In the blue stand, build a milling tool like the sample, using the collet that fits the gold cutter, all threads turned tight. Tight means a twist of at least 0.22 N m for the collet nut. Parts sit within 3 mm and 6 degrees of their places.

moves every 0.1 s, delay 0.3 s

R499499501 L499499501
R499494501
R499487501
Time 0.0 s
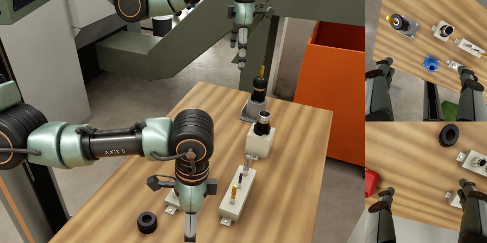C537 R500634343500600500507500600126t500425646i512574647m488574647e421581352 L538588453500600500493500400126t500575645i512426647m488426647e464556468

R499482500
R499481501
R499486501
hold
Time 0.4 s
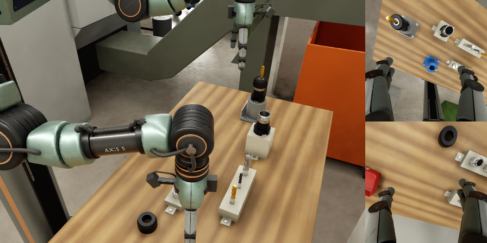C537 R500631343500600500507500600126t500425646i512574647m488574647e421581352 L538588453500600500493500400126t500575645i512426647m488426647e464556468

hold
hold
hold
R498498501 L498499501
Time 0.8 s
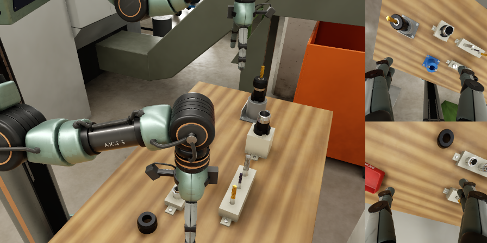C537 R500627343500600500507500600126t500425646i512574647m488574647e422580351 L538588453500600500493500400126t500575645i512426647m488426647e464556468

hold
R498498501
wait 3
B500501503
B500502512
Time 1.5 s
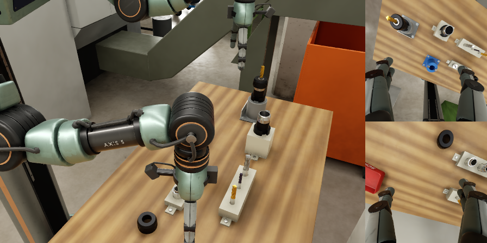C537 R500626343500600500507500600126t500425646i512574647m488574647e421580351 L538588453500600500493500400126t500575645i512426647m488426647e464556468

B500505525
R499498503 B500508538
B500510548
B500511558
B500513565
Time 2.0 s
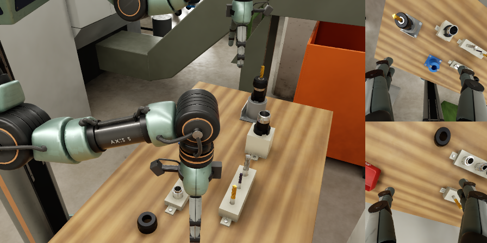C537 R503626348500600501503499600126t500425646i512574647m488574647e425580353 L537588458500600501497501400126t500575645i512426647m488426647e463556472

B499514571
B499515574
B499515577
B500515576
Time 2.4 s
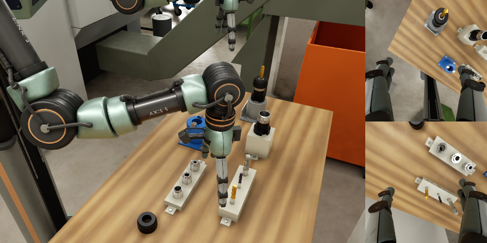C537 R517626375500600500486500599126t500425646i512574647m488574647e438580366 L532588490500600500514500401126t500575645i512426647m488426647e456556490

B500514573
B499514568
B499513563
B500511555
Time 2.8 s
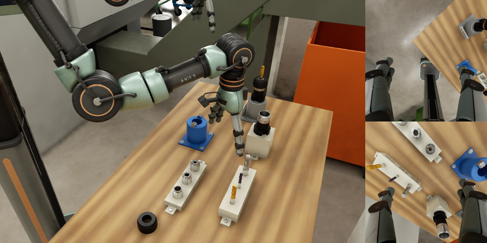C537 R527626413500600500464500593126t500425646i512574647m488574647e453580387 L515588529500600500536500407126t500575645i512426647m488426647e442556511

B500509545
B500507534
B500504521
B500501509
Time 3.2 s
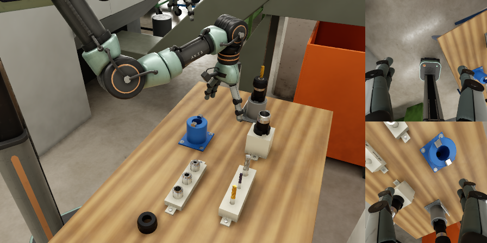C537 R529626447500600500447500585126t500425646i512574647m488574647e461580407 L495588558500600500553500415126t500575645i512426647m488426647e426556527

hold
hold
hold
hold
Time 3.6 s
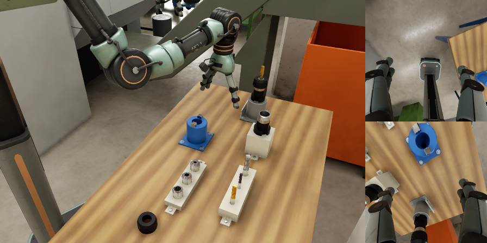C537 R528626460500600500441500581126t500425646i512574647m488574647e463580414 L486588568500600500559500419126t500575645i512426647m488426647e420556532

hold
R501494498500497500500t500503500i500497500m500497500
R507489492500494500500t500512500i500489500m500489500
R517484483500487500500i500488500m500488500
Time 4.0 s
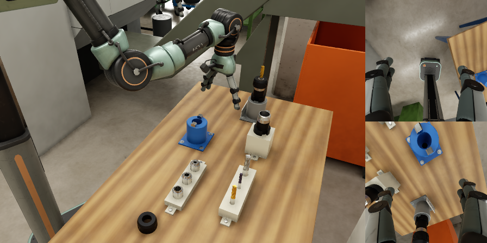C537 R528626459500600500441500581126t500425646i512574647m488574647e463580414 L486588567500600500559500419126t500575645i512426647m488426647e420556531

R525482474500480500500t500510499i500489499m500489499
R532484468500473500500t500507499i500490499m500490499
R536489464500469500500t500506500i500489500m500489500
R537497464500468499500t500506500i500488500m500488500
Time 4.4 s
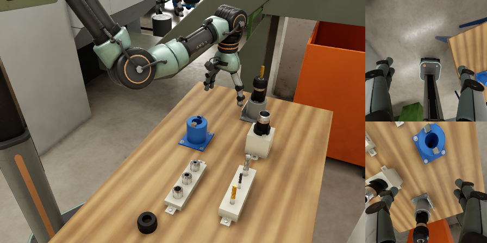C537 R532622455500600500433500574112t500435646i512564647m488564647e467578411 L486588567500600500559500419126t500575645i512426647m488426647e420556531

R536506465500468499500t500506500i500489500m500489500
R527518473500473500500t500508500i500495500m500495500
R517526482500479499500t500508500i500497500m500497500
R507525492500488499500t500501500
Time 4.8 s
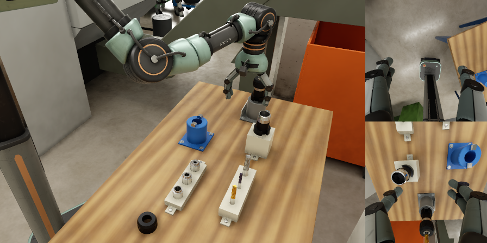C537 R549619438500600500406500533088t500444646i512549647m488549647e479568402 L486588567500600500559500419126t500575645i512426647m488426647e420556531

R500517498500495499500t500503500i500493500m500493500
R498508500t500501500i500499500m500499500
Rt500503500i500499500m500499500
Rt500504500i500502500m500502500
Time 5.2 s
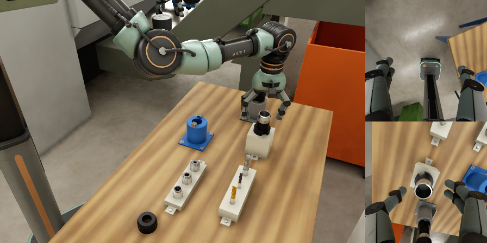C537 R557628431499600500400499508077t500451646i512545647m488545647e481566403 L486588567500600500559500419126t500575645i512426647m488426647e420556531

hold
R498499501t500503500i500496500m500496500
R500503500t500505500i500495500m500495500
R501508499t500505500i500495500m500495500
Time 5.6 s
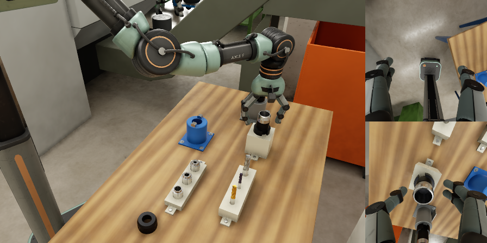C537 R556631431500600500400500507072t500454646i512543647m488543647e481567404 L486588567500600500559500419126t500575645i512426647m488426647e420556531

R501510499t500505500i500495500m500495500
R500510499t500505500i500495500m500495500
R500509500t500505500i500495500m500495500
R498507500t500505500i500495500m500495500
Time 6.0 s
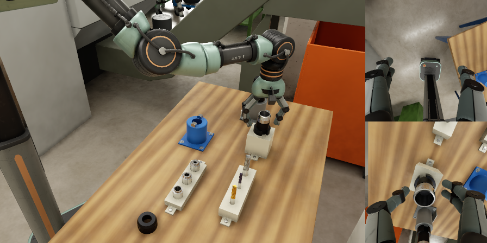C537 R557634431500600500400500507063t500459646i512539647m488539647e482566406 L486588567500600500559500419126t500575645i512426647m488426647e420556531

R498503500t500505500i500495500m500495500
R498500500t500505500i500495500m500495500
Rt500505500i500495500m500495500
Rt500505500i500495500m500495500
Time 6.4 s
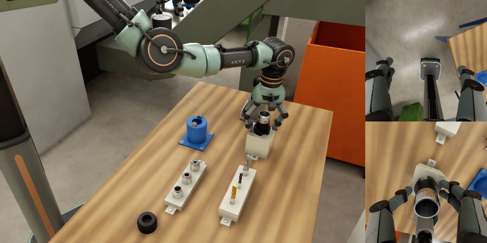C537 R558637431500600500400500507053t500464646i512534647m488534647e482566407 L486588567500600500559500419126t500575645i512426647m488426647e420556531

Rt500504499i500497499m500497499
Rt500513497i500491498m500491498
Rt500521494i500485496m500484496
R498492500t500523492i500483495m500482495
R498485500t500524492i500481495m500481495
R499472500
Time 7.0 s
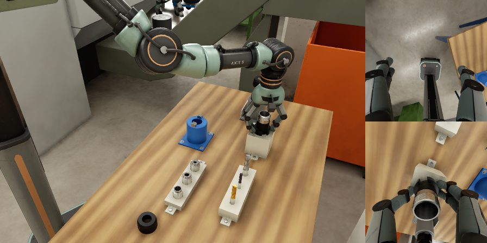C537 R558638431500600500400500507043t500469645i512529647m488529647e482567407 L486588567500600500559500419126t500575645i512426647m488426647e420556531

R498462501
R497453500
R495451501500502500500
R487451503500506500500
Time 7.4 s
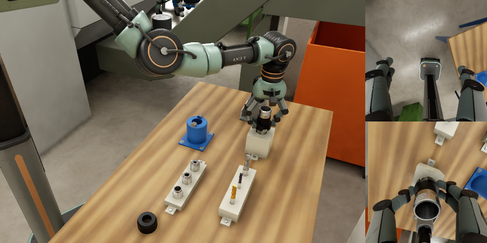C537 R558629431500600500400500507042t500470645i512528647m488529647e482566404 L487588567500600500559500419126t500575645i512426647m488426647e420556531

R477455506500510500500
R465461509500512500500
R457469511500514500500
R452478512500515501500
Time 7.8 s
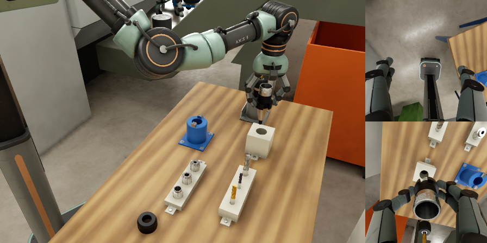C537 R554612432500600500401500513042t500470645i512528647m488529647e482564399 L486588567500600500559500419126t500575645i512426647m488426647e420556531

R450485513500515501500
R449494514501515500500
R449502514501515500500
R452512513501515500500
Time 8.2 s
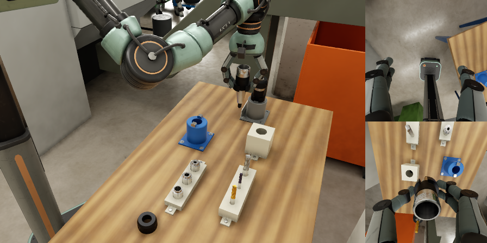C537 R537602437500600500406500533042t500470645i512528647m488529647e477565390 L486588567500600500559500419126t500575645i512426647m488426647e420556531

R457520511500514500500
R466528509500512501500
R478530506500508501500
R488525503500505501500
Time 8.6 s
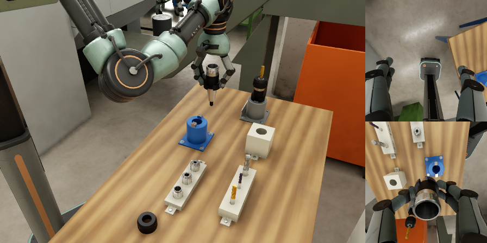C537 R516605442501600500415501553042t500470645i512528647m488529647e467571386 L486588567500600500559500419126t500575645i512426647m488426647e420556532

R495515501
R498505500500501500500
hold
hold
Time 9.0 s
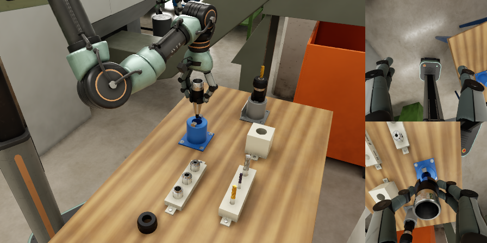C537 R508619445500600500422500562042t500470645i512528647m488529647e453579390 L486588567500600500559500419126t500575645i512426647m488426647e420556532

hold
hold
hold
R499495501
hold
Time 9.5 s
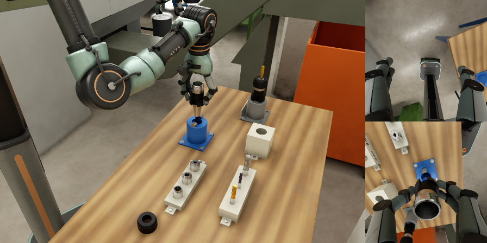C537 R508619444500600500422500563042t500470645i512528647m488529647e453579390 L486588567500600500559500419126t500575645i512426647m488426647e420556531

hold
hold
R497499500
R497503500
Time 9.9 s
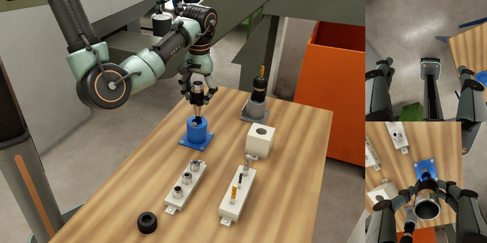C537 R509619445500600500422500563042t500470645i512528647m488529647e453579390 L486588567500600500559500419126t500575645i512426647m488426647e420556531

R498511500
R498518500
R498522500
R498521500
R498516501
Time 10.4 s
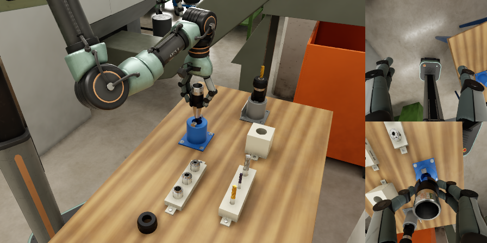C537 R508622445500600500422500563042t500470645i512528647m488529647e452580391 L486588567500600500559500419126t500575645i512426647m488426647e420556531

R498512500
R498508500
R498505500
R498503500
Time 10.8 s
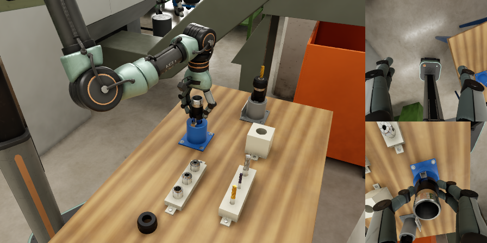C537 R508633445500600500422500563042t500470645i512528647m488529647e447582394 L486588567500600500559500419126t500575645i512426647m488426647e420556531

R498502500
hold
hold
R498499501t500518495i500486496m500485496
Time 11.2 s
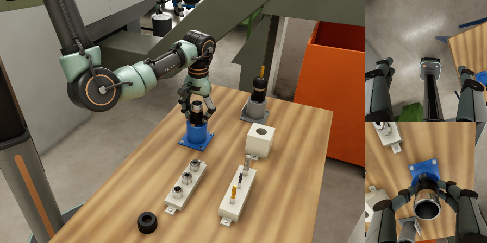C537 R508637445500600500422500563042t500470645i512528647m488529647e446582394 L486588567500600500559500419126t500575645i512426647m488426647e420556531

Rt500506499i500495499m500495499
Rt500499500i500501500m500501500
R498497500t500498500i500502500m500502500
R499494500t500498500i500504500m500504500
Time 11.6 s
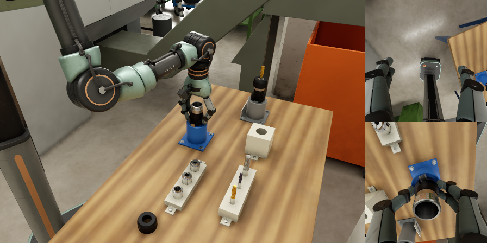C537 R508638445500600500422500563042t500470645i512528647m488529647e446582394 L486588567500600500559500419126t500575645i512426647m488426647e420556531

R499489500t500497500i500504500m500504500
R498479500t500494500i500507500m500506500
R498470499t500496500i500505500m500505500
R499466499
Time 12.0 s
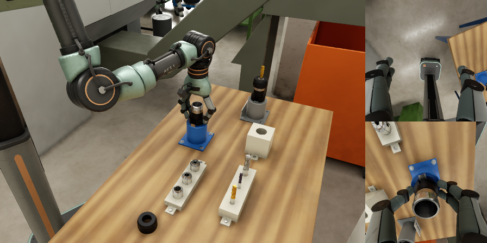C537 R508637445500600500422500563047t500466646i512531647m488531647e446582394 L486588567500600500559500419126t500575645i512426647m488426647e420556532

R499467500
R499474500
R499485500
R498493500
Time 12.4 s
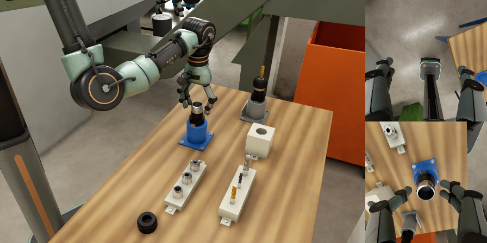C537 R508626445500600500422500563057t500462646i512536647m488536647e450580391 L486588567500600500559500419126t500575645i512426647m488426647e420556532

R498497500
hold
hold
R499499500
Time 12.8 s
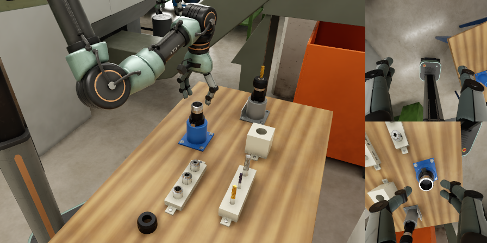C537 R508618445500600500422500563058t500462646i512536647m488537647e453579390 L486588567500600500559500419126t500575645i512426647m488426647e420556532

hold
R500499500
hold
R499499500
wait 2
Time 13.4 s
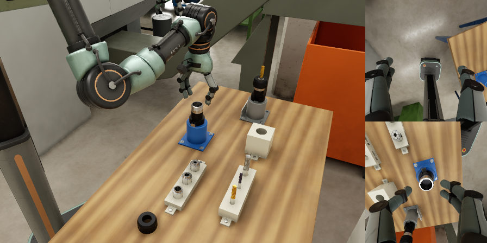C537 R509618445500600500422500563058t500462646i512536647m488537647e453579390 L486588567500600500559500419126t500575645i512426647m488426647e420556532

B497499500
B490495500
B478489500
B467484500
B457479500
B449476500
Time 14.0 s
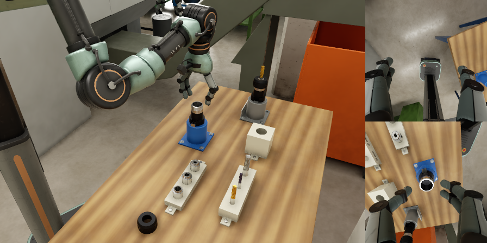C537 R508619444500600500422500563058t500462646i512537647m488537647e452579388 L486588567500600500559500419126t500575645i512426647m488426647e419556530

B444473500
B443472500
B443473500
B445474501
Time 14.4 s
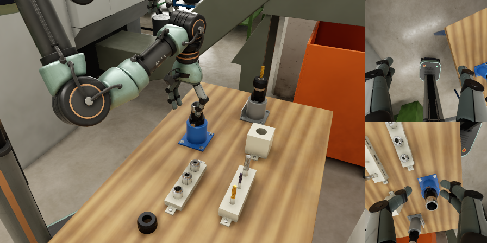C537 R497618423500600500422500563058t500462646i512537647m488537647e440579365 L474588545500600500559500419126t500575645i512426647m488426647e406556506

B450476501
B457479500
B466484500
B476488500
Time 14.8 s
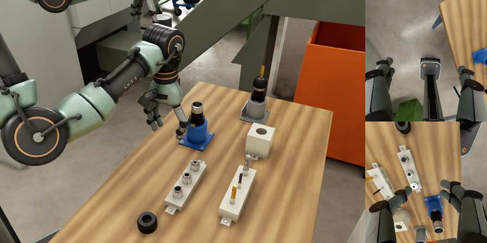C537 R486618402500600500422500563058t500462646i512537647m488537647e431579347 L463588524500600500559500419126t500575645i512426647m488426647e397556489

B487493500
hold
hold
hold
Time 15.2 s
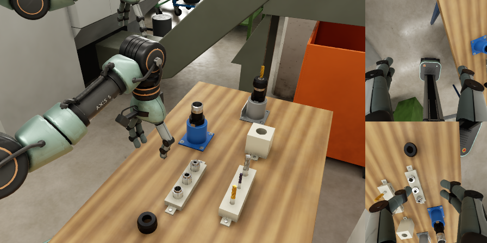C537 R477618386500600500422500563058t500462646i512537647m488537647e422579333 L454587508500600500559500419126t500575645i512426647m488426647e389555474

hold
hold
hold
hold
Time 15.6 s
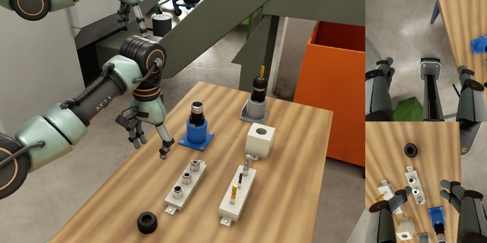C537 R478619387500600500422500563058t500462646i512537647m488537647e422579332 L455588509500600500559500419126t500575645i512426647m488426647e388555473

hold
hold
hold
R503501502500499500500t500502500i500499500m500499500 L498499500
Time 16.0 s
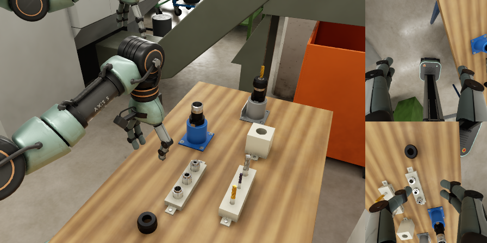C537 R477618385500600500422500563058t500462646i512537647m488537647e422579331 L454587508500600500559500419126t500575645i512426647m488426647e388556472

R509505503500498500500t500507499i500495499m500495499
R519512506500495500500t500503500i500498500m500498500
R528520510500493500500t500508498i500494499m500494499
R533528512500492499500t500499500i500500501m500499500
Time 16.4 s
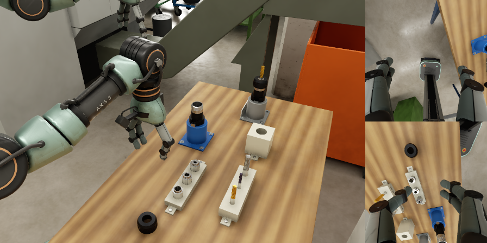C537 R479619386500600500421500562056t500463646i512536647m488536647e423579333 L455588508500600500559500419126t500575645i512426647m488426647e388556472

R533533513500491499500
R528534511500491499500
R521532508500493499500
R511525503500496499500
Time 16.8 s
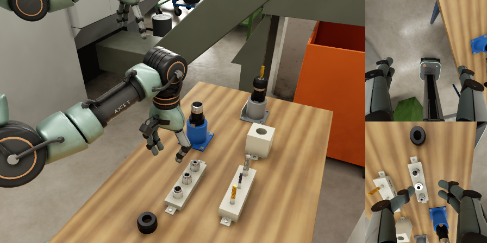C537 R489628390499600500416500555046t500469645i512532646m488532646e427580342 L455588508500600500559500419126t500575645i512426647m488426647e388556472

R502516501500498499500
R499507499
hold
hold
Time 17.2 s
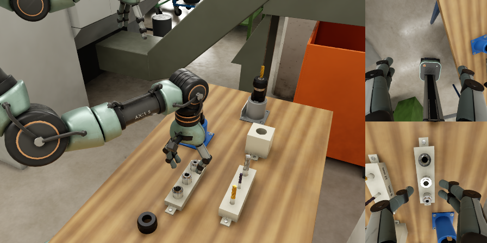C537 R500642393499600500411499546050t500466645i512534647m488533646e431580352 L455588508500600500559500419126t500575645i512426647m488426647e388556472

hold
R498503500t500504500i500495499m500496500
R498507500i500494499
R498510500t500505500m500496500
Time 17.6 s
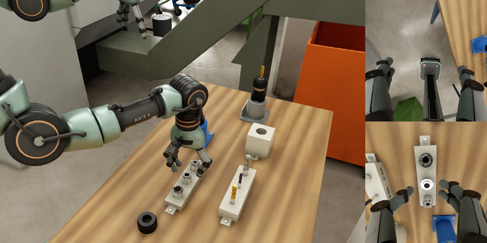C537 R500644393500600500411500545051t500466645i512534647m488533646e431580352 L455588508500600500559500419126t500575645i512426647m488426647e388556472

R499510500t500505500i500495500m500496500
R499508500t500505500i500496500m500496500
R499506500t500505500i500496500m500496500
R499503500t500504500i500496500m500496500
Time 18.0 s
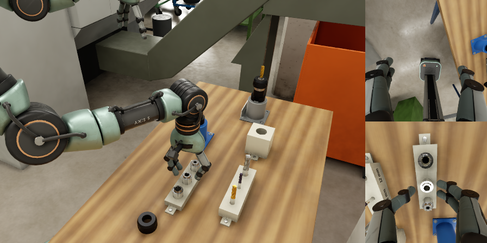C537 R500648393500600500411500545040t500471645i512528646m488528646e431580353 L455588508500600500559500419126t500575645i512426647m488426647e388556472

Rt500504500i500496500m500496500
R498499500t500504500i500496500m500496500
Rt500504500i500496500m500496500
Rt500504500i500496500m500496500
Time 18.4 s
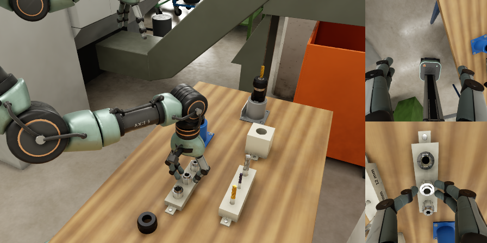C537 R500650393500600500411500545030t500476645i512523646m488524646e431580354 L455588508500600500559500419126t500575645i512426647m488426647e388556472

Rt500499500i500496500m500496500
Rt500499500i500501500m500496500
Rt500505498i500498499m500498499
Rt500515495i500492497m500493497
Rt500518493i500488496m500490496
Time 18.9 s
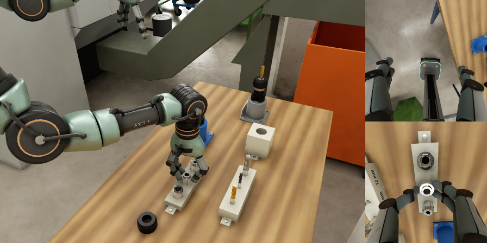C537 R499650393500600500411500545024t500479646i512520647m488520646e431580354 L455588508500600500559500419126t500575645i512426647m488426647e388556472

Rt500513496i500490497m500491497
Rt500513495i500488496m500489497
hold
hold
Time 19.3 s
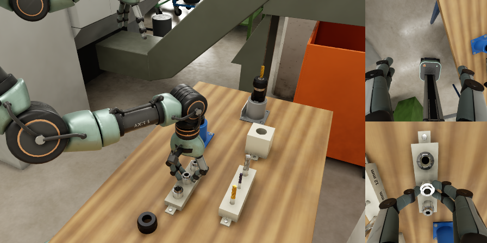C537 R499650393500600500411500545020t500482645i512519646m488519646e431580354 L455588508500600500559500419126t500575645i512426647m488426647e388556472

R498492500
R498483501
R500471507
R501462515t500515494i500487496m500489496
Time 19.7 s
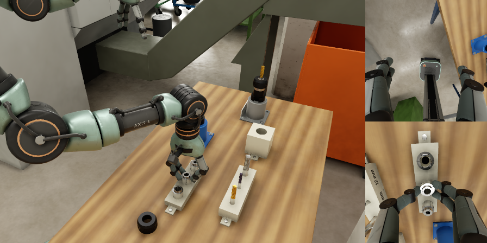C537 R499650393500600500411500545020t500482645i512519646m488518646e431580354 L455588508500600500559500419126t500575645i512426647m488426647e388556472

R503459526t500517493i500485495m500487495
R505461535t500519492i500484494m500485494
R505464541t500520491i500483494
R506467544
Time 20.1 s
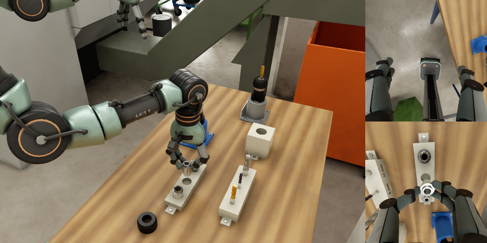C537 R500637398500600500411500545020t500482645i512519646m488518646e433580357 L455588508500600500559500419126t500575645i512426647m488426647e388556472

R506470546
R506472547
R506475549
R506479549
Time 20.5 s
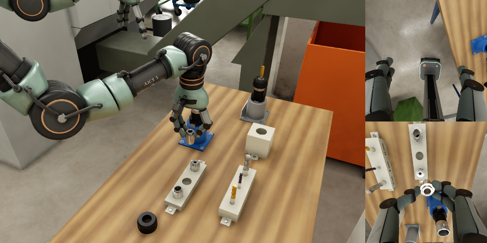C537 R504623415500600500411500545019t500482645i512519646m488518646e438575374 L455588508500600500559500419126t500575645i512426647m488426647e388556472

R505486543
R505492536
R503499523
R500504510
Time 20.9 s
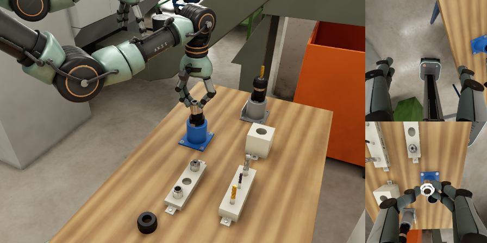C537 R507614434500600499411500545019t500482645i512519646m488518646e442567388 L455588508500600500559500419126t500575645i512426647m488426647e388556472

R498504501
hold
hold
hold
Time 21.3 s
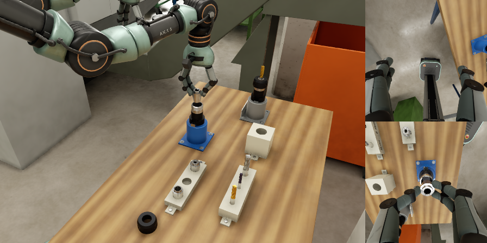C537 R508615445500600499411500545019t500482645i512519646m488518646e445560397 L455588509500600500559500419126t500575645i512426647m488426647e388556472

R500500499500500501500
R501502499499500501500
R501506499499500501500
R499509499
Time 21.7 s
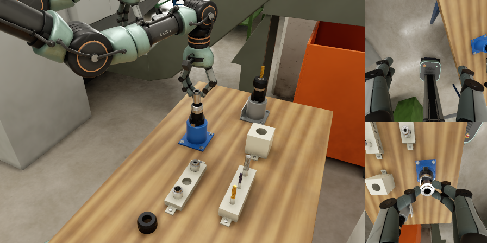C537 R508615445500600500411500545019t500482645i512519646m488518646e445559397 L454588508500600500559500419126t500575645i512426647m488426647e388556472

R498510498
R498510499
R498508499
R498505499
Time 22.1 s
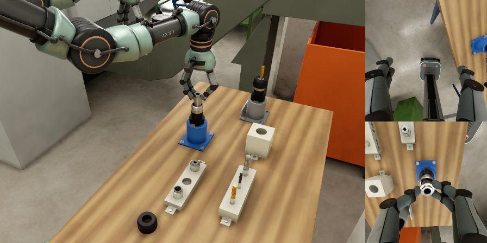C537 R509618445498600499411499545019t500482645i512519646m488518646e446558397 L455588508500600500559500419126t500575645i512426647m488426647e388556472

hold
hold
hold
hold
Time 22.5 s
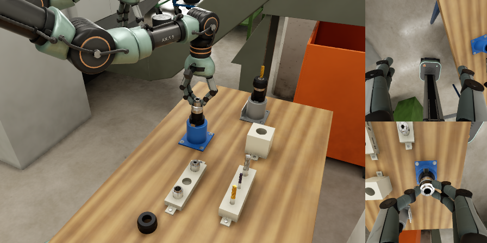C537 R509622445498600499411499545019t500482645i512519646m488518646e446558397 L454588508500600500559500419126t500575645i512426647m488426647e388556472

Rt500510496i500491497m500492497
Rt500499500i500499500m500499500
R499499499500499500500t500499500i500501500m500501500
R499498499t500498500i500503500m500503500
R499493499t500498500i500504500m500504500
R499487498500501499500t500495500i500506500m500506500
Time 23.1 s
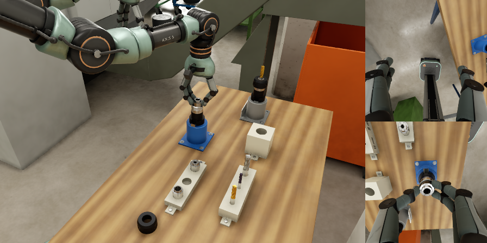C537 R509622445498600499411499545022t500480645i512519646m488518646e446558397 L454588508500600500559500419126t500575645i512426647m488426647e388556472

R500481493t500494500m500506500
R502477484
R506481470
R510489458
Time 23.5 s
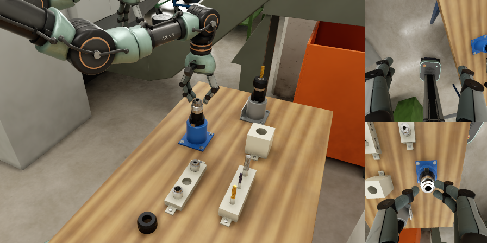C537 R509619444499600499411499545031t500476645i512524646m488523646e446558397 L455588508500600500559500419126t500575645i512426647m488426647e388556472

R512497451
R513502450
R512507450
R512509451
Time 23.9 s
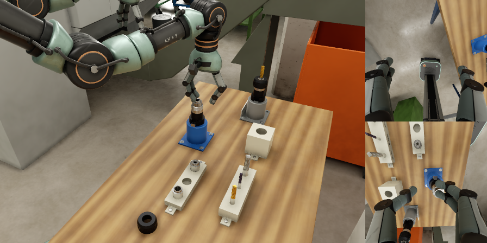C537 R514612428499600499411500545037t500473645i512526647m488526646e447564385 L454588508500600500559500419126t500575645i512426647m488426647e388556472

R512510452501500499500
R512511452
R511514452
R511515453
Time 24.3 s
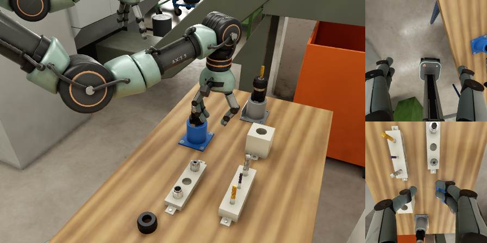C537 R519616406499600499411500545037t500473645i512526647m488526646e450567369 L455588508500600500559500419126t500575645i512426647m488426647e388556472

R511517454
R511519456
R508519464
R505518473
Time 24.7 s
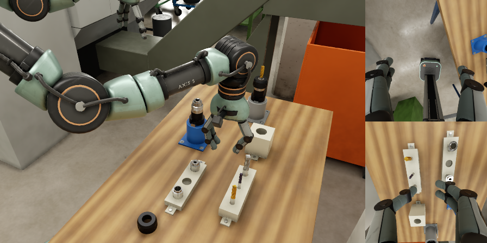C537 R524622388499600500411500545037t500473645i512526647m488526646e451567357 L455588508500600500559500419126t500575645i512426647m488426647e388556472

R502514486
R500511495
R498505501
hold
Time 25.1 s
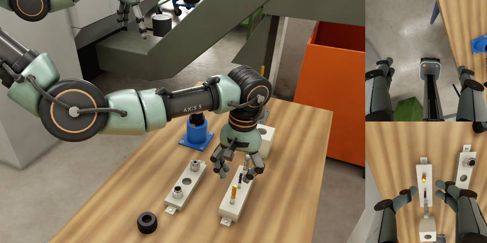C537 R528632373499600500411499545037t500473645i512526647m488526646e452565349 L455588508500600500559500419126t500575645i512426647m488426647e388556472

hold
hold
R499503499t500504500i500495500m500496500
R499508499
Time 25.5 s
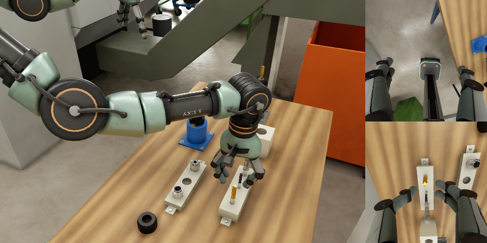C537 R528633374499600500411500545037t500473645i512526647m488526646e452565349 L455588508500600500559500419126t500575645i512426647m488426647e388556472

R498511500t500504500i500495500
R498511500t500504500i500496500m500496500
R498508500i500497500
R498504500t500500501i500499500m500501500
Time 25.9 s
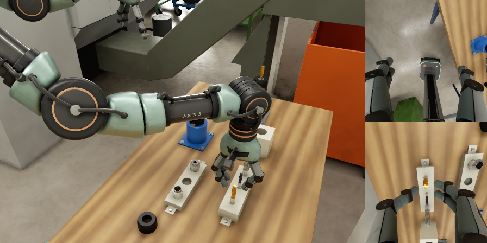C537 R528637373499600500411500545029t500476645i512522646m488523646e452565351 L455588508500600500559500419126t500575645i512426647m488426647e388556472

R498501500t500504499i500496499m500498500
Rt500501500i500499500
Rt500503499i500498499m500498500
Rt500500501i500501501m500499501
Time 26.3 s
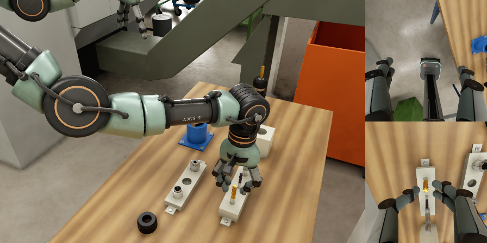C537 R528640373499600500411500545025t500479645i512519646m488522646e453565352 L455588508500600500559500419126t500575645i512426647m488426647e388556472

Rt500508500i500493501m500501500
Rt500508500m500501500
Rt500507500i500492500
Ri500494499
Rt500502500i500494499
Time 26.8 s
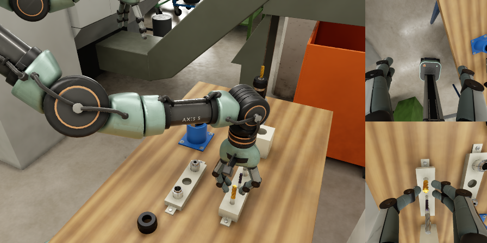C537 R528640373500600500411500545017t500484645i512516647m488520646e453565352 L455588508500600500559500419126t500575645i512426647m488426647e388556472

Rt500503500i500491498
Rt500505500i500490498
Rt500506500i500489497
Rt500508498i500488495
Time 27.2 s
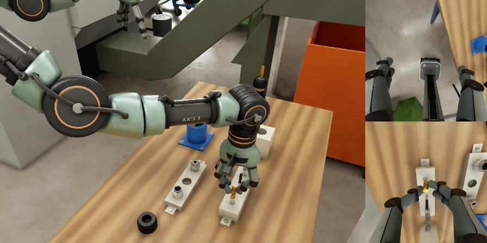C537 R528640373500600500411500545011t500488646i512511647m488521646e453565352 L455588508500600500559500419126t500575645i512426647m488426647e388556472

Rt500508496i500487494
hold
hold
hold
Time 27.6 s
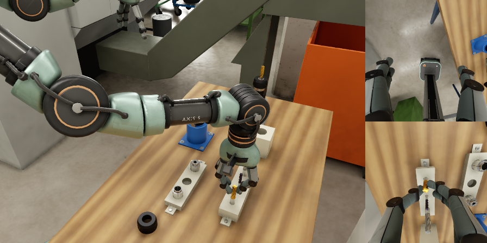C537 R528640373500600500411500545010t500488647i512509648m488521646e453565352 L454588508500600500559500419126t500575645i512426647m488426647e388556472

R498491500
R498482501
R498468503
R496457506
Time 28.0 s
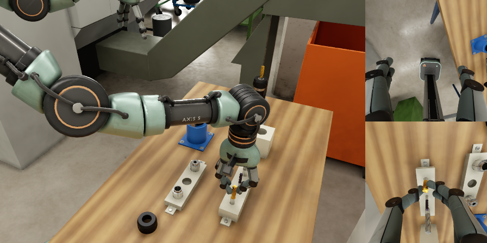C537 R528640373499600500411500545009t500488646i512509648m488521646e453565352 L455588508500600500559500419126t500575645i512426647m488426647e388556472

R494451516
R491452527
R489458536500500500500
R487462542
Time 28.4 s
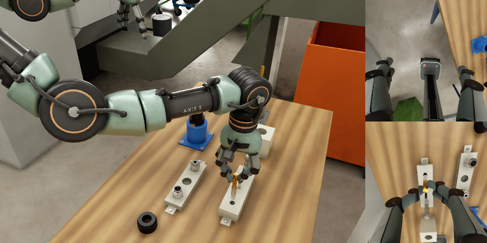C537 R527625375500600500411500545009t500488646i512509648m488521646e452565348 L455588508500600500559500419126t500575645i512426647m488426647e388556472

R486467546
R486472547
R485477549
R484480550
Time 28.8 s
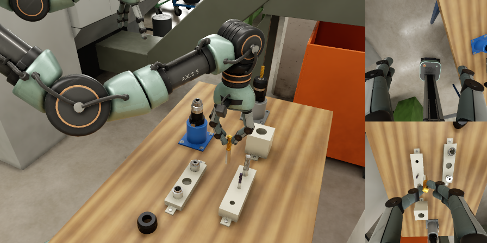C537 R524610389500600500411500545009t500488646i512509648m488521646e453565354 L455588508500600500559500419126t500575645i512426647m488426647e388556472

R483483551
R483485553
R483489554
R484493553
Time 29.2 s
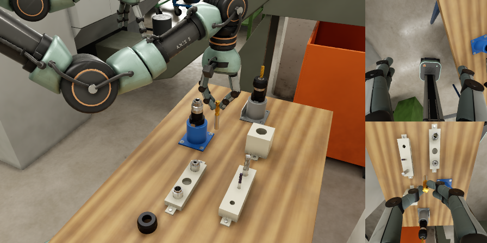C537 R518600410500600500411500545009t500488646i512509648m488521646e452564372 L455588508500600500559500419126t500575645i512426647m488426647e388556472

R485500548
R487506542
R491510526
R495511512
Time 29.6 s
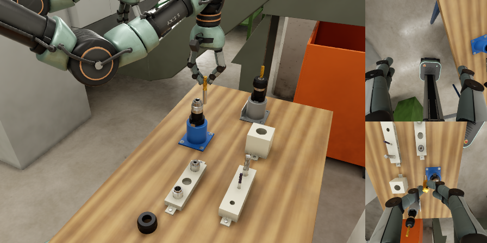C537 R511595436500600500411500545009t500488646i512509648m488521646e448558394 L455588508500600500559500419126t500575645i512426647m488426647e388556472

R498507502
R498502499
hold
hold
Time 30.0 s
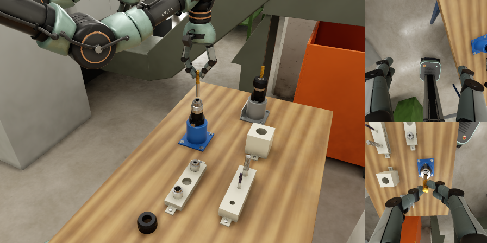C537 R509599447500600499411500545009t500488646i512509648m488521646e446556399 L454588509500600500559500419126t500575645i512426647m488426647e388556472

R499500499501500501500
R500503498501500502500
R500503498500500502500
R499503499
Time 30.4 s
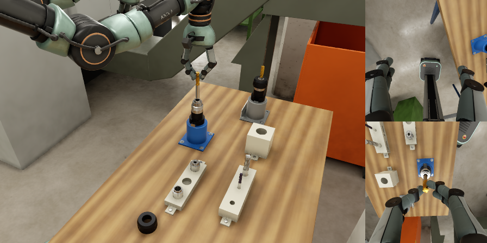C537 R509600446500600500411500545009t500488646i512509648m488521646e446557399 L454588508500600500559500419126t500575645i512426647m488426647e388556472

R499502500
R498503499
hold
R498500499
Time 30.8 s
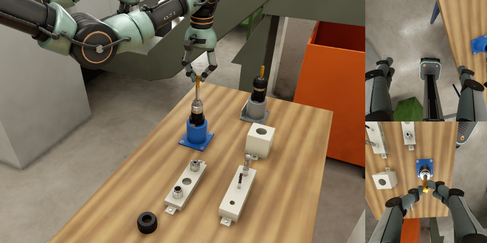C537 R509602446497600500411497545009t500488646i512509648m488521646e447556398 L455588508500600500559500419126t500575645i512426647m488426647e388556472

hold
hold
R499502500
R498505499
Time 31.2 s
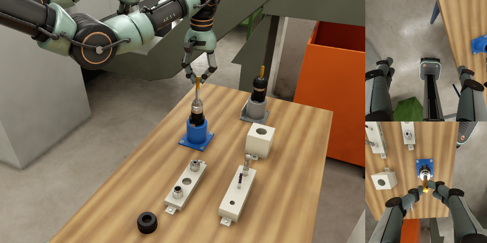C537 R509603446497600500411497545009t500488646i512509648m488521646e447556398 L454588508500600500559500419126t500575645i512426647m488426647e388556472

R498509499
R498513499
R498513499
R499510499
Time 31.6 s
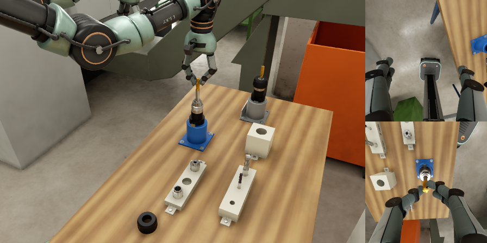C537 R509605446497600500411497545009t500488646i512509648m488521646e447556398 L455588508500600500559500419126t500575645i512426647m488426647e388556472

R499506499
R498504499
hold
hold
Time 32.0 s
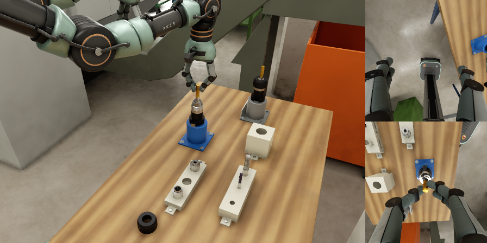C537 R509611446497600500411497545009t500488646i512509648m488521646e447557398 L455588508500600500559500419126t500575645i512426647m488426647e388556472

R499498500
hold
hold
Rt500501499i500499499
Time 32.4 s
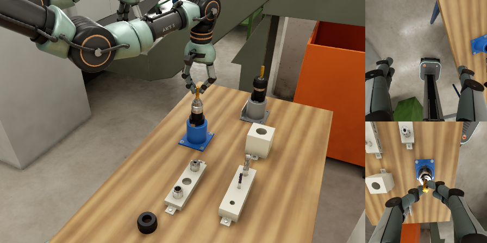C537 R509612446497600500411497545009t500488646i512509648m488521646e446557397 L454588508500600500559500419126t500575645i512426647m488426647e388556472

Rt500501500
R498498499t500499500i500501500m500501500
R498497499t500498500i500501500m500503500
R498492499t500497500i500502500m500504500
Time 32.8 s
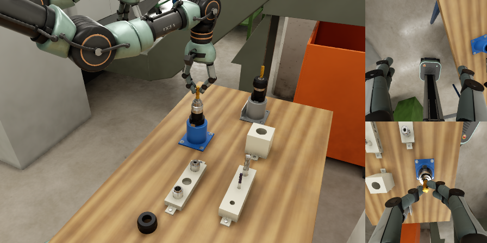C537 R509612446497600500411497545011t500488646i512510648m488521646e447557398 L454588508500600500559500419126t500575645i512426647m488426647e388556472

R498487499t500496500i500503500m500505500
R497486496t500487499i500515499m500512500
R495488490500499500500t500480499i500518499m500519500
R490495478500498500500t500475499i500524499m500525500
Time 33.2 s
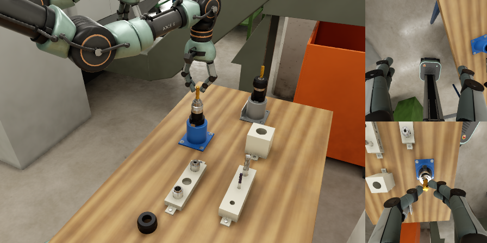C537 R509610446497600500411498545016t500485646i512512648m488524646e447557398 L454588508500600500559500419126t500575645i512426647m488426647e388556472

R486504466500497500500i500521499m500518500
R483511458500496499500m500508500
R481515454500496499500t500496500m500499500
R480518452499496500500m500495500
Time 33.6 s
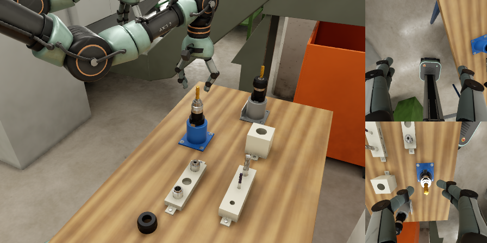C537 R506607440498600500410498543059t500463646i512533647m488545647e445561394 L454588509500600500559500419126t500575645i512426647m488426647e388556472

R481518453499495500500i500501500m500494500
R481519454500495500500
R481520455500496500500
R481521453500496500500
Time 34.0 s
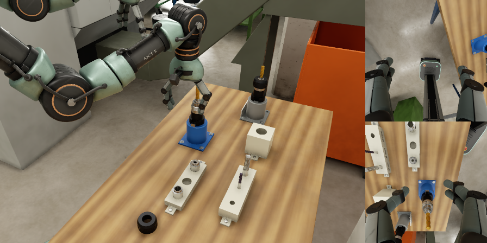C537 R497615417499600500407499536071t500456646i512543646m488545647e435577373 L454588508500600500559500419126t500575645i512426647m488426647e388556472

R481520454500495500500
R481521454500495500500
R482521456500496500500
R481523455500496500500
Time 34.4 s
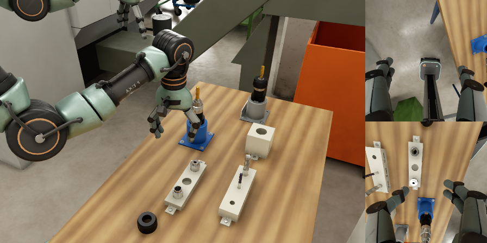C537 R490623400499600500405499531070t500456646i512543646m488543647e429581357 L455588508500600500559500419126t500575645i512426647m488426647e388556472

R481523455500495500500
R482524456500496500500
R483525457500496499500
R485524465500496499500
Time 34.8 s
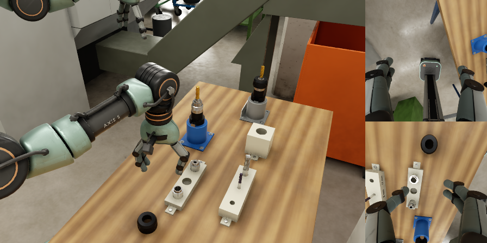C537 R482633381499600500403499524070t500456646i512543646m488543647e422579332 L455588508500600500559500419126t500575645i512426647m488426647e388556472

R487522472500497500500
R492517484
R496513494500499500500
R498507500
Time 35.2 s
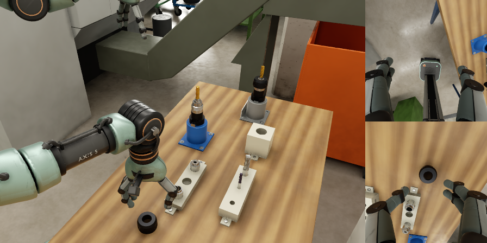C537 R476644364500600500402500518070t500456646i512543646m488543647e417571313 L455588508500600500559500419126t500575645i512426647m488426647e388556472

hold
hold
R499498500
hold
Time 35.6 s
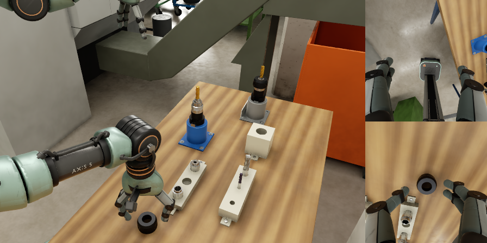C537 R474649361500600500401500517070t500456646i512543646m488543647e415571312 L455588508500600500559500419126t500575645i512426647m488426647e388556473

hold
R500498500
hold
hold
hold
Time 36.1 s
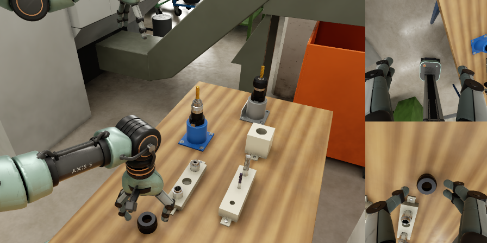C537 R475649361500600500401500517070t500456646i512543646m488543647e415571312 L455588508500600500559500419126t500575645i512426647m488426647e388556472

R498504500t500505500i500495500m500495500
R498509501
R498512501t500505500i500495500m500495500
R498512501t500505500i500495500m500495500
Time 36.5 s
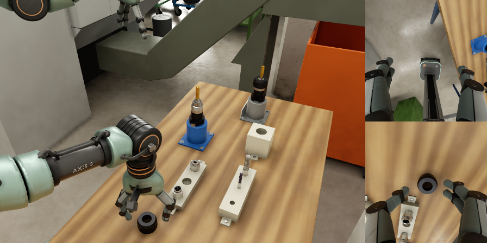C537 R475650361500600500401500517068t500457646i512542646m488542647e415571312 L455588508500600500559500419126t500575645i512426647m488426647e388556472

R498510500t500505500i500495500m500495500
R499507500t500505500i500495500m500495500
R499504500t500505500i500495500m500495500
Rt500505500i500495500m500495500
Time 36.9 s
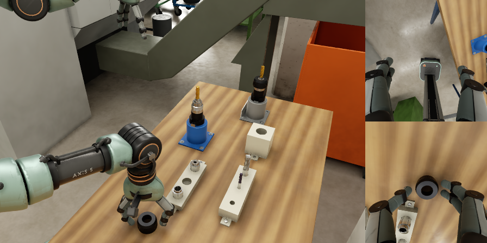C537 R475654361500600500401500517057t500463646i512537646m488537647e413573315 L455588508500600500559500419126t500575645i512426647m488426647e388556472

Rt500505500i500495500m500495500
Rt500505500i500495500m500495500
Rt500502500i500501500m500495500
Rt500505498i500497499m500496499
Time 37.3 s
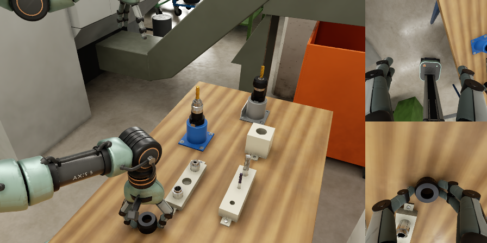C537 R475656361500600500401500517046t500469646i512531647m488531647e413574316 L455588508500600500559500419126t500575645i512426647m488426647e388556472

Rt500514496i500490498m500490498
Rt500522492i500483496m500484495
R498499500t500523492i500483496m500482495
Rt500523492i500482495m500481494
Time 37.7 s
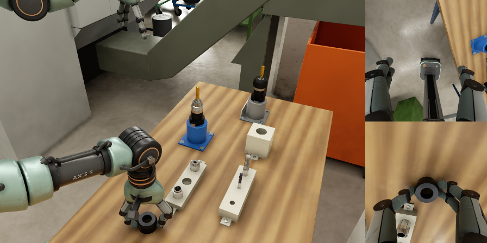C537 R475656361500600500401500517042t500470645i512530646m488529647e413574316 L455588508500600500559500419126t500575645i512426647m488426647e388556472

hold
Rm500482495
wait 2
R500493504
R502486509500498500500
R506477519500496499500
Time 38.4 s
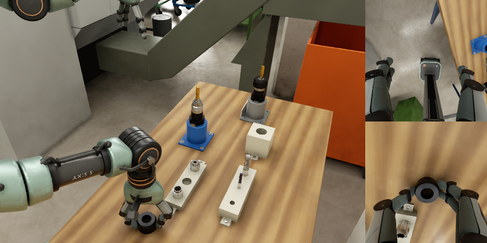C537 R474656361500600500401500517040t500472645i512529646m488528646e412574316 L455588508500600500559500419126t500575645i512426647m488426647e388556472

R510469528500495500500
R512465535500493500500
R514465539499492500500
R514467541499492500500
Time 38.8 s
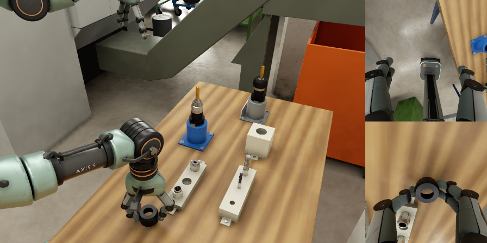C537 R476651365500600500401500514040t500472645i512529646m488528646e414575318 L455588508500600500559500419126t500575645i512426647m488426647e388556472

R515468542500492500500
R515469542500491500500
R515469543500490500500
R515470544500490500500
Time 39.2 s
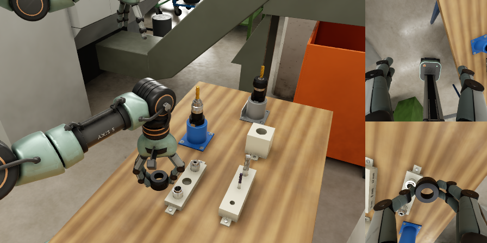C537 R483637382500600499400500503040t500472645i512529646m488528646e420580332 L455588508500600500559500419126t500575645i512426647m488426647e388556472

R516471544500491499500
R516471545500491499500
R515472544500491500500
R516472546501490500500
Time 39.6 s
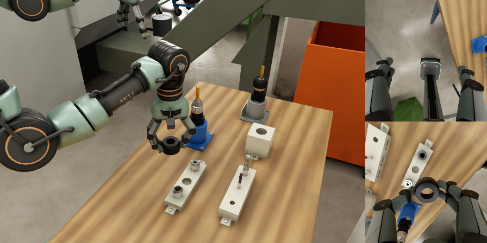C537 R491623403500600500401500487040t500472645i512529646m488528646e429581360 L455588508500600500559500419126t500575645i512426647m488426647e388556472

R517474546501490499500
R517476545500491499500
R516477544500492500500
R514481541500492500500
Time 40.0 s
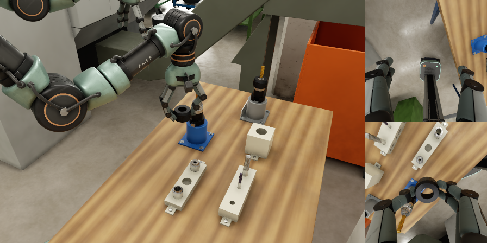C537 R498613420500600500403499475040t500472645i512529646m488528646e435576376 L455588508500600500559500419126t500575645i512426647m488426647e388556472

R511487534500493499500
R506495521501495499500
R503502509
R500503503501499500500
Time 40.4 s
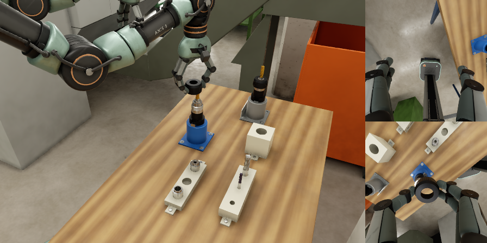C537 R506604439499600499407499462040t500472645i512529646m488528646e443563393 L455588508500600500559500419126t500575645i512426647m488426647e388556472

hold
hold
hold
R499501498
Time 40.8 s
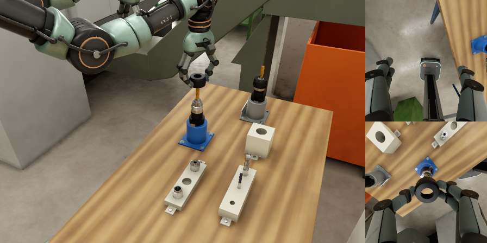C537 R508604446500600500409500458040t500472645i512529646m488528646e445558398 L454588508500600500559500419126t500575645i512426647m488426647e388556472

R499506497
R499513498
R499519499
R499524499
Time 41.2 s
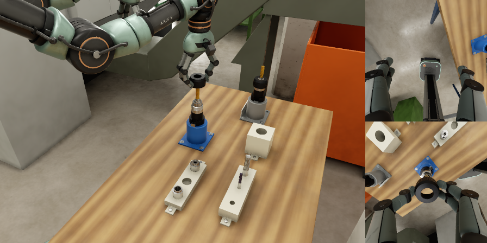C537 R509605445500600500409500458040t500472645i512529646m488528646e445559397 L454588508500600500559500419126t500575645i512426647m488426647e388556472

R498525499
R498523499
R498518499
R499511499
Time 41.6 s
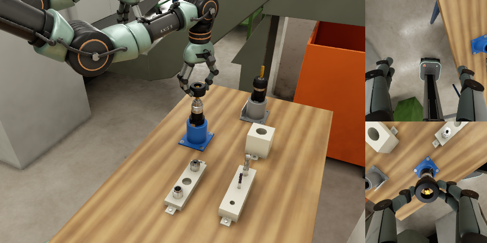C537 R509613445500600500409500458040t500472645i512529646m488528646e445559397 L455588508500600500559500419126t500575645i512426647m488426647e388556472

R498507499
R498503500
R498501500500501499500
R499500499500509499500
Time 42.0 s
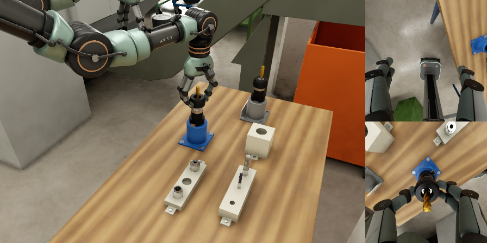C537 R509622445500600500409500458040t500472645i512529646m488528646e445560396 L455588508500600500559500419126t500575645i512426647m488426647e388556472

R499500499500519500500
R499500499500535500500
R499500499500549500500
R498500498500555500500
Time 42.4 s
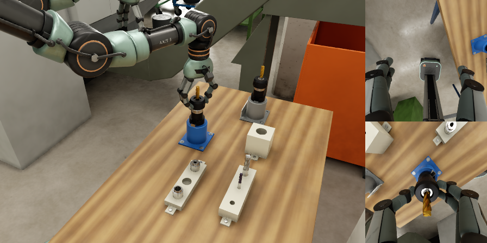C537 R509623445500600500406500467040t500472645i512528646m488528646e445559397 L454588508500600500559500419126t500575645i512426647m488426647e388556472

R498500498500556500500
R498500499500558499500
R498500499500557499500
R498500499500557500500
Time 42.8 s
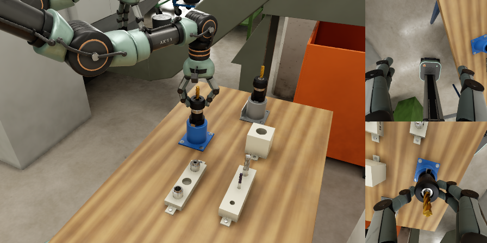C537 R509623445500600500404500526039t500472645i512528646m488528646e445559396 L454588508500600500559500419126t500575645i512426647m488426647e388556472

R498500499500557500500
R498500499500556500500
R498500499500556500500
R498500500500557500500
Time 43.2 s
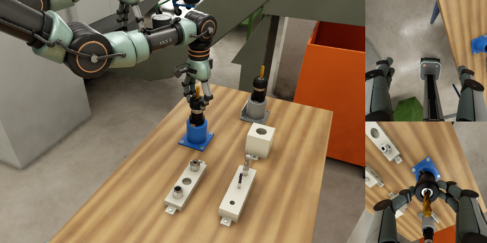C537 R509623444500600500457500590039t500472645i512528646m488528646e445560396 L454588508500600500559500419126t500575645i512426647m488426647e388556472

R498500500500557500500
R498500500500558500500
R498500500500557500500
R498500500500558500500
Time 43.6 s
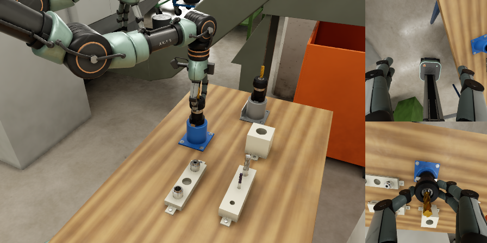C537 R508623444500600500549500587039t500472645i512528646m488528646e444560396 L454588508500600500559500419126t500575645i512426647m488426647e388556472

R498500500500556500500
R498500500500556500500
R499500500500558500500
R499500500500558500500
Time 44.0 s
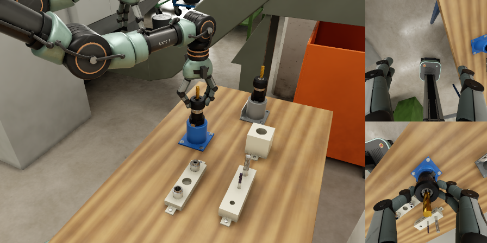C537 R508623445500600501595500530039t500472645i512528646m488528646e444561396 L454588508500600500559500419126t500575645i512426647m488426647e388556472

R499500500500556500500
R499500500500556500500
R499500500500557500500
R500500500501558500500
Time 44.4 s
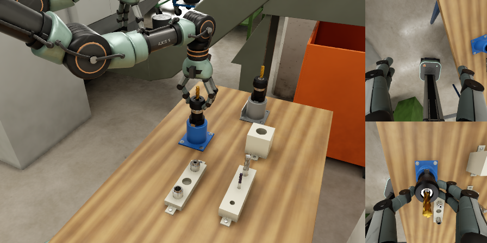C537 R508623445501600500586500448039t500472645i512528646m488528646e444561396 L454588508500600500559500419126t500575645i512426647m488426647e388556472

R500500500501557500500
R499500499500557500500
R499500499500554500500
R499500499500550500500
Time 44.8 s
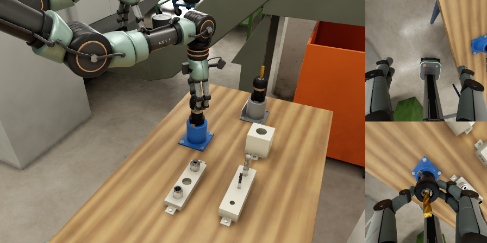C537 R508623445500600500518500402039t500472645i512528646m488528646e444560396 L454588508500600500559500419126t500575645i512426647m488426647e388556472

R499500499500532500500
R499500499501513500500
hold
R499500499500500500500
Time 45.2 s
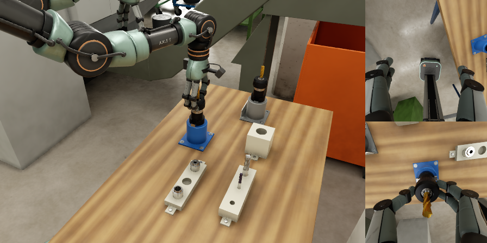C537 R509623445500600500442500419039t500472645i512528646m488528646e445560397 L454588508500600500559500419126t500575645i512426647m488426647e388556472

hold
hold
Rt500519494i500485496m500484495
R499500499500497500500t500508498i500494499m500493499
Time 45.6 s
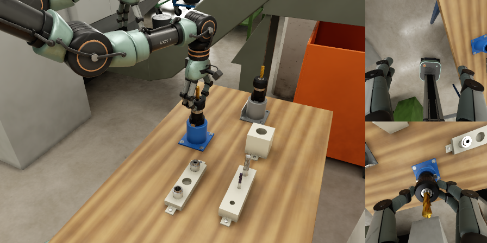C537 R509623445500600500433500426039t500472645i512528646m488528646e445559397 L454588508500600500559500419126t500575645i512426647m488426647e388556472

R499500499500490500500t500499500i500501500m500501500
R498500499500481500500t500498500i500502500m500502500
R498500499500465500500t500497500i500503500m500503500
R498499500501451500500
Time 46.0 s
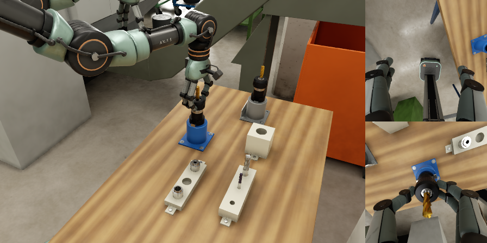C537 R509623445500600500435500424041t500471645i512529646m488529646e445559397 L454588508500600500559500419126t500575645i512426647m488426647e388556472

R498498500501445500500i500501500
R497498499500444500500t500499500
R497498499500444499500t500499500
R498499499500443500500
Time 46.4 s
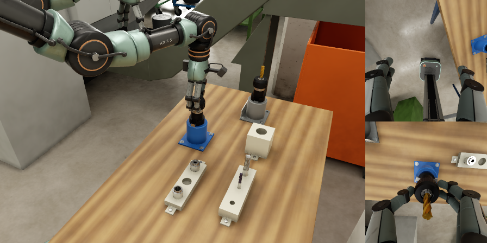C537 R509624445500600500475500403046t500468645i512532646m488531647e445560397 L455588508500600500559500419126t500575645i512426647m488426647e388556472

R498499499500445500500t500499500i500501500
R498499499500444500500
R498499499500444500500
R498498498500444500500
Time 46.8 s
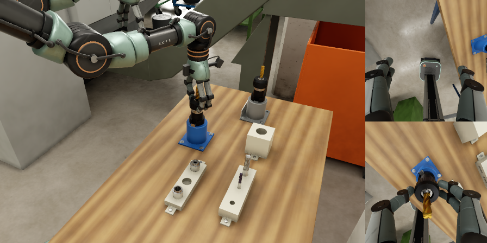C537 R508624445500600500564500423047t500467645i512532646m488532646e444560396 L454588508500600500559500419126t500575645i512426647m488426647e388556472

R498498498500445500500
R499499498500444500500
R499499499500445500500
R499499499500443500500
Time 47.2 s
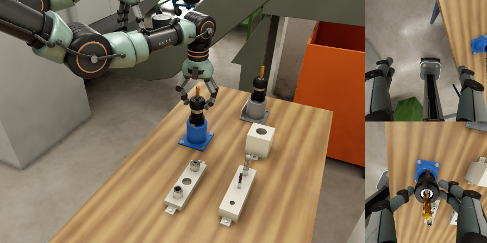C537 R508624445500600500600500496048t500467645i512532646m488532646e444561396 L455588508500600500559500419126t500575645i512426647m488426647e388556472

R499499499500445500500
R499498499500444500500
R499498499500444500500
R499498499500444500500
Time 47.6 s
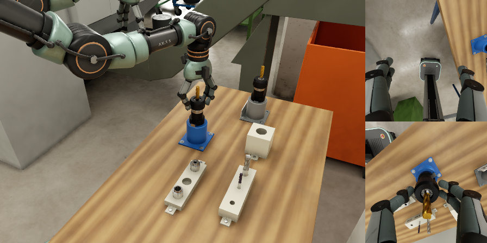C537 R508624445500600500577500564048t500467645i512532646m488532646e444561396 L454588508500600500559500419126t500575645i512426647m488426647e388556472

R499499499500444500500
R499499499500445500500
R499499499500445500500
R500498500500443500500
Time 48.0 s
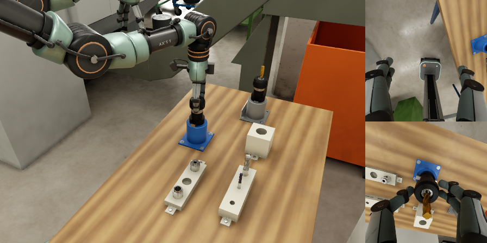C537 R508624445500600500504500600048t500467645i512532646m488532646e444560396 L454588508500600500559500419126t500575645i512426647m488426647e388556472

R499498500500444500500
R499499500500445500500
R498499500500444500500
R498498500500444500500
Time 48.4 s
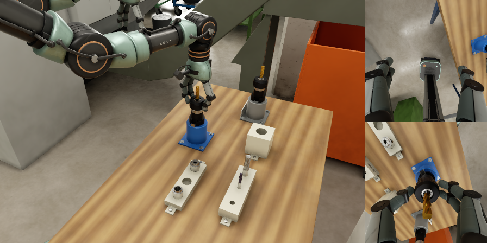C537 R509624445500600500429500570048t500467645i512532646m488532646e445560396 L454588508500600500559500419126t500575645i512426647m488426647e388556472

R498498500500449499500
R499499500500456499500
R498499500500472500500
hold
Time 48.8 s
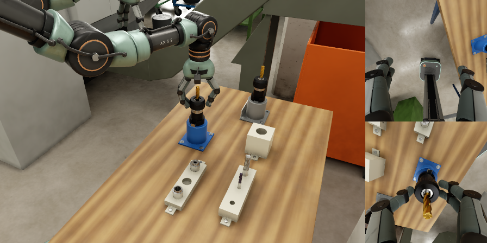C537 R509624445500600500400500495048t500467645i512532646m488532646e445559396 L454588508500600500559500419126t500575645i512426647m488426647e388556472

hold
hold
Rt500504500i500492500m500495500
Ri500491500
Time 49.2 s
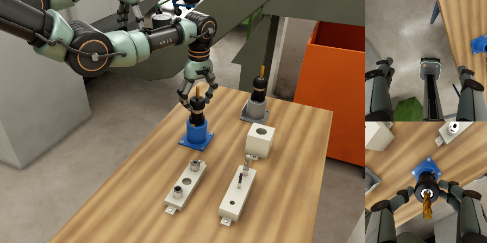C537 R509624445500600500411500454048t500467645i512532646m488532646e445559397 L454588508500600500559500419126t500575645i512426647m488426647e388556472

R499498499500501500500t500504500i500500501m500495500
R499498499500503500500t500500501i500499500m500499500
R499499499500509500500t500509498i500493498m500494498
R499499499500518500500t500517495i500485496m500487496
R499499499500534499500t500523492i500482495m500482495
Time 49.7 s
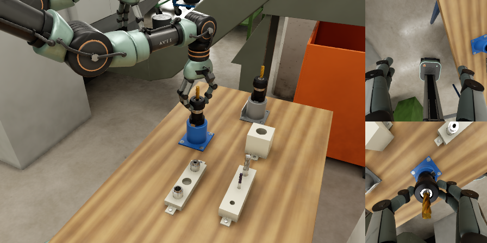C537 R509624445500600500411500455043t500469645i512529647m488529647e445559397 L454588508500600500559500419126t500575645i512426647m488426647e388556472

R499498499500548499500
R499498499500553500500t500522493i500481495m500482495
R499498499500555500500
R498498499500556499500
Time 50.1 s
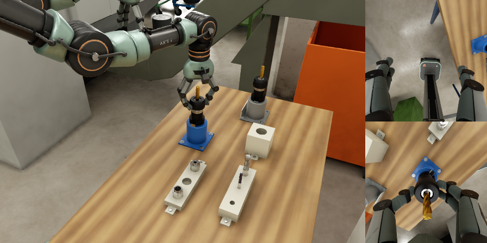C537 R509624445500600500400500493040t500472645i512528646m488528646e445560396 L455588508500600500559500419126t500575645i512426647m488426647e388556472

R498498499500557499500
R498498499500555500500
R498498499500557500500
R498498499500556500500
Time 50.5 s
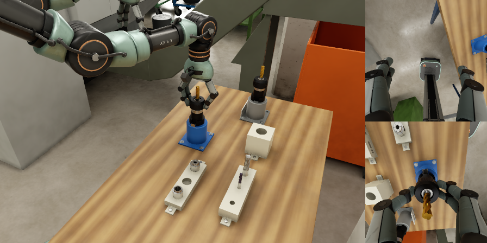C537 R509624445500600500426500568040t500472645i512528646m488528646e445560396 L454588508500600500559500419126t500575645i512426647m488426647e388556472

R498498499500555499500
R498498499500557499500
R498498499500557500500
R498498499500556500500
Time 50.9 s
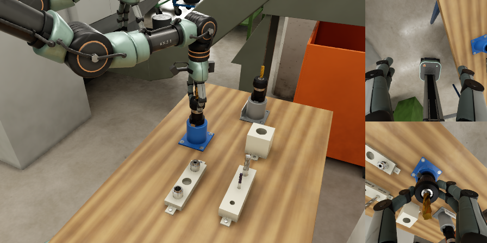C537 R508624445499600500490500600040t500472645i512528646m488528646e445560396 L454588508500600500559500419126t500575645i512426647m488426647e388556472

R498498500500556500500
R498499500500556500500
R498498500500556500500
R498498500500556500500
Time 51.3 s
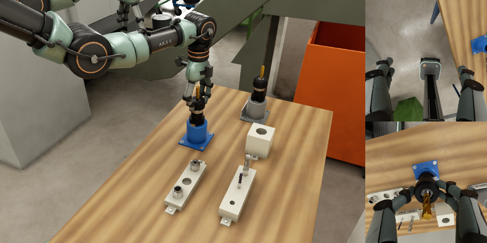C537 R508624445500600500575500566039t500472645i512528646m488528646e444560396 L454588508500600500559500419126t500575645i512426647m488426647e388556472

R498499500500556500500
R498498500500557500500
R498498500500556500500
R498499500500556500500
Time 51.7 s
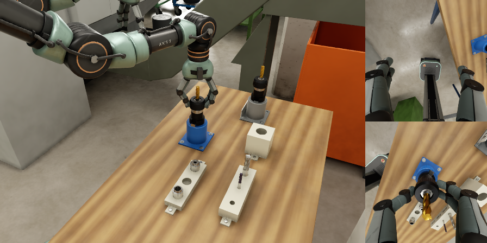C537 R508624445500600500600500500039t500472645i512528646m488528646e444560396 L455588508500600500559500419126t500575645i512426647m488426647e388556472

R498498500500556500500
R498498499500556500500
R499499500500557500500
R499498500500557500500
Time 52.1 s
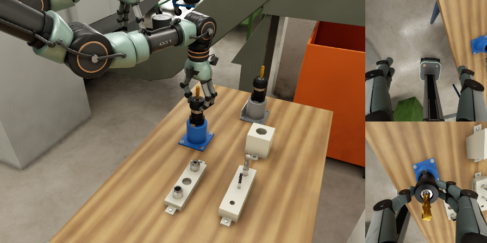C537 R508624445500600500566500425039t500472645i512528646m488528646e445560396 L455588508500600500559500419126t500575645i512426647m488426647e388556472

R498498499500555500500
R498498500500551500500
R498498500500543500500
R498498500500527500500
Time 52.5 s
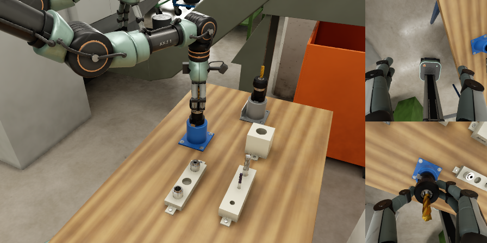C537 R509624445500600500478500402039t500472645i512527646m488528646e445560396 L454588508500600500559500419126t500575645i512426647m488426647e388556472

hold
hold
hold
Rt500511497i500491498m500491498
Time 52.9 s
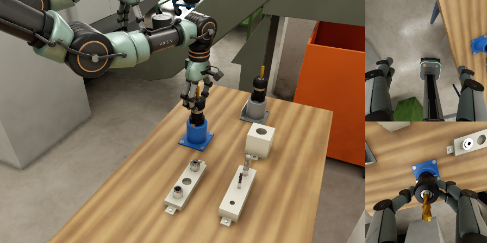C537 R509624445500600500433500426039t500472645i512527646m488528646e445560396 L455588508500600500559500419126t500575645i512426647m488426647e388556472

R498498500500498500500t500499500i500499500m500499500
R498498500500491500500t500499500i500501500m500501500
R498499500500481499500t500498500i500502500m500502500
R498499500500465499500t500498500i500503500m500503500
R498499500500451500500
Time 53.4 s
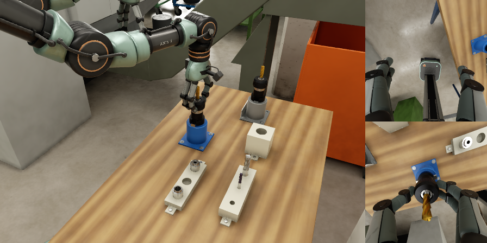C537 R509624445500600500435500424042t500470645i512529647m488529646e445560396 L455588508500600500559500419126t500575645i512426647m488426647e388556472

R498498500500444500500m500501500
R498498499500442500500
R497499498500443500500
R497499498500442500500
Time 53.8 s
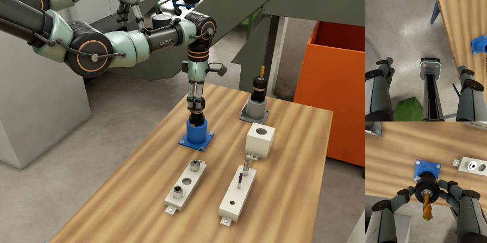C537 R508624445500600500487500401047t500468645i512532647m488532646e445560397 L454588508500600500559500419126t500575645i512426647m488426647e388556472

R498499499500443500500t500499500
R498499499500442500500
R498499498500443500500
R498499498500443500500
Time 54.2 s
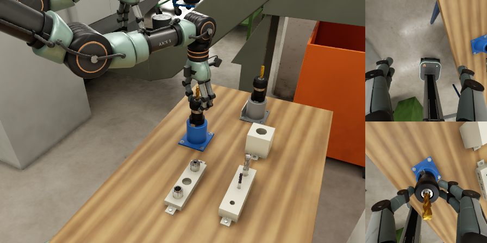C537 R508624445500600500566500425047t500468645i512532647m488532646e444560396 L454588508500600500559500419126t500575645i512426647m488426647e388556472

R499498498500443500500i500501500
R499498499500443500500
R499498499500443500500
R499499499500442500500
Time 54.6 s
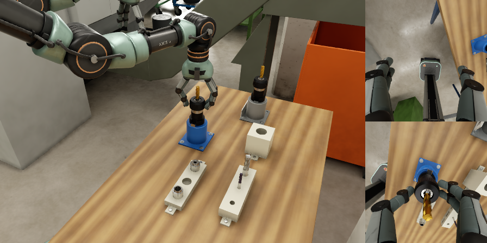C537 R508624445500600500600500501048t500467645i512532647m488532646e444560396 L454588508500600500559500419126t500575645i512426647m488426647e388556472

R499499499500442500500
R499499499500442500500
R499498499500443500500
R499498499500442500500
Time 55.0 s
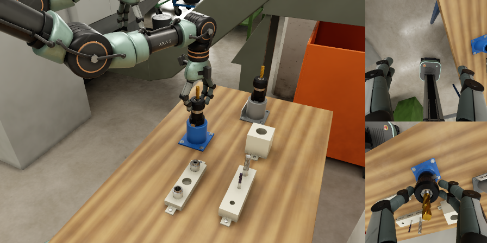C537 R508624445500600500565500576048t500467645i512532647m488532646e445560396 L454588508500600500559500419126t500575645i512426647m488426647e388556472

R499498499500443500500
R499499499500442500500
R499499499500443500500
R499499500500444500500
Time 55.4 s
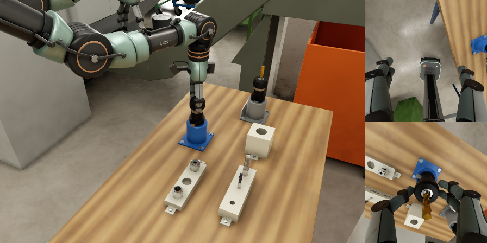C537 R508624445500600500485500599048t500467645i512533647m488532646e445560396 L454588508500600500559500419126t500575645i512426647m488426647e388556472

R499498500500444500500
R499498500500442500500
R499498500500442500500
R498499500500447500500
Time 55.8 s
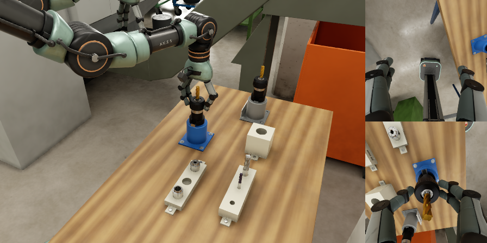C537 R509624445500600500416500554048t500467645i512533647m488532646e445560396 L454588508500600500559500419126t500575645i512426647m488426647e388556472

R498499500500451500500
R498499500500466500500
hold
R498498499500498500500
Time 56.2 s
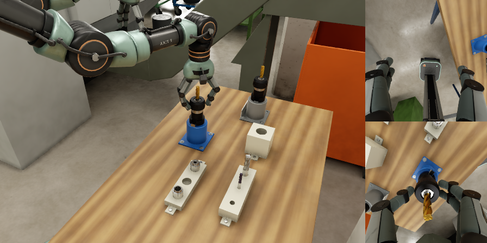C537 R509624445500600500406500466048t500467645i512533647m488532646e445559397 L454588508500600500559500419126t500575645i512426647m488426647e388556472

hold
Rt500502500i500497500m500498500
Rt500504500i500495500m500495500
Rt500504500i500495500
R499499499500501500500t500504500i500495500m500499500
R499499500500502500500t500502500i500498500m500498500
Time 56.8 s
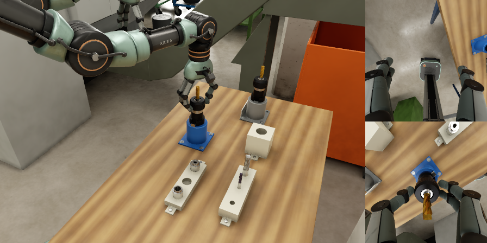C537 R509624445500600500411500455046t500468645i512531647m488531646e445559397 L454588508500600500559500419126t500575645i512426647m488426647e388556472

R499499500500507500500t500511497i500491498m500491498
R499499499500515500500t500519494i500484496m500484496
R499499499500531499500t500522493i500482495m500482495
R498498499500547499500t500522493i500481495m500481495
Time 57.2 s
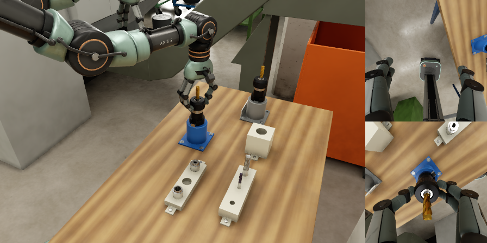C537 R509624445500600500409500457042t500470645i512529647m488530647e445559397 L454588508500600500559500419126t500575645i512426647m488426647e388556472

R498498499500556500500
R498498499500556500500
R498498499500558499500
R498498499500558499500
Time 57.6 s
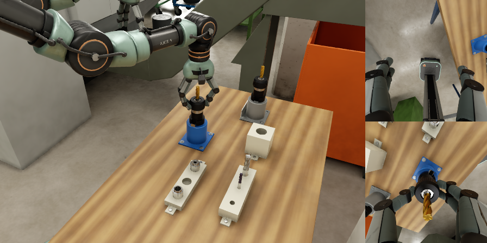C537 R509624445500600499400500500039t500472645i512528647m488528646e445560397 L454588508500600500559500419126t500575645i512426647m488426647e388556472

R498498499500558500500
R498499499500557500500
R498499499500557499500
R498498499500558499500
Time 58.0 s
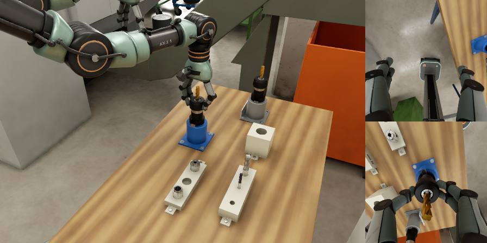C537 R509624445500600499434500575039t500472645i512528647m488528646e445560396 L454588508500600500559500419126t500575645i512426647m488426647e388556472

R498498499500558500500
R498499500500557500500
R498499500500558500500
R498498500500557500500
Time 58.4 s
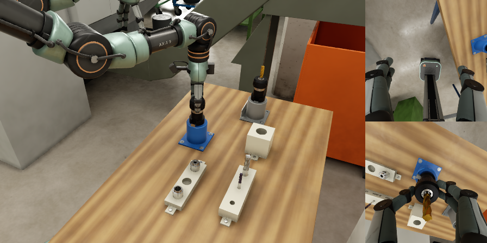C537 R508624444500600500513500599039t500472645i512528647m488528646e444560396 L454588508500600500559500419126t500575645i512426647m488426647e388556472

R498498500500557500500
R498499500500558500500
R498499500500556500500
R498498500500556500500
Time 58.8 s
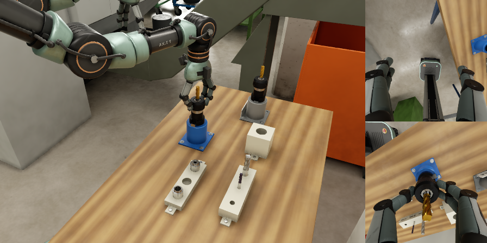C537 R508624445500600500583500555039t500472645i512528647m488528646e445560396 L454588508500600500559500419126t500575645i512426647m488426647e388556472

R498498500500558500500
R499499500500559500500
R499499500500557500500
R499498500500557500500
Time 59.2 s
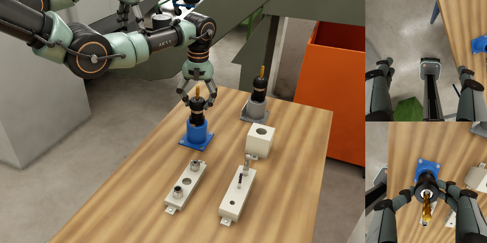C537 R508624445500600500597500474039t500472645i512528647m488528646e444560396 L454588508500600500559500419126t500575645i512426647m488426647e388556472

R499498500500558500500
R499498500500559500500
R499498500500557500500
R499498499500556500500
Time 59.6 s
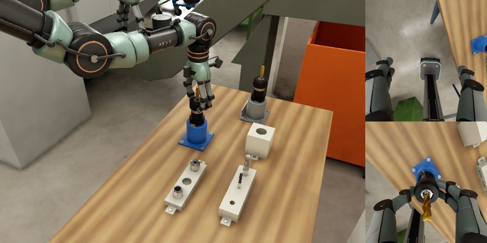C537 R508624445500600500544500410039t500472645i512528647m488528646e445560396 L454588508500600500559500419126t500575645i512426647m488426647e388556472

R499498499500551500500
R499499499500538500500
R499498500500517500500
hold
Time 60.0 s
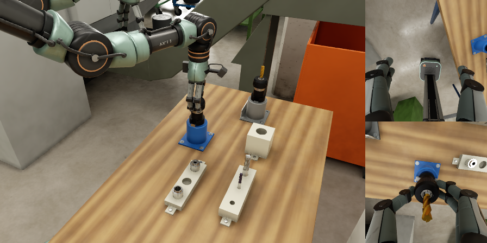C537 R509625445500600500453500412039t500472645i512528647m488528646e445560396 L455588508500600500559500419126t500575645i512426647m488426647e388556472

hold
Rt500516495i500487497m500487497
R498498500500498499500t500505499i500496499m500496499
R498498500500491499500t500499500i500501500m500501500
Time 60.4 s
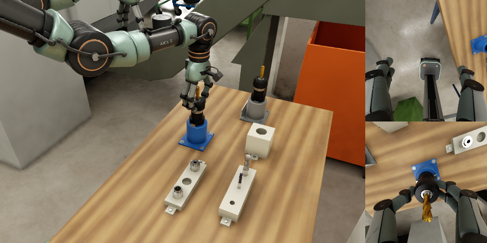C537 R509625445500600500433500426039t500472645i512528647m488528646e445559397 L454588508500600500559500419126t500575645i512426647m488426647e388556472

R498499499500481500500t500498500i500502500m500502500
R498499499500466500500t500497500i500503500m500503500
R498499499500452500500t500497500
R498499499500446500500
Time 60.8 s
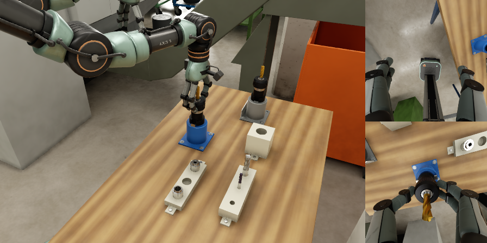C537 R509624445500600500444500417043t500470645i512530647m488530647e445560397 L454588508500600500559500419126t500575645i512426647m488426647e388556472

R498499499500445500500
R497498499500443500500
R497498499500443500500
R497499499500443500500
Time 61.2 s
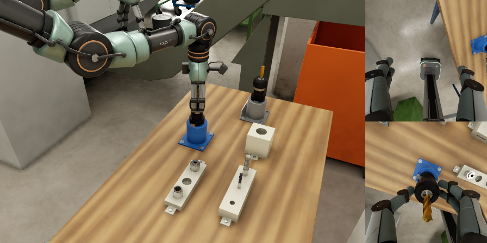C537 R509625445500600500506500400048t500467645i512532647m488532647e445560397 L454588508500600500559500419126t500575645i512426647m488426647e388556472

R498499499500445500500t500499500
R498499498500444500500
R498499498500445500500
R498499498500446500500
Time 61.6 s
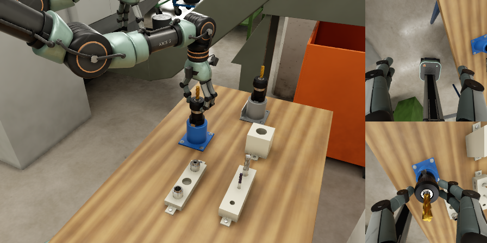C537 R508624445500600500579500439048t500467645i512532647m488532647e444560396 L454588508500600500559500419126t500575645i512426647m488426647e388556472

R499498499500449500500
R499499499500462500500
R499499499500482500500
hold
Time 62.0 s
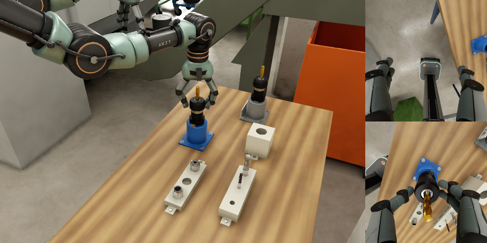C537 R508625445500600500599500515049t500466645i512532647m488532647e444561396 L454588508500600500559500419126t500575645i512426647m488426647e388556472

hold
hold
hold
R498498499
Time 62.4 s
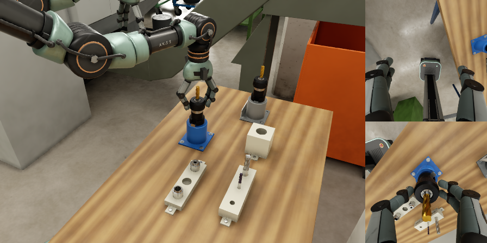C537 R508625445500600500592500540049t500466645i512532647m488532647e445560396 L454588508500600500559500419126t500575645i512426647m488426647e388556472

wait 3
Rt500505500i500494500m500495500
R498499499500501500500
Ri500494500m500495500
R498498499500502500500t500500501i500499499m500499500
R498498499500509500500t500508498i500493498m500493498
R498499499500518500500t500517495i500486496m500487496
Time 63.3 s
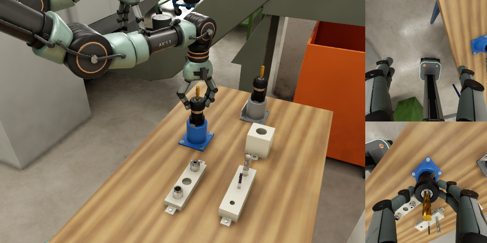C537 R508624445500600500592500539043t500470645i512529647m488529647e444560396 L455588508500600500559500419126t500575645i512426647m488426647e388556472

R498499499500532500500t500523492i500481495m500482495
R498498499500545500500
R498498499500552499500t500522492i500481495m500482495
R498498499500553499500
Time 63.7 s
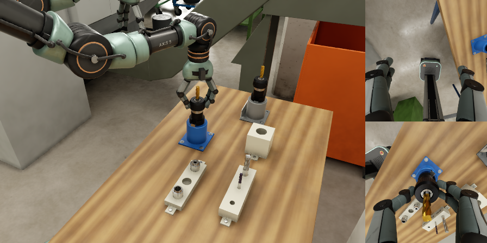C537 R508625445499600500598501520040t500471645i512528647m488528646e444560396 L455588508500600500559500419126t500575645i512426647m488426647e388556472

R498498500500549500500
R499498499500544500500
R499498499500538500500
R498498499500530500500
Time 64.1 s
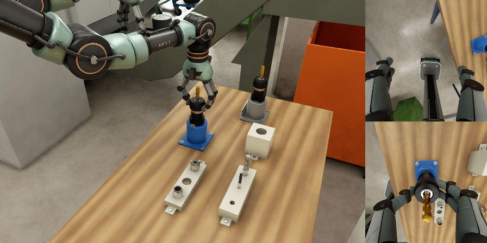C537 R508625445500600500585500448039t500472645i512528647m488528646e444561396 L455588509500600500559500419126t500575645i512426647m488426647e388556472

R498498499500518500500
hold
R498498499
hold
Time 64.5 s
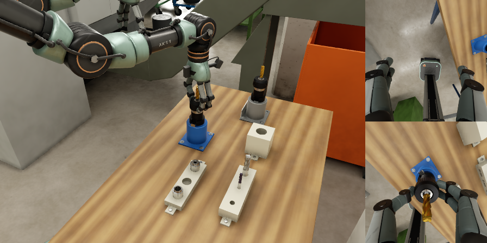C537 R508625445500600500548500412039t500472645i512528647m488528646e444560396 L455588508500600500559500419126t500575645i512426647m488426647e388556472

R498498499500503500500
R498498499500521500500
R499498499500537500500
R499498499500528500500
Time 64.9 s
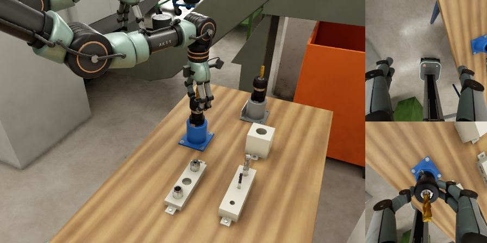C537 R508625445500600500546500411039t500472645i512528647m488528646e444560396 L455588508500600500559500419126t500575645i512426647m488426647e388556472

R498498499500512500500
hold
hold
R499498499500521499500
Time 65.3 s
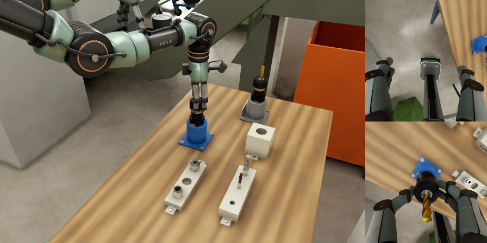C537 R508625445500600500510500401039t500472645i512528647m488528646e445560396 L454588508500600500559500419126t500575645i512426647m488426647e388556472

R499498499500539499500
R499498499500530500500
hold
hold
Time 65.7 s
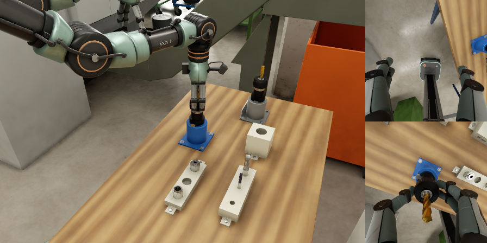C537 R508625445500600500489500401039t500472645i512528647m488528646e445560396 L455588508500600500559500419126t500575645i512426647m488426647e388556472

R496498500500501500500
hold
hold
R497498500501522500500
R497498500501540500500
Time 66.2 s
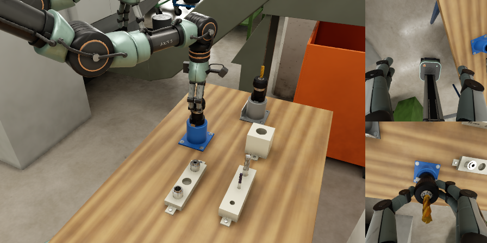C537 R509625445500600500473500404039t500471645i512527647m488528646e445560397 L455588508500600500559500419126t500575645i512426647m488426647e388556472

R496498500500531500500i500485495m500480494
hold
hold
R495498502
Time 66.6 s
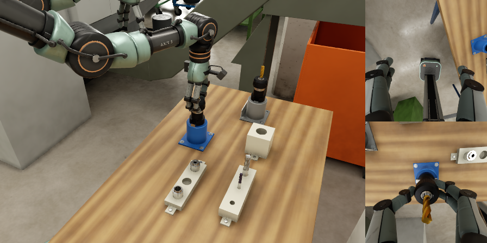C537 R509625445500600500447500415039t500471645i512526647m488529646e445560396 L455588508500600500559500419126t500575645i512426647m488426647e388556472

Rt500517495i500490497m500485496
Rt500506499i500496499m500495499
Rt500499500i500501500m500501500
Rt500498500i500502500m500502500
R496497501t500497500i500503500m500503500
R497492501t500497500i500503500m500504500
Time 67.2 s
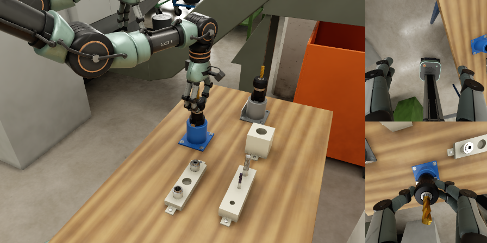C537 R509625444500600500439500421039t500471645i512525646m488529646e445560396 L455588508500600500559500419126t500575645i512426647m488426647e388556472

R497485500t500488500i500514500m500511500
R496472498t500484500i500521499m500514500
R492462494t500488500i500517500
R484459487i500507500
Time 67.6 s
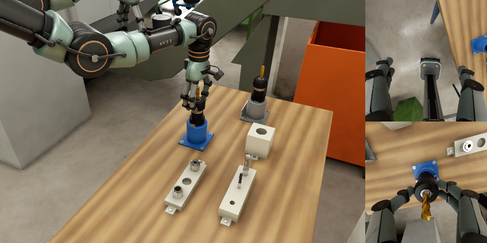C537 R509623445500600500439500421046t500467645i512530646m488532647e445560396 L454588508500600500559500419126t500575645i512426647m488426647e388556472

R476461481501500498500
R473468479504500495500
R474476480507500492500i500499500
R474481480508500490500
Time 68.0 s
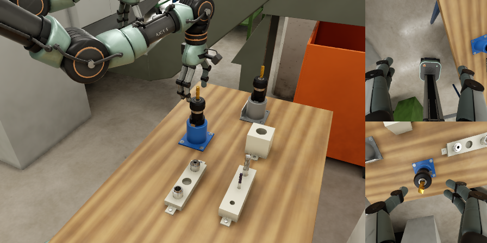C537 R504607441501600500439501421076t500453645i512547647m488545647e439567393 L455588508500600500559500419126t500575645i512426647m488426647e388556472

R475484481508500490500
R480491484505500492500
R487497489502500496500
R493500495
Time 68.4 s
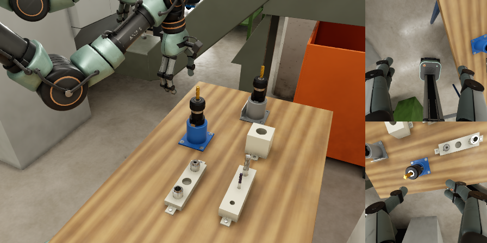C537 R493597433514598511440517422076t500453645i512547647m488546647e426578384 L454588508500600500559500419126t500575645i512426647m488426647e388556472

hold
R499499500500500500500
hold
hold
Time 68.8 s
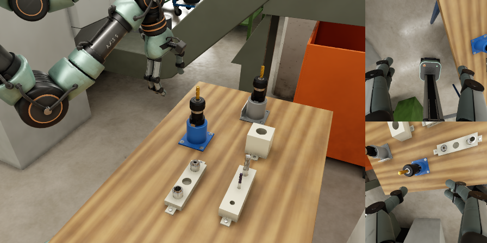C537 R489596429520597514441523423076t500453645i512547647m488546647e422581381 L454588508500600500559500419126t500575645i512426647m488426647e388556472

hold
hold
hold
hold
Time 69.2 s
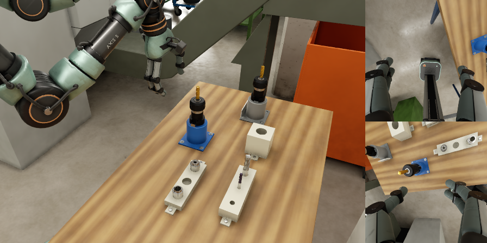C537 R489596429520597514441523423076t500453645i512547647m488546647e421581382 L455588508500600500559500419126t500575645i512426647m488426647e388556472

hold
hold
hold
hold
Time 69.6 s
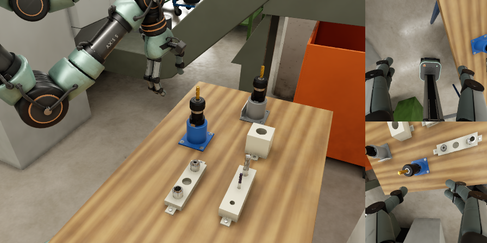C537 R489596429520597514441523423076t500453645i512547647m488546647e421581382 L454588508500600500559500419126t500575645i512426647m488426647e388556472

hold
hold
hold
hold
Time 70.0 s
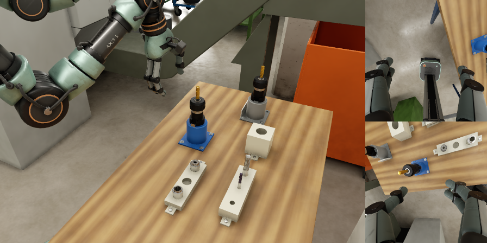C537 R489596429520597514441523423076t500453645i512547647m488546647e421581382 L454588508500600500559500419126t500575645i512426647m488426647e388556472

done
